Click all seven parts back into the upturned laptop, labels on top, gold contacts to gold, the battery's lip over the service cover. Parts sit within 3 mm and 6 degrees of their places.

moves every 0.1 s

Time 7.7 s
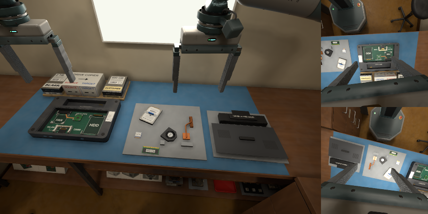C545 R529575342500600500400500499128e610521323 L411574354500600500400500498128e356521290

R501499499 L501499499
R504501499 L505500498500496500500
R509503498 L510502498500490500460
R518507498 L520505497500482500460
R528510498 L529508496500474500477
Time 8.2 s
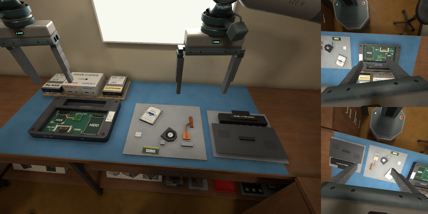C545 R532576342500600500400500499128e613522322 L415576353500600500401500485088e357521292

R538514497 L541512495500467500500
R548518497 L551516494500463500500e523489523
R556522496 L560519494500461500500
R562525496e550523465 L566522493500460500500
R565526495e550522460 L570524492500460500500
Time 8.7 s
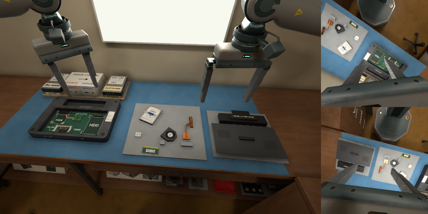C545 R554585341500600500400500499128e629531312 L438584351499600500424499435075e367516301

R567527495 L571526491500460499500
R567527495 L571527491501460499500
R567527495 L570528492501460499500e553495536
R564526496 L569530492501460499500e557496535
R560524496 L569531492500460499500e560499534
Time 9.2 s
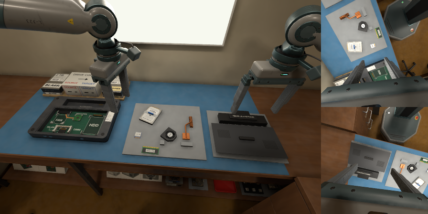C545 R579596340499600500400499499128e649541292 L465594349499600500467500405075e388513317

R552521496 L568534492500460499500e562503532
R544517496 L566536493500460499500e564506530
R534513497 L564539493501460499500
R524508498 L561542494501460499500
R514505498 L555545494501460499500
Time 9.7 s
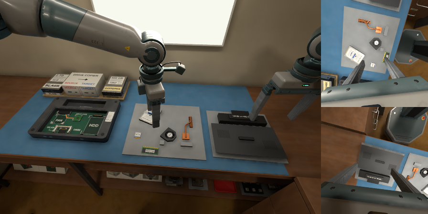C545 R598604339500600500400500499128e656546279 L496613346499600500531500405075e415515330

R507502499 L547547495501459499500
L537545496501462499500
L525542497501467499500e535520509
L515534498501475499500
L507526498501483499500
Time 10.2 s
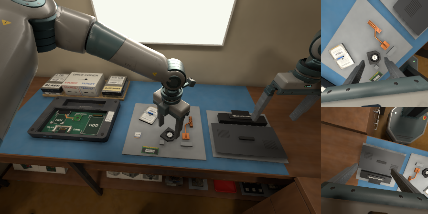C545 R599604339500600500400500499128e657546277 L509631344499600500573500431075e433523335

L503516499501490499500
hold
hold
hold
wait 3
R498498498 L498498499
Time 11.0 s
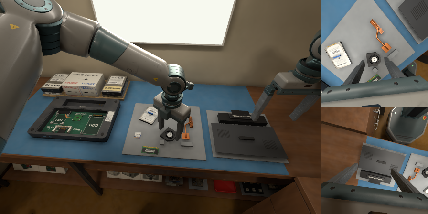C545 R599604339500600500400500499128e657546277 L509634344500600500577500436075e435525335

hold
hold
hold
R499498499 L499500499
L499504500
L498509500
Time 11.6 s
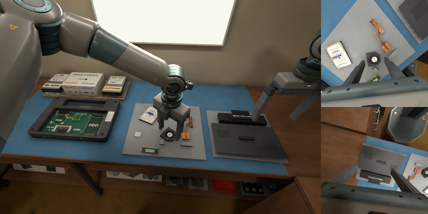C545 R599604338500600500400500499128e657546277 L509634344500600500577500436075e435525336

L498512500
L499512500
L499508499
R499499499
hold
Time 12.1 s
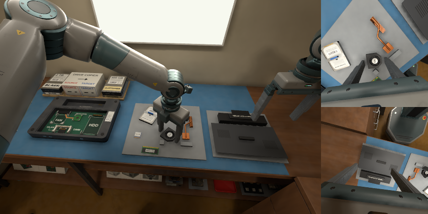C545 R599604338500600500400500499128e657546277 L509638344500600500577500436075e435528336

hold
L499499499500500500460
L499499500500500500460
L499499500500500500460
L500499499500500500490
L500499499500500500490
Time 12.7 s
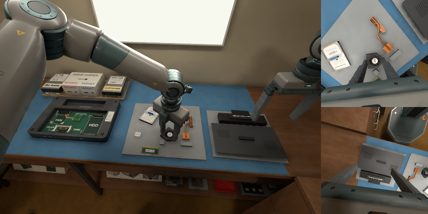C545 R599604338500600500400500499128e657546277 L509638345500600500577500436055e435528336

L500499499500500500490
L499499499
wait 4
L499492499
L498486499
L491479501500502500500
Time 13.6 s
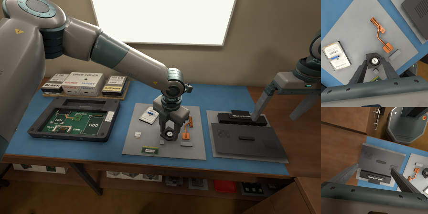C545 R599604338500600500400500499128e657546277 L509636345500600500577500436055e435527336

L481478502500505500500
L466478505500509500500
L452480508500512500500
L439483510500514500500e445491488
L430485512500515500500e437491483
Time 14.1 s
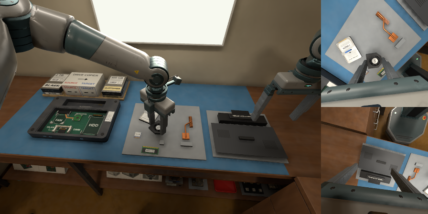C545 R599604338500600500400500499128e657546277 L494628347500600500567500426055e419522333

L424488512500515500500
L422490512499515501500
L421492512499515501500
L421493513500515501500e439505471
L421495513500515501500e441505468
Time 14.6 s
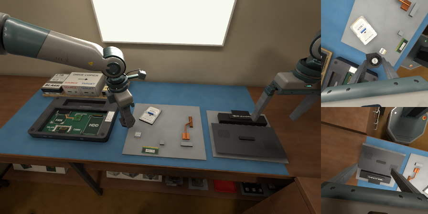C545 R599604338500600500400500499128e657546277 L462624353500600500549500413055e390522322

L421495513500516501500e446506467
L421497513500516501500e449509466
L421498513500516500500e454510466
L421499512500516500500
L421500513500515501500
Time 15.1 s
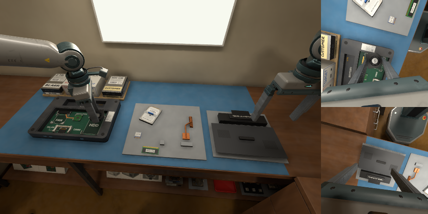C545 R599604339500600500400500499128e657546277 L429623359501600500527500404055e368525307

L421502512500515501500
L422504513500516501500e472515473
L426506512500516501500e475519475
L432507511501515501500e479521479
L442508509501514501500e484520484
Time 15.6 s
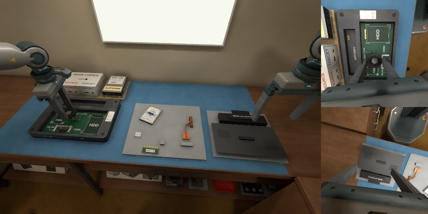C545 R599604339500600500400500499128e658546277 L396625365500600500505500400055e355533294

L453510507501512501500
L467511505500509501500
L479511503
L490507502500503500500
hold
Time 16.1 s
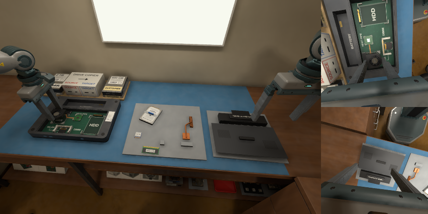C545 R599604339500600500400500499128e658546277 L382630367500600500493499400055e352538291

L499500499
hold
hold
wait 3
L501499499
L502499499
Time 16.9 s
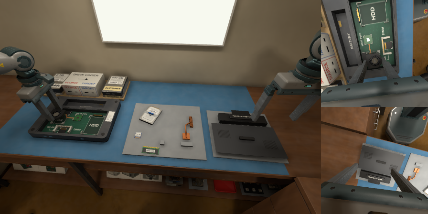C545 R599604339500600500400500499128e658546277 L382630367500600500492500400055e352538291

hold
hold
L500499499
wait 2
L500505499
L500511500501500500500
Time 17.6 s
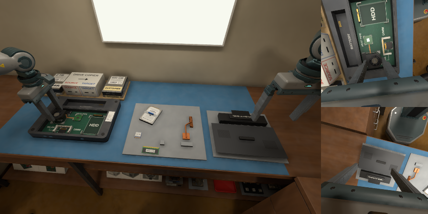C545 R599604339500600500400500499128e658546278 L382631367500600500492500400055e352538291

L500515500
L500514500
L500512499
L500510499
L500510499
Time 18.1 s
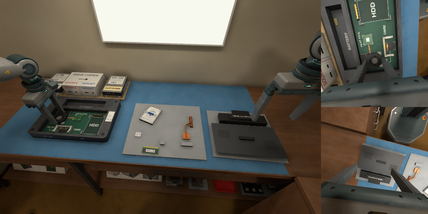C545 R599604339500600500400500499128e658546277 L382637368500600501492501400055e352541292

L500510499
L500511499
hold
L500508499
L500504498
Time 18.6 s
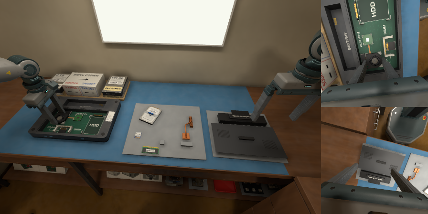C545 R599604339500600500400500499128e657546278 L382637368500600500492500400055e352542293

L500500498
L500496498
hold
hold
hold
hold
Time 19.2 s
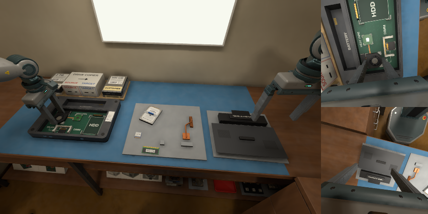C545 R599604338500600500400500499128e658546277 L382637367500600500492500400055e352541292

L500498499
hold
hold
hold
L500499499
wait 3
L500499499500500500510
L500499499500500500507
hold
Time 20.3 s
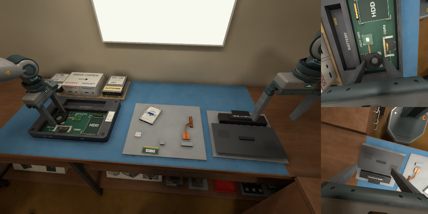C545 R599604339500600500400500499128e658546277 L382637368500600500492500400062e352541292

L500496499
L500491499
L501486499
L501483499
L506481498500497500500
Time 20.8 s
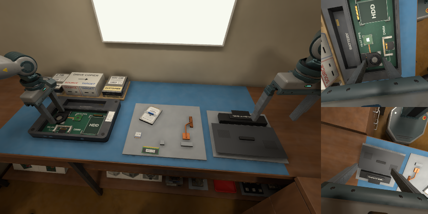C545 R599604339500600500400500499128e658546277 L382633368500600500492500400062e352540292

L513479496500492500484
L526480493500486499500
L539483490500479498500
L553486487500474498500e510487511
L564490485500471498500
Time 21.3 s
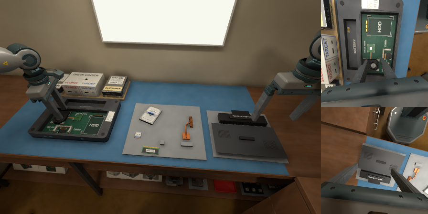C545 R599604339500600500400500499128e658546278 L394626365501600501514501401046e353536292

L571492484501470497500
L573494483501469497500
L574497482501469497500e524489526
L574499483501469497500
L574501483501469497500
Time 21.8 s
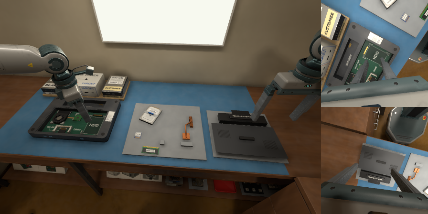C545 R599604339500600500400500499128e657546278 L425624358503600504556501417046e362531302

L573502483502469497500
L573504483502469497500e542493536
L572507483502468497500e547493537
L570508484502468497500
L565510484502469498500
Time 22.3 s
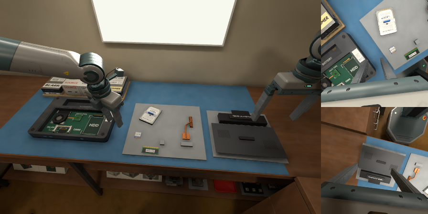C545 R599604339500600500400500499128e657546278 L456626352504600508587501451046e380528317

L556512486502471498500
L546513489502475499500
L533514492502480499500
L521514494502486499500
L511511496501492499500
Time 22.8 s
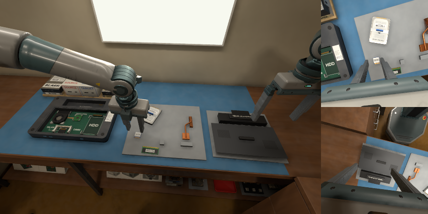C545 R599604338500600500400500499128e657546277 L475632347501599512599501484046e397531328

hold
hold
hold
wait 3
L498500500
hold
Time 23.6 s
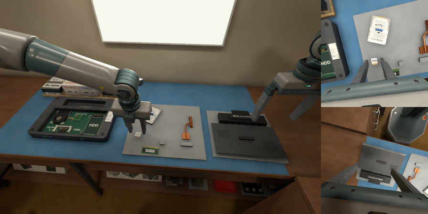C545 R599604339500600500400500499128e657546277 L476634347501599512599500487046e398532329

hold
L498499499
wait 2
L499500499
L499504499e502500501
L499509499501499500500
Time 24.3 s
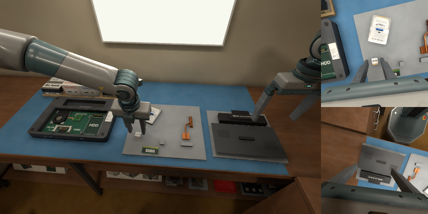C545 R599604339500600500400500499128e657546277 L476635347501599512599500487046e398532328

L499512499
L500512499
L500509499
L500506499
hold
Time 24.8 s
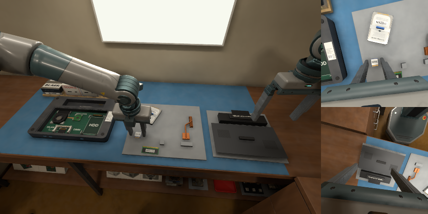C545 R599604338500600500400500499128e657546277 L476639347501599513599501488046e399534329

hold
hold
L499499499500500500460
L499499499500500500460
L499499499500500500460
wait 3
L499499500500500499469
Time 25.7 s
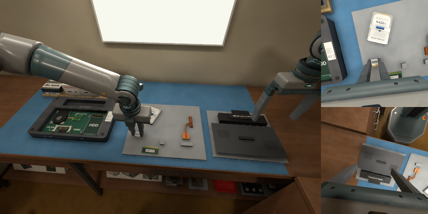C545 R599604339500600500400500499128e657546277 L476639347501599513599501488025e399534329

hold
hold
L499500499500500500500
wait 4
L499493499
L499486499500501500500
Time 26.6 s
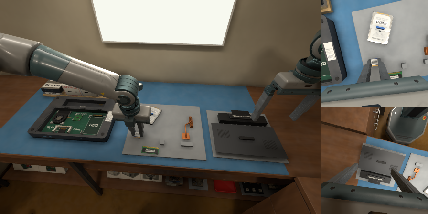C545 R599604339500600500400500499128e657546277 L475639347501599512599500488024e399535329

L497481499500507500500
L492480499500515500500
L484481499500525500500e480487488
L476481500500534500500
L467483500500540500500
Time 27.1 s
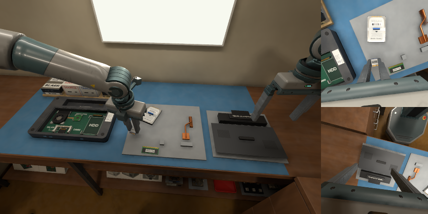C545 R599604339500600500400500499128e657546277 L471631347504599512593500463024e392529325

L460485500500544500500
L455487500500546500500
L454489499499547500500e456502469
L453491499500547500500e462503470
L453493500500547500500e465505471
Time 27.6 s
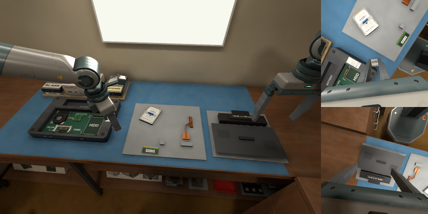C545 R599604339500600500400500499128e657546277 L453626348511599506550500413024e373529312

L452494500500546500500e468506472
L452496499500547500500
L452497499500547501500
L452497499500547501500
L451498499500547501500
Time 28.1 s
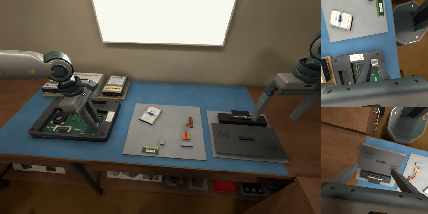C545 R599604339500600500400500499128e657546277 L433624348512599498483500401024e360533300

L451499499500547500500e484508482
L451500500500547500500e486505483
L451501500500547501500
L451502500500547501500
L452504500500547501500
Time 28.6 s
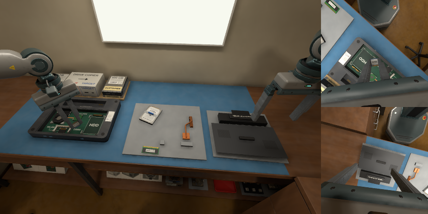C545 R599604339500600500400500499128e657546278 L412624348508599491424500435024e353536292

L454506500500547500500
L457508500500546500500e493506491
L464510500500541501500e496505495
L472511500500535501500e498504498
L482510500500525501500
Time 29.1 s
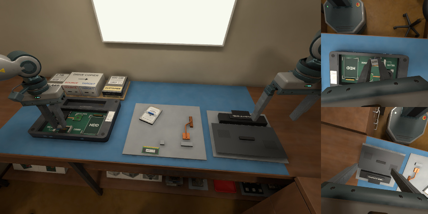C545 R599604339500600500400500499128e658546278 L396628349501599487400500492024e350539288

L489509500501517500500
L495506499501509500500
hold
hold
hold
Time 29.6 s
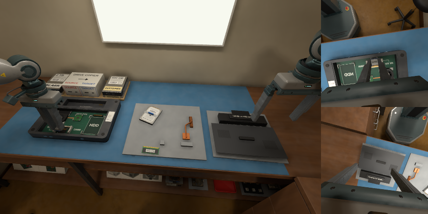C545 R599604339500600500400500499128e658546278 L393631349499599488400500508024e349540288

hold
hold
L501499499
hold
hold
L501499500
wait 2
L500499499
L500500499
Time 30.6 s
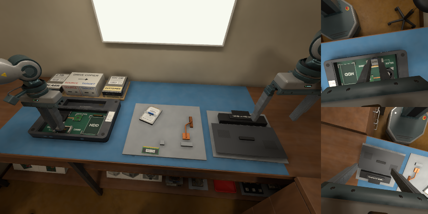C545 R599604339500600500400500499128e658546278 L393631349499599488400500508024e349540288

L500505499
L500510499
L500513499
L500512500
L500510500
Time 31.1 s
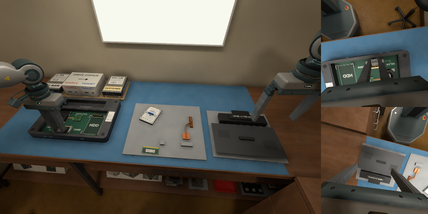C545 R599604339500600500400500499128e658546278 L393635349499599488400500508024e350542289

L499508499
L499507499
L500505499
L500505499
L500505499
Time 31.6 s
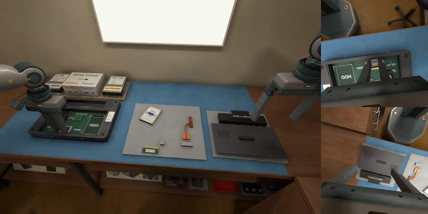C545 R599604339500600500400500499128e657546278 L393637349499599488400500508024e350543289

L500503499
L500502499
L500499499
L500497499
L500496499
hold
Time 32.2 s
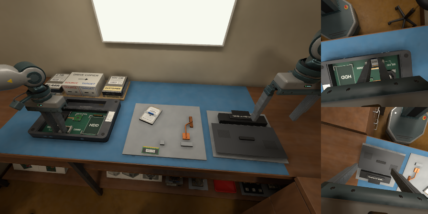C545 R599604339500600500400500499128e658546277 L393637349499599488400500508024e350543289

hold
L500499499
hold
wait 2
L500499499500500500510
L500499499500500500507
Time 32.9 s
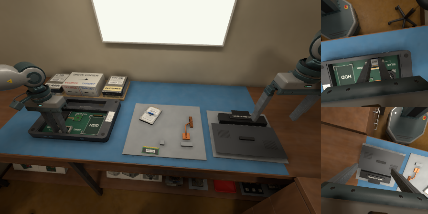C545 R599604339500600500400500499128e658546277 L393637349499599488400500508026e350543289

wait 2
L500499499
L500495499
L500490499
L500485499
L500482499
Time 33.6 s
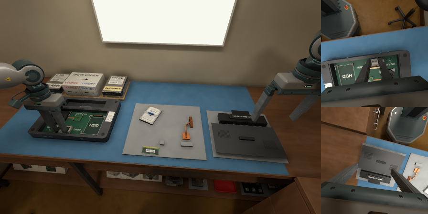C545 R599604339500600500400500499128e658546278 L393635349499599488400500508031e350542288

L508481499
L518481498500500500518
L534482498501500500500
L548485497e516488521
L563488497502500500500
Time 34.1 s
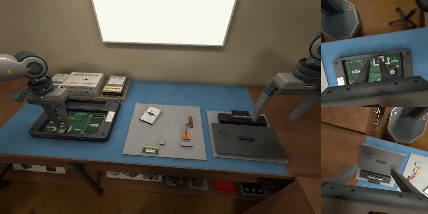C545 R599604339500600500400500499128e658546278 L403627349499599489400500508031e352539291

L573490497
L579492496502500499500
L581494496502500499500e542490544
L582497495502499499500e547490545
L583497496502499499500e554490546
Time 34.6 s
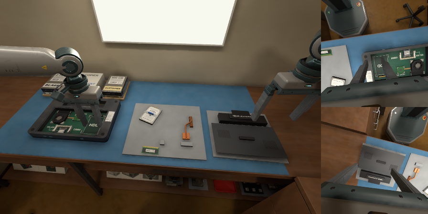C545 R599604339500600500400500499128e657546278 L435624347499600492400499507049e367534308

L583499496502499499500
L582500496502500499500
L582501495502500499500
L582501496502500499500e567500536
L582503496502500499500e570499532
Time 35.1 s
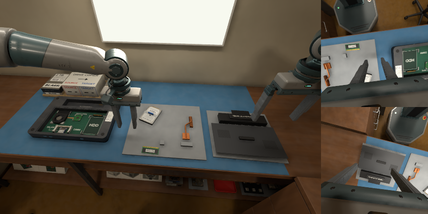C545 R599604338500600500400500499128e657546277 L470624346499600494400499506049e393532326

L582504496503500499500
L582505495
L581506495503499499500
L577508496e572508514
L571510496503500499500
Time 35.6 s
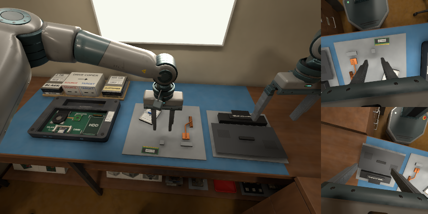C545 R599604338500600500400500499128e657546277 L502627345499600497400499506049e425533336

L561511497
L550512497502500499500
L536512499
L523512499
L512509499501500499500
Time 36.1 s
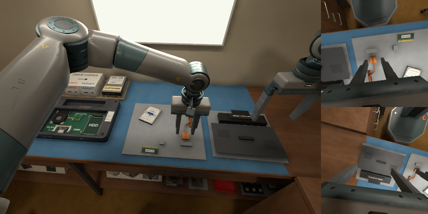C545 R599604338500600500400500499128e657546278 L526632344499600499400499506049e445538338

hold
L501501499501500499500
hold
hold
hold
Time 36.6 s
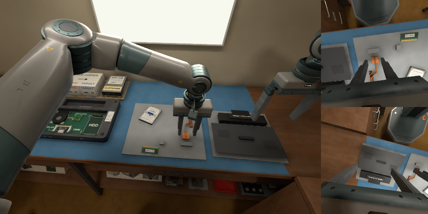C545 R599604338500600500400500499128e657546278 L527634344500600500400500506049e447539338

hold
L498499499
hold
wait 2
L498504500
L498509500
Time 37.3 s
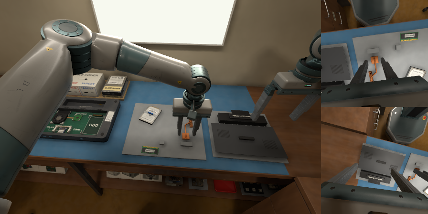C545 R599604338500600500400500499128e657546278 L527635344500600500400500506049e446539338

L498512499
L498512499
L499508499
hold
hold
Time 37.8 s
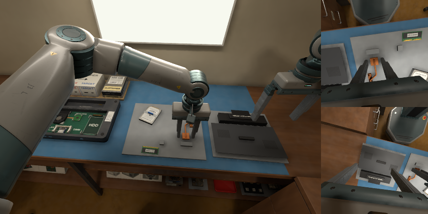C545 R599604338500600500400500499128e657546278 L526639344500600500400500506049e446542338

L499499499
L499499499500500500460
L499499499500500500460
L499499499500500500460
hold
hold
L499499499500500500471
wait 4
L499492499
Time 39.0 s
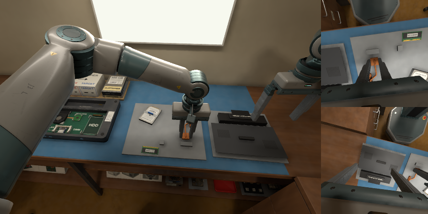C545 R599604338500600500400500499128e657546278 L526639344500600500400500506029e447542338

L498485499
L491479501501496500500
L482477503501492500500
L467478505500486500500
L454480508500481499500e457482497
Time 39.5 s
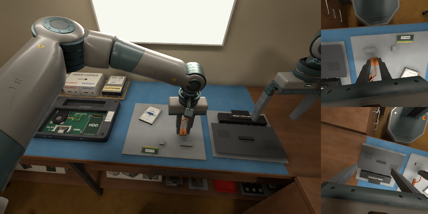C545 R599604338500600500400500499128e657546278 L521631345500600501400500498029e441537338

L440483511500478500500
L431485513500476500500
L426487513499475500500
L424490514499474500500e433490484
L423492514500474500500
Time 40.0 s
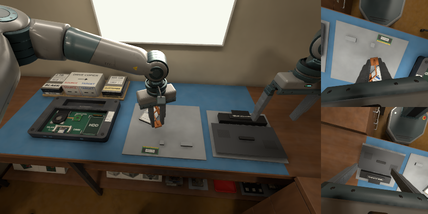C545 R599604338500600500400500499128e657546277 L497626350500600500406500467029e414531334

L423493514500475501500
L423495513500475501500
L423495514500475501500
L423497514500474500500e445501471
L423498514500474500500e449502470
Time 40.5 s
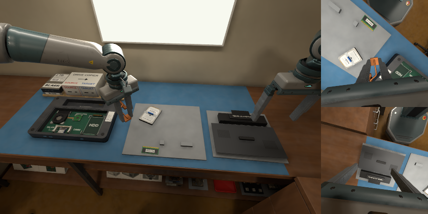C545 R599604338500600500400500499128e657546277 L461624357500600500427500431029e387530323

L423499514500475500500e453502469
L423500514500475501500e457503469
L423501515500475501500
L424503514500475501500
L428505513500475501500
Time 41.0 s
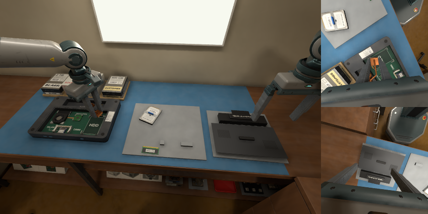C545 R599604338500600500400500499128e657546277 L429624364500600499458500409029e368532309

L433507512500475501500
L443509510501477501500e482508483
L454510508501481501500e487506487
L468511506501486501500
L480510503500491500500
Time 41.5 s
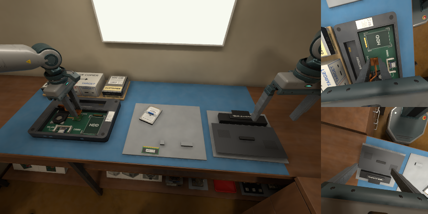C545 R599604339500600500400500499128e658546277 L406628368500600500488500401029e360535301

L490507501
L496503500
hold
L499499499501500501500
L500499499
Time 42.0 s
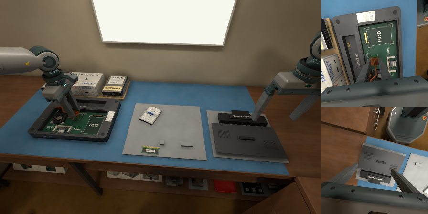C545 R599604339500600500400500499128e657546277 L403630369500600499492499400029e359536301

hold
hold
L500504499
L501509499
L501512499
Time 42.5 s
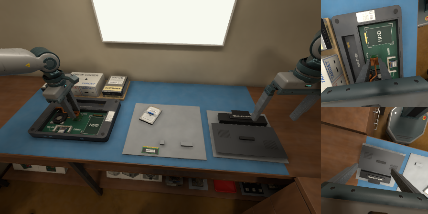C545 R599604339500600500400500499128e657546277 L403632369500600500492500400029e359537301

L501511499
L500510499
L499509499
L499508499
L500508499
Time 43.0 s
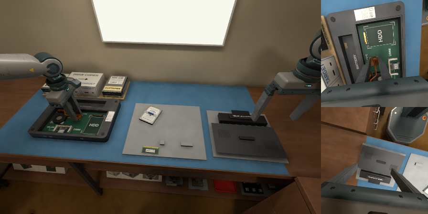C545 R599604339500600500400500499128e657546278 L403636369500600500492500400029e360539302

L500509499
L500510499
L500507499
L500503499
L500500499
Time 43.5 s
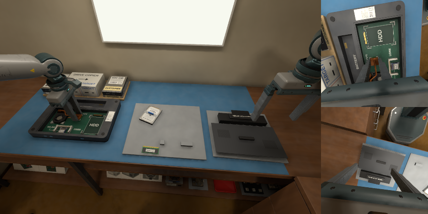C545 R599604339500600500400500499128e657546278 L403636369500600500492500400029e360539302

L500497499
L500496499
hold
hold
L500498499
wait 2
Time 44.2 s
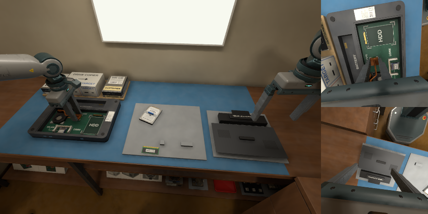C545 R599604338500600500400500499128e658546277 L403636369500600500492500400029e360539301

hold
L500499499500500500511
hold
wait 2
L500499499
L500496499
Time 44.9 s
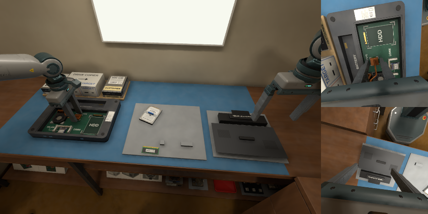C545 R599604339500600500400500499128e657546277 L403636369500600500492500400040e360539302

L500491499
L500487499
L500485499
L506482500500501499500
L515480501500502499483
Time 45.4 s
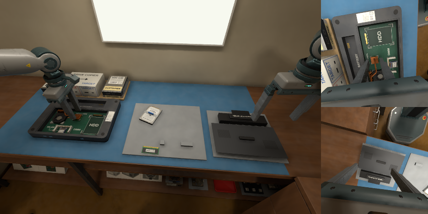C545 R599604339500600500400500499128e658546277 L404630369500600500491500400035e359537301

L530480501500505500500
L544483501500507500500
L558486503500508500500e531489529
L568489504500508500500e539488534
L574492504500509500500
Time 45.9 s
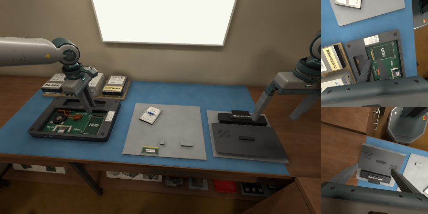C545 R599604339500600500400500499128e657546277 L426624371500600500481500402023e368533309

L577495504500509500500
L577497504500509500500
L577500504500509500500
L577502504500509499500e557501533
L577505504500510499500
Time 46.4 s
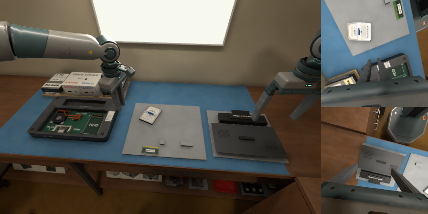C545 R599604338500600500400500499128e657546277 L459624373499600499468499405023e390531324

L573507504501510499500
L568509503501509499500
L557512502501508499500
L546514502501507499500
L532514501501506500500
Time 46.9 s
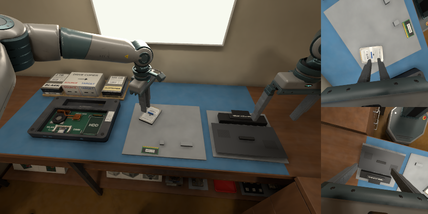C545 R599604338500600500400500499128e657546277 L484629374500600500456500410023e412535334

L520514500
L510510500
L503505500500501499500
L500501499
hold
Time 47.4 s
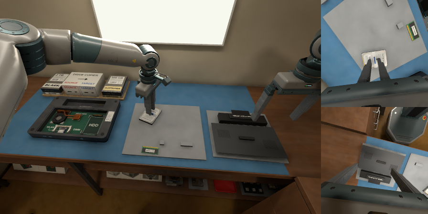C545 R599604338500600500400500499128e657546277 L488632375500600500454500411023e417538335

hold
hold
L499504500
L499508500e504503501
L498512499
L499510499
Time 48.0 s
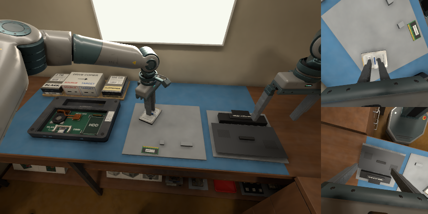C545 R599604338500600500400500499128e657546277 L488635375500600500454500411023e418539336

L499507499
hold
hold
hold
L499499499500500500477
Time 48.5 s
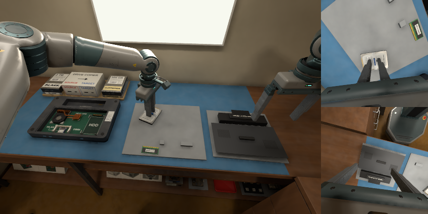C545 R599604338500600500400500499128e657546277 L488637375500600500454500411023e418540336

hold
hold
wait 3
L499492499
L499485498
L494478497500499500500
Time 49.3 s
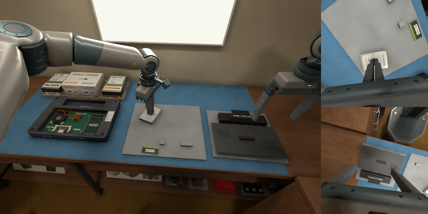C545 R599604338500600500400500499128e657546277 L488635374500600500454500411004e418539336

L486475496500497500500
L473474493500494500500
L461476490500492500500
L448479486500490500500
L438483483500489500500
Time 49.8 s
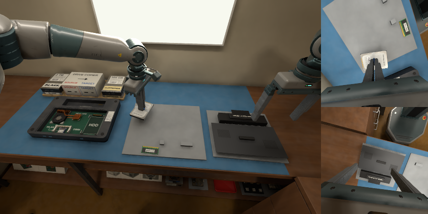C545 R599604338500600500400500499128e657546277 L479626372500600500460500408004e405532331

L432487482500489500500e442489473
L429491481499489500500e443492470
L429494481499489500500e446494468
L430498481499489500500
L434502482500489500500
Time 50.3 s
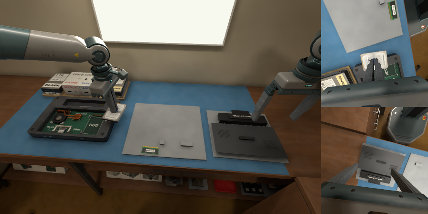C545 R599604338500600500400500499128e657546277 L447622364500600500477500403004e380528318

L439506484500490501500
L449510486499491501500
L459512489499492501500
L473514492500494500500
L483513495500496500500
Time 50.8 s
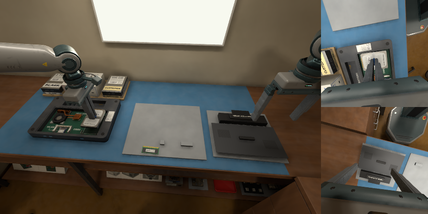C545 R599604339500600500400500499128e658546277 L427626359500600500490500400004e365532306

L492509497
hold
hold
hold
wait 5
L500505499
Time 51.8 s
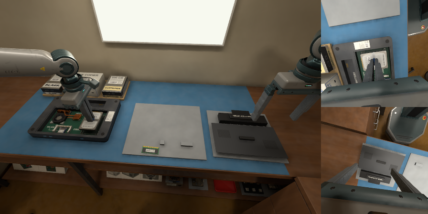C545 R599604339500600500400500499128e657546277 L425629359500600500492500400004e364534305

L500511498e503503504
L500514498
L500513499
L500511499501500500500
L500511499
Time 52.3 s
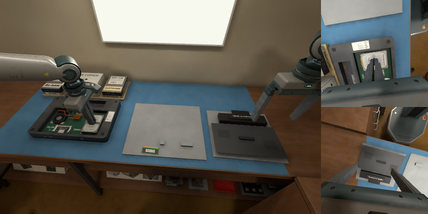C545 R599604339500600500400500499128e657546277 L425634359500600500492500400004e365536307

L500510499
L499510499
L499512499
L499513499
L499509499
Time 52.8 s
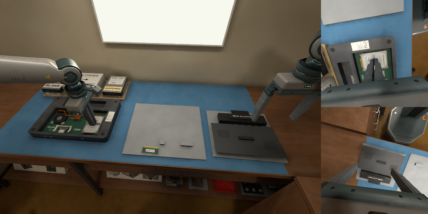C545 R599604339500600500400500499128e657546278 L425636359500600501492501400004e365537308

L500505498
L499501498
L500497498
L500496498
hold
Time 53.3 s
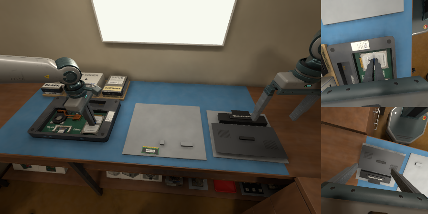C545 R599604339500600500400500499128e657546277 L425635358500600500492500400004e365537306

L500496499
hold
hold
L500498499
hold
hold
hold
L500499499
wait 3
L500499499500500500512
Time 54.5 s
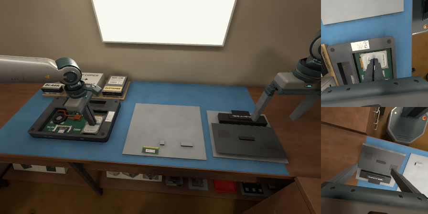C545 R599604338500600500400500499128e657546277 L425636359500600500492500400004e365537307

hold
hold
hold
L499498499
L499491499
L501483498
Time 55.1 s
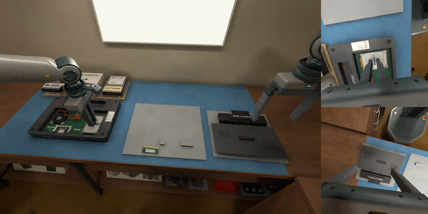C545 R599604339500600500400500499128e657546277 L425635359500600500492500400016e365536306

L508477495
L517476491500500500533
L530479484
L543483479500501500500e519487515
L556488473e530486523
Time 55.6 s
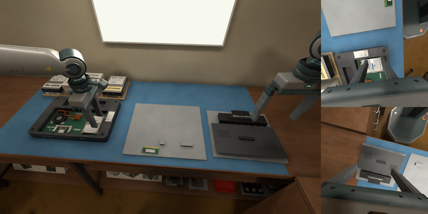C545 R599604339500600500400500499128e658546278 L434626354500600501492501400049e367532308

L564492470
L568496467499501500500
L570499466
L570503466499501499500e555497534
L569506466500501499500e556497532
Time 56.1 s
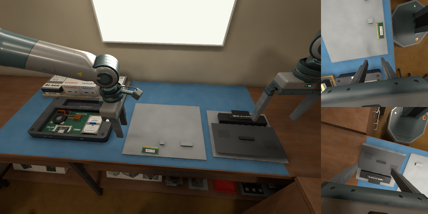C545 R599604339500600500400500499128e657546277 L465625340499600500490500400049e386527321

L564509468
L558512470500501499500
L549514476500501499500
L538516481
L525516487500501499500
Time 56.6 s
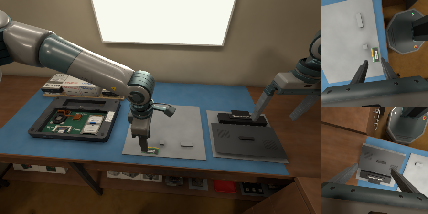C545 R599604339500600500400500499128e657546277 L487631329499600500489500401049e408530332

L515514492
L507509495
hold
hold
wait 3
L498499500
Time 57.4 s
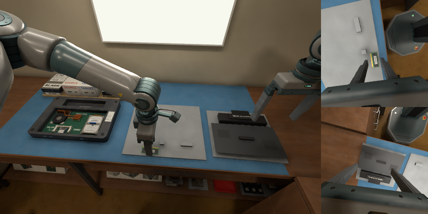C545 R599604339500600500400500499128e657546277 L490634328500600500489500401049e412533334

hold
hold
hold
L499501499
L499506499
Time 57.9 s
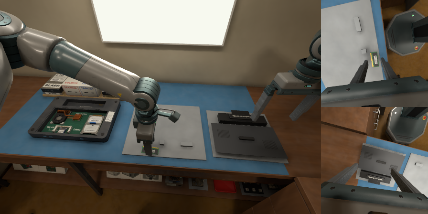C545 R599604339500600500400500499128e657546277 L490634328500600500489500401049e412533334

L498511499e502507502
L498513499e503508502
L498513499e503508502
L499511499
L499507499
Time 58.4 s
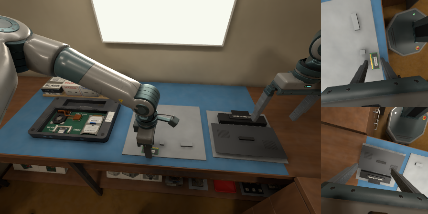C545 R599604339500600500400500499128e657546277 L490640328500600500489500401049e413536334

hold
hold
L499500499500500500460
L499500499500500500460
L500500499500500500471
hold
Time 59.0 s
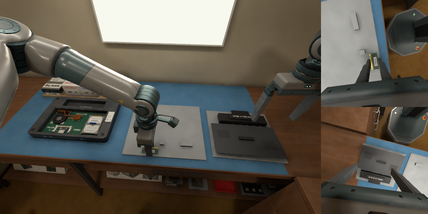C545 R599604339500600500400500499128e657546278 L490640328500600500489500401029e413537334

hold
hold
L500493499
L498486500
L492479501
L482476503
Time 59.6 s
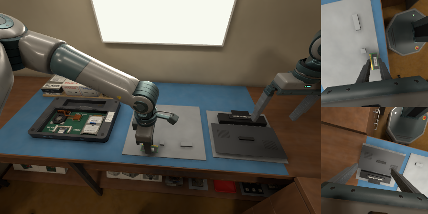C545 R599604338500600500400500499128e657546277 L488636328500600500489500401029e412534334

L468477506
L455479510
L441482513500499500500e442487473
L432485516
L426487517
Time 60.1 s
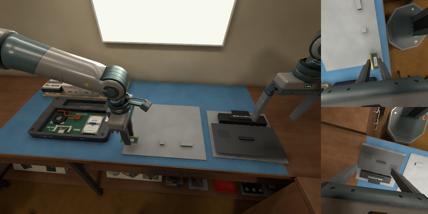C545 R599604338500600500400500499128e657546277 L470628333500600500489500401029e391528324

L424490518
L423492518500499501500e441502457
L423495517e446503456
L423496518500499501500e453505457
L423498518e458507458
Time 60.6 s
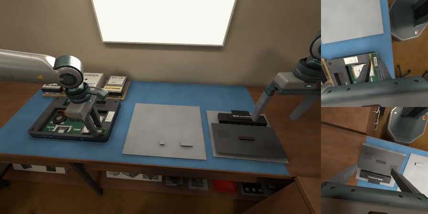C545 R599604339500600500400500499128e657546277 L434625342500600500490500400029e365529306

L423500518500499501500
L424502517
L428505516
L434507515500499501500
L444510513e486508481
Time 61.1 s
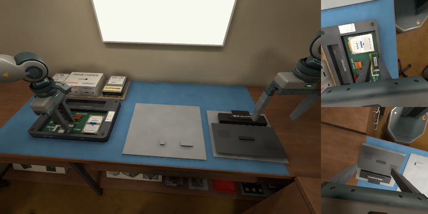C545 R599604339500600500400500499128e658546278 L404627350500600499491499400029e351534289

L455512511
L469512507
L480512504
L490508502
hold
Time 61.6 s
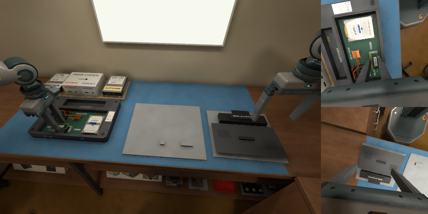C545 R599604339500600500400500499128e658546278 L393632352500600500492500400029e348537285

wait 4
L501499499
hold
hold
L501499499
hold
hold
hold
L500503499
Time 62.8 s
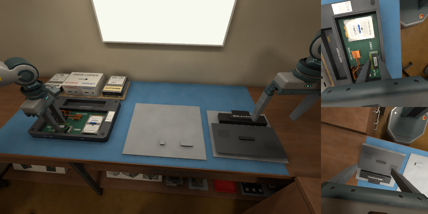C545 R599604339500600500400500499128e658546278 L393632352500600500492500400029e348537285

L500508498
L500509498
L500508499501500500500
L500507499
L500508499
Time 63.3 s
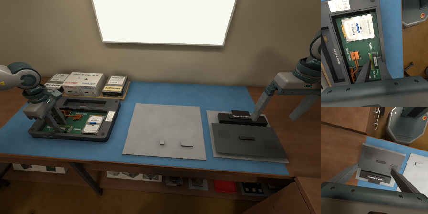C545 R599604339500600500400500499128e658546278 L393636352499600500492500400029e348539286

L500508499
L500508499
L500509499
L500510499
L501506499
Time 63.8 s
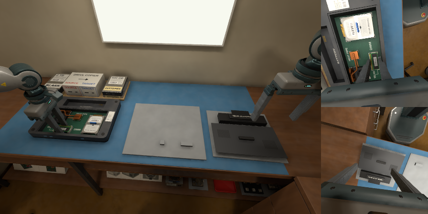C545 R599604339500600500400500499128e657546278 L393637353499600500492500400029e348540287

L501503499
L501500499
L501497499
hold
L501496499
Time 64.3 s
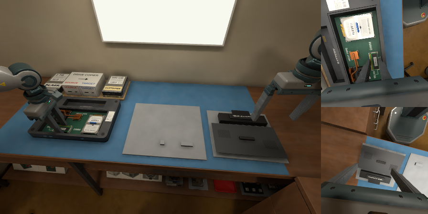C545 R599604339500600500400500499128e658546278 L393636352499600500492500400029e348539286

hold
hold
L500499499
hold
hold
L500499499500500500500
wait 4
L500499499500500500510
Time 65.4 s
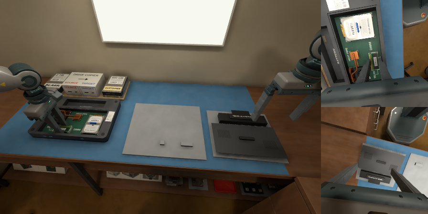C545 R599604339500600500400500499128e658546278 L393636352499600500492500400029e348540286

L500499499500500500506
hold
hold
L500498499
L500494499
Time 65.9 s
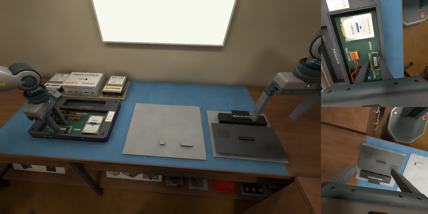C545 R599604339500600500400500499128e658546278 L393636352499600500492500400035e348540286

L501490499
L501486499
L500484499
L500479499
L500472499500500499540
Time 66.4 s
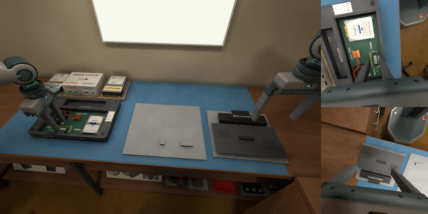C545 R599604339500600500400500499128e658546278 L393630352499600500492500400035e348538285

L500463499500500499540
L500457499500500500540
L500457499500500500540e501483496
L501462499500500500540
L500470499499500500540
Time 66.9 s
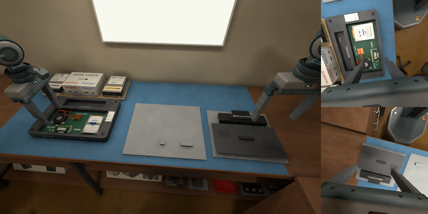C545 R599604339500600500400500499128e657546278 L393613352500600501492501400078e347532282

L500479499499500500540
L500488499500500500535
L500494499500500500500
hold
hold
hold
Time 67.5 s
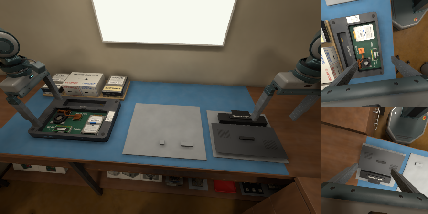C545 R599604339500600500400500499128e657546278 L393609352500600500492500400128e347530281

hold
hold
B500501500
B502508500
B504520500
B506534500
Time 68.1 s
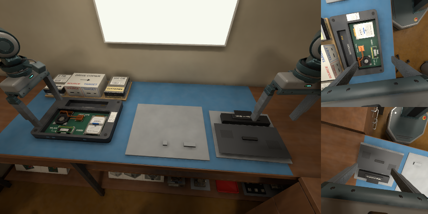C545 R598604339499600500400499499128e657546278 L393608352499600500492500400128e347530281

B508545501
B510554501
B511559501
B511560500
B511558500
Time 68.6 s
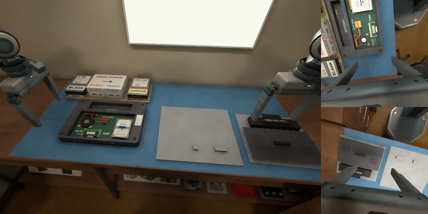C545 R599604339500600500400500499128e658546278 L393609352500600500492500400128e348530281

B510554501
B508546501
B506535501
B504523500
hold
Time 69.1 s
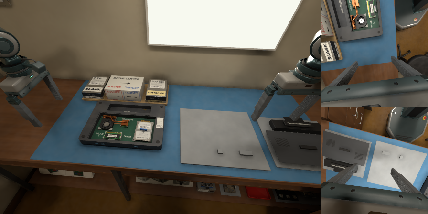C545 R600603338501600500400501499128e660546277 L394609352501600500492500400128e349530281

hold
hold
hold
hold
hold
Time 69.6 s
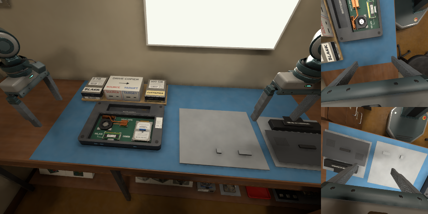C545 R599604339500600500400500499128e658546278 L393609352500600500492500400128e347530281

hold
hold
hold
R505501498500507500500
R510502497500515500460
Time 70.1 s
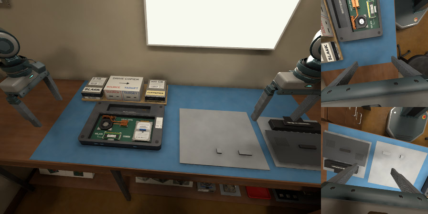C545 R600604338500600500400500503128e658546277 L393609352500600500492500400128e347530281

R519505495500525500460
R527508493500534500460
R536511492500540500460
R544514490500544500460
R550517489500545500500
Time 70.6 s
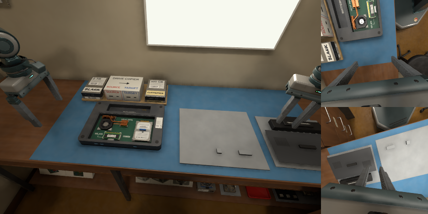C545 R613609336500600499415500553036e661548268 L393609352500600500492500400128e347530281

R554520488500545500500
R556523487500545500500
R556525488501545499500
R551527488500545499500
R545528490500545499500
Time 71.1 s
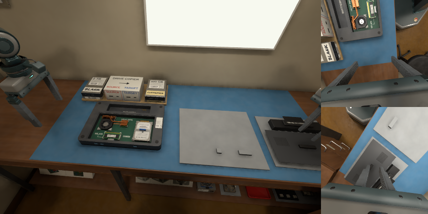C545 R636619331499600499467500594036e665551252 L393609352500600500492500400128e347530281

R535528492500540499500
R526527494501534499500
R515522496501524499500
R508516497501516500500
R503509498500509500500
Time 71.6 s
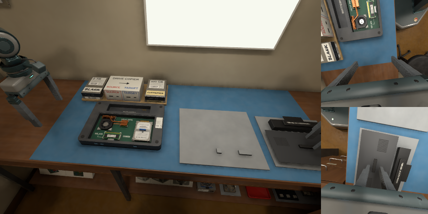C545 R645629329500600500508500600036e666553247 L393609352500600500492500400128e347530281

hold
hold
hold
R498505499
R496511500
R496515500
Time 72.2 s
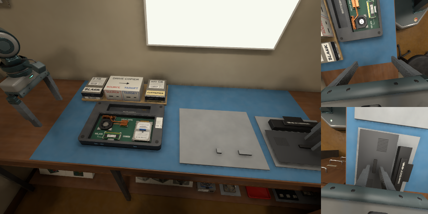C545 R645632329500600500510500599036e666553248 L393609352500600500492500400128e347530281

R497515500
R499510499
hold
hold
hold
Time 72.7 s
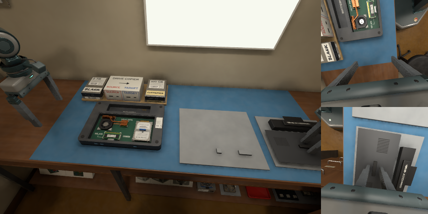C545 R644636330500600500510500599036e666554248 L393609352500600500492500400128e347530281

R499499499500500500464
hold
hold
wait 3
R500495499
R500491499
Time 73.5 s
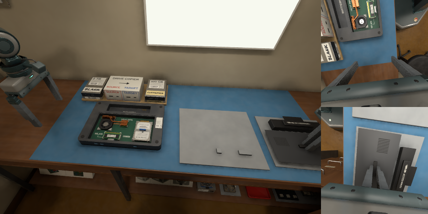C545 R644636329500600499510501599013e666554248 L393609352500600500492500400128e347530281

R500486499
R498483499
R490481501
R479481502
R464483504
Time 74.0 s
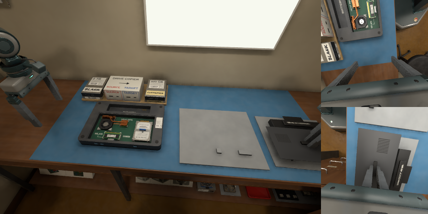C545 R642630330500600500510500599013e666553249 L393609352500600500492500400128e347530281

R450485505e496497524 Le501501502
R437487507e493497534
R428488508e491497542
R423491508e488497550
R421493508500499501500
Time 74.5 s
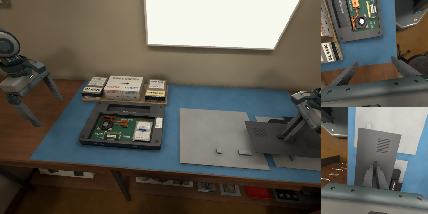C545 R619625333500600500510500599013e663552263 L393609352500600500492500400128e347531281

R420493509
R420494509
R420495508
R420496508e463498566
R421497508e457498566
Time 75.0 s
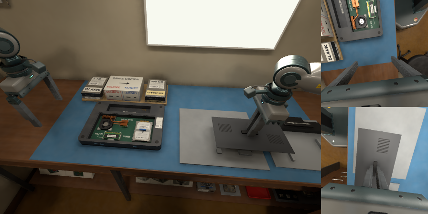C545 R582623337500600500510500600013e652552289 L393609352500600500492500400128e347531281

R421497509e451498565
R421498508e445499563
R420498509e442500560
R420498509e436501557
R421498509e433501552
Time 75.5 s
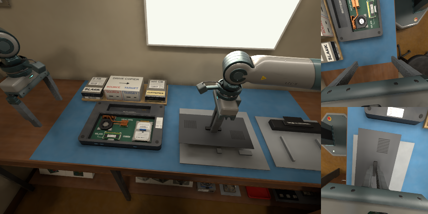C545 R548622341500600499510501600013e629551316 L393609352500600500492500400128e347531281

R421499508501499500500e430502548
R421500508e428502542
R421501508e426503537
R421501509e425503531
R422502509e425502526
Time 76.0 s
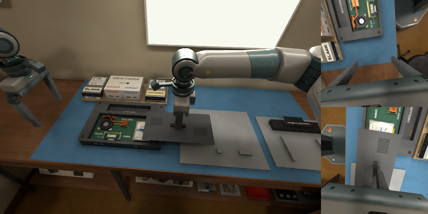C545 R514622345501600500509500600013e598551334 L393609352500600500492500400128e348530281

R422503509
R422504508
R423505508
R427506508
R433507508
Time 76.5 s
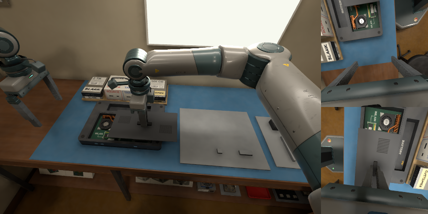C545 R481625349501600499509501600013e565553340 L394609352500600500492500400128e348530281

R443508507
R454508506501499501500
R468509504
R480509503
R490507502
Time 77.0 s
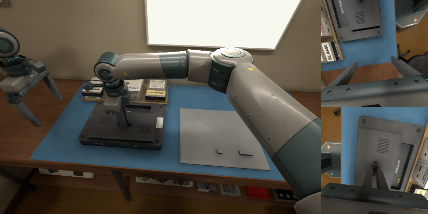C545 R462629351501600500508500600013e546556339 L394609352500600500492500400128e348530281

hold
hold
hold
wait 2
R502498499
R503498499
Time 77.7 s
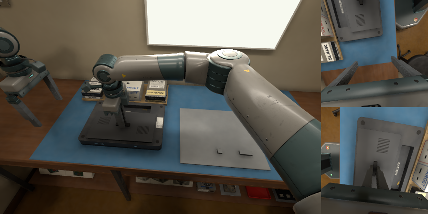C545 R461630352500600500508500600013e545556339 L394609352500600500492500400128e348530281

hold
hold
R501499499
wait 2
R500502499
R500505500500501500500
R500506500
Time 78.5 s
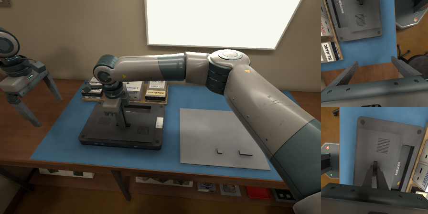C545 R461631352500600500508500600013e545557339 L394609352500600500492500400128e348530281

R500505500
R500503499500499501500
R501501499500498500500
R501501499500500500500
R501501499500503500500
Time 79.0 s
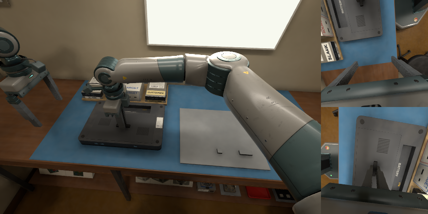C545 R461632352500600499508501600013e545558339 L394609352500600500492500400128e348530281

R501501499500502500500
R501502499500500500500
R501505499
R501508499
R501511499
R501514499
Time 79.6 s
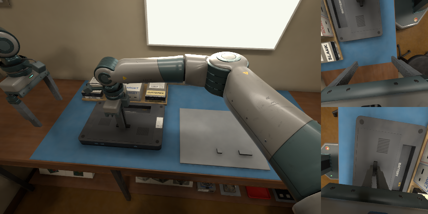C545 R460632352500600500509500600013e544558339 L394609352500600500492500400128e348530281

R501515499
R501513499
R501510499
R501505499
R501501499
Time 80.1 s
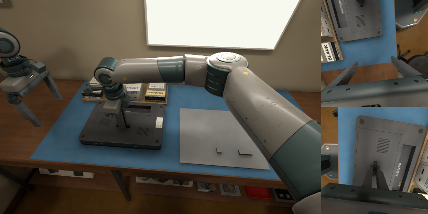C545 R460632353500600500509500600013e544558340 L394609352500600500492500400128e348531282

R501498499
R501497499
hold
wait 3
R501498499
hold
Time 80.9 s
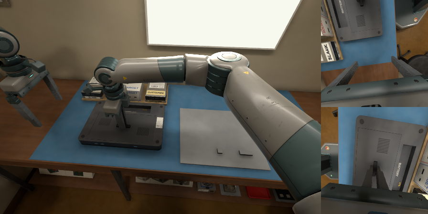C545 R461632352500600499509501600013e545558339 L394609352500600500492500400128e348530281

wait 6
R501499499500500500512
hold
hold
hold
R501498499
R501491499
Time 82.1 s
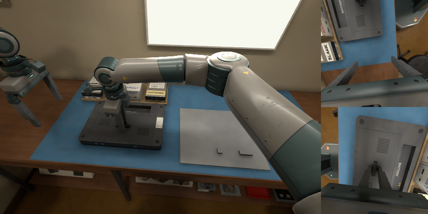C545 R461632352500600499509501600025e545558339 L394609352500600500492500400128e348530281

R503484499501501500500
R512481500501506500500
R523481500500513500523
R539483500500521500500
R553486500500528500500
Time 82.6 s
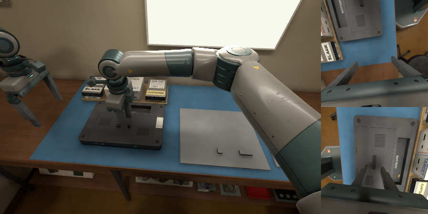C545 R465626352500600500518500598048e552554340 L394609352500600500492500400128e348530281

R567488500500533500500
R576490501499536500500
R581491501499537500500
R582493500499537500500
R582494500500537500500
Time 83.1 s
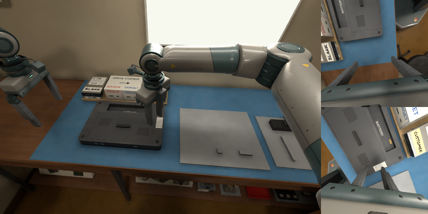C545 R498622353499600500567500574048e582552338 L394609352500600500492500400128e348530281

R582495500500538500500
R583496501499538499500
R583497501499537499500e569498470
R583498500499537499500e566497465
R583498500500537500500e564498461
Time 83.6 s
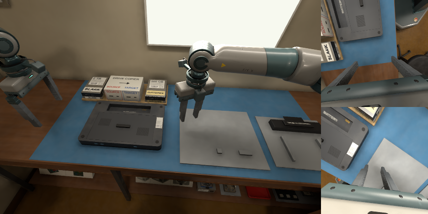C545 R532620354499600500596500528048e614551326 L393609352500600500492500400128e347531281

R583498500500537500500e560500458
R583499500500537500500e557501455
R582499500499537499500e552501454
R582500500499537499500e546500454
R582500500500537499500e543501453
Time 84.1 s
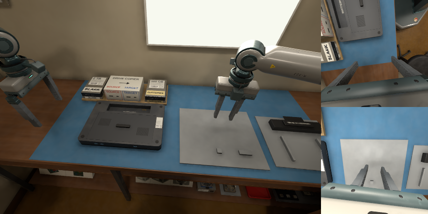C545 R567620354499600500596501473048e638551307 L393609352500600500492500400128e347531281

R582501501500537499500e539501453
R582501501500537500500e534502454
R582502500500537500500e529501457
R582503500500537499500e525501459
R582503500500537499500e521501463
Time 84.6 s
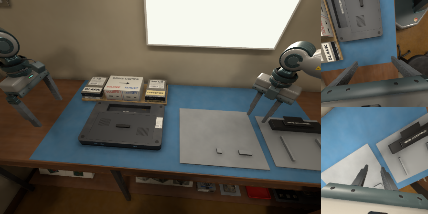C545 R602621355499600500568501426048e653551286 L393609352500600500492500400128e347531281

R582504501500538499500e517502467
R581505501500538499500e514501472
R577507500500537499500
R570508500500536499500
R559509499500532499500
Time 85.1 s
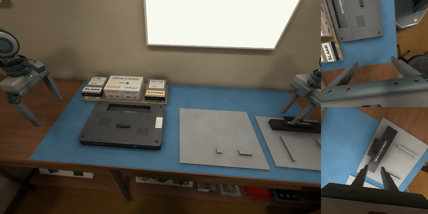C545 R636624356499600500519500402048e659552274 L393609352500600500492500400128e347530281

R547509500500527499500
R533510500501519499500
R521510500501512499500
R511506499500506499500
R504502499500503499500
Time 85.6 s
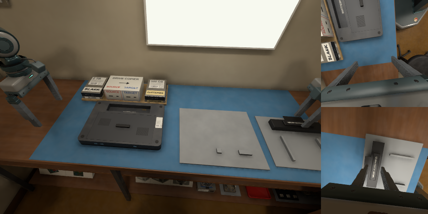C545 R650628356500600500491500400048e660553271 L393609352500600500492500400128e347531281

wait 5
R499499500
hold
hold
R499499499
hold
hold
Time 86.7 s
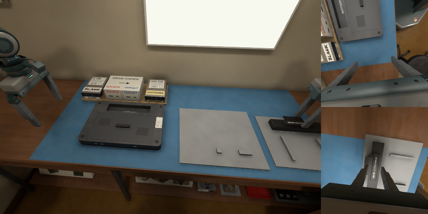C545 R650628356500600500490500401048e660553271 L393609352500600500492500400128e347530281

hold
R499503499
R498508498
R498511498
R498511498
R499507498
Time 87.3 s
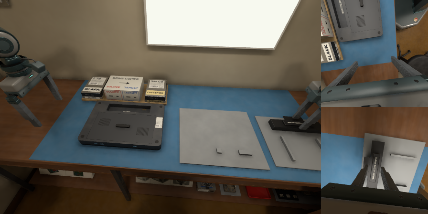C545 R649632356500600500490500401048e660554271 L393609352500600500492500400128e347530281

R499503499
hold
hold
R500499499500499500460
R500499499500499500460
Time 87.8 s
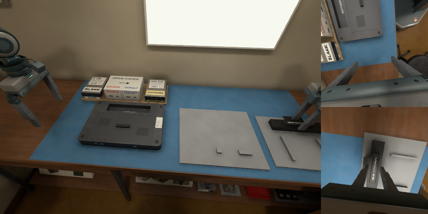C545 R649633356500600500490500400030e660555271 L393609352500600500492500400128e347530281

R500499499500500500470
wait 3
R499494499
R499489499
R499482499
R499477499500499500500
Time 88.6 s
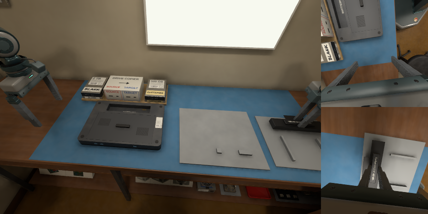C545 R649631355500600500490500400026e660554271 L393609352500600500492500400128e347530281

R494472500500495500500
R486470501500489500500
R472470503500481500500
R458471505500474500500
R443474507500469500500e491491521 Le501500502
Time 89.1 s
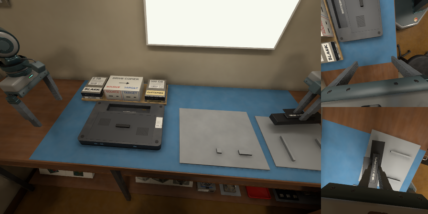C545 R642619356500600500509500400026e659552273 L393609352500600500492500400128e347530281

R433476508500467500500e488491527
R427480508500466500500e485490531
R424483508500465501500
R423486508500465501500
R423488509500465501500
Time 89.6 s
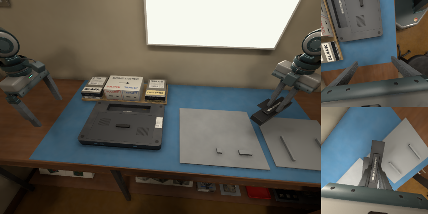C545 R612611360500600500557500418026e653548286 L393609352500600500492500400128e347530281

R422490509500466500500
R422491508500465500500
R423493508500465500500
R423494508500465501500e460496546
R423495509500466501500e457495545
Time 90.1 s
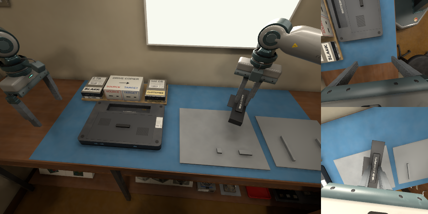C545 R579609364501600500590499457026e639547305 L393609352500600500492500400128e347530281

R423496509500466501500e452495545
R423497509500466500500e448498544
R423498509500465500500e443499543
R422498509501465500500e442499539
R423499508501465501500e438500537
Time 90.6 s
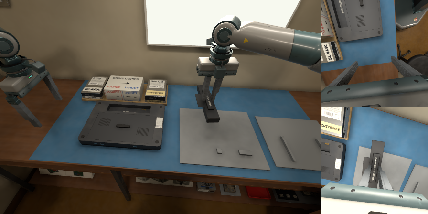C545 R546608369501600500600499507026e617545324 L393609352500600500492500400128e347530281

R423500508501466501500e437502533
R423501508500466501500e433501530
R424503509500466501500
R424503509501465500500
R424504509501465501500
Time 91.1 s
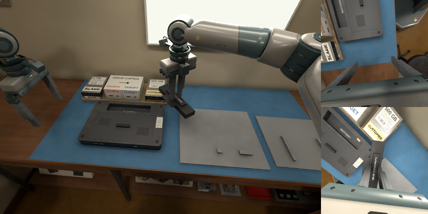C545 R513609373500600499583500555026e589545336 L393609352500600500492500400128e348530280

R424506508501465501500
R424508509501466501500
R425510509501466501500
R430513508501466501500
R436515507501466501500
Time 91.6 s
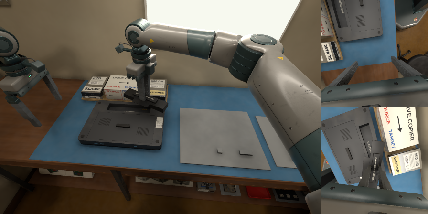C545 R480614377500600499545501589026e557548340 L394609352500600500492500400128e348530280

R448517506501469500500
R459517505501474500500
R474516503501481501500
R485515502501488501500
hold
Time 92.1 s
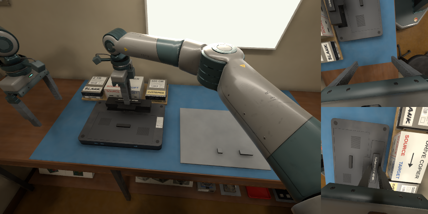C545 R464621379500600500512500599026e539552338 L394609352500600500492500400128e348530281

R499504500
hold
hold
hold
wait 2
R502497499
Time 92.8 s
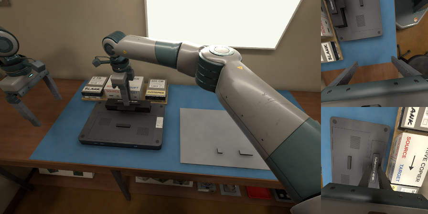C545 R463623379500600500509500600026e538553338 L394609352500600500492500400128e348530281

R503497498
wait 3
R501498499
hold
R501499499
R501501499
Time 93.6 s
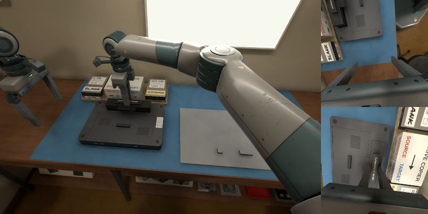C545 R463623379500600500509500600026e538553338 L394609352500600500492500400128e348530281

R501504498
R501506498
R501508498
R501512499
R501515499
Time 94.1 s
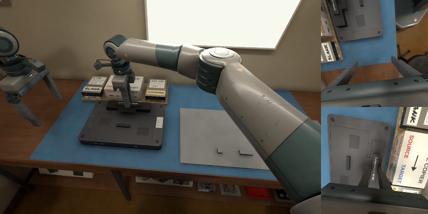C545 R463626379500600500509500600026e538555338 L394609352500600500492500400128e348530281

R501515499
R501513499
R501512499
R501514499
R502515499
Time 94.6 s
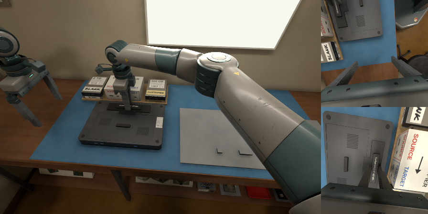C545 R463631380500600500509500600026e537558338 L394609352500600500492500400128e348530281

R502512499
R502509499
R502504499
R502500499
R501497499
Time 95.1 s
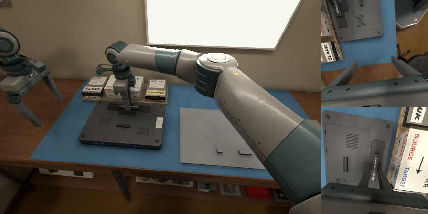C545 R463631380500600500509500600026e538558338 L394609352500600500492500400128e348530281

R501496499
hold
hold
hold
R502497499500499500510
hold
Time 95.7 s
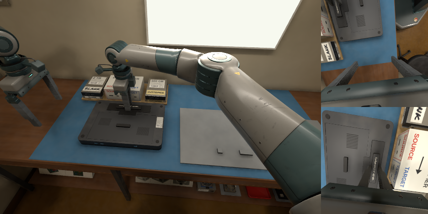C545 R463631379500600500509500600026e538558338 L394608352500600500492500400128e348530280

hold
R501499498
R501496498
R500490498
R502481497
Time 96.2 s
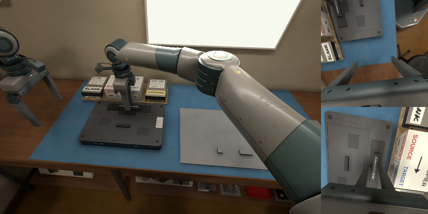C545 R463629379500600500508500600036e538557338 L394609352500600500492500400128e348530281

R503472495
R508464488500500500540
R515458479500500500540
R522455469500501500540
R527456460500500500540
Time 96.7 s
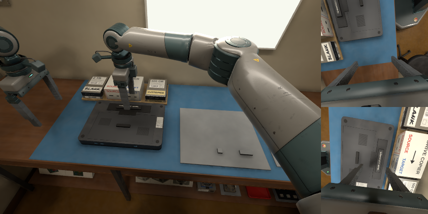C545 R468613372500600501508499600102e546548339 L394609352500600500492500400128e348530281

R528461458499500500540
R527468460499500499500
R523476467
R517483474
R512490482
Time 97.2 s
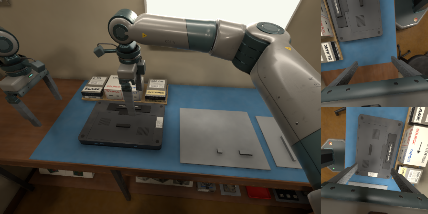C545 R477601358500600501508499600127e560541340 L394608352500600500492500400128e348530281

hold
hold
R501498498
hold
hold
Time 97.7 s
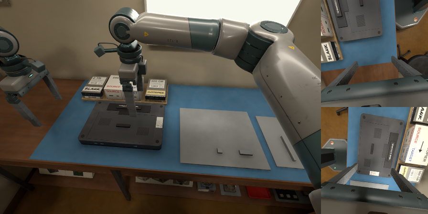C545 R478601356500600500508500600127e561540340 L394609352500600500492500400128e348530281

R501499499
hold
hold
hold
hold
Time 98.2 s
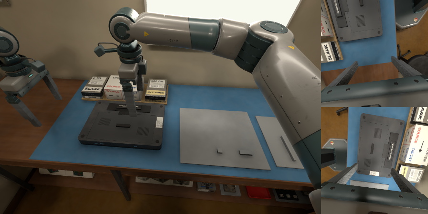C545 R478601356500600500508500600127e561540340 L394609352500600500492500400128e348530281

hold
hold
hold
hold
hold
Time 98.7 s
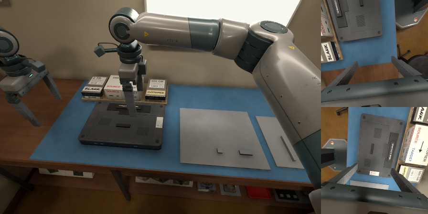C545 R478601356500600500508500600127e561540340 L394609352500600500492500400128e348530281

done
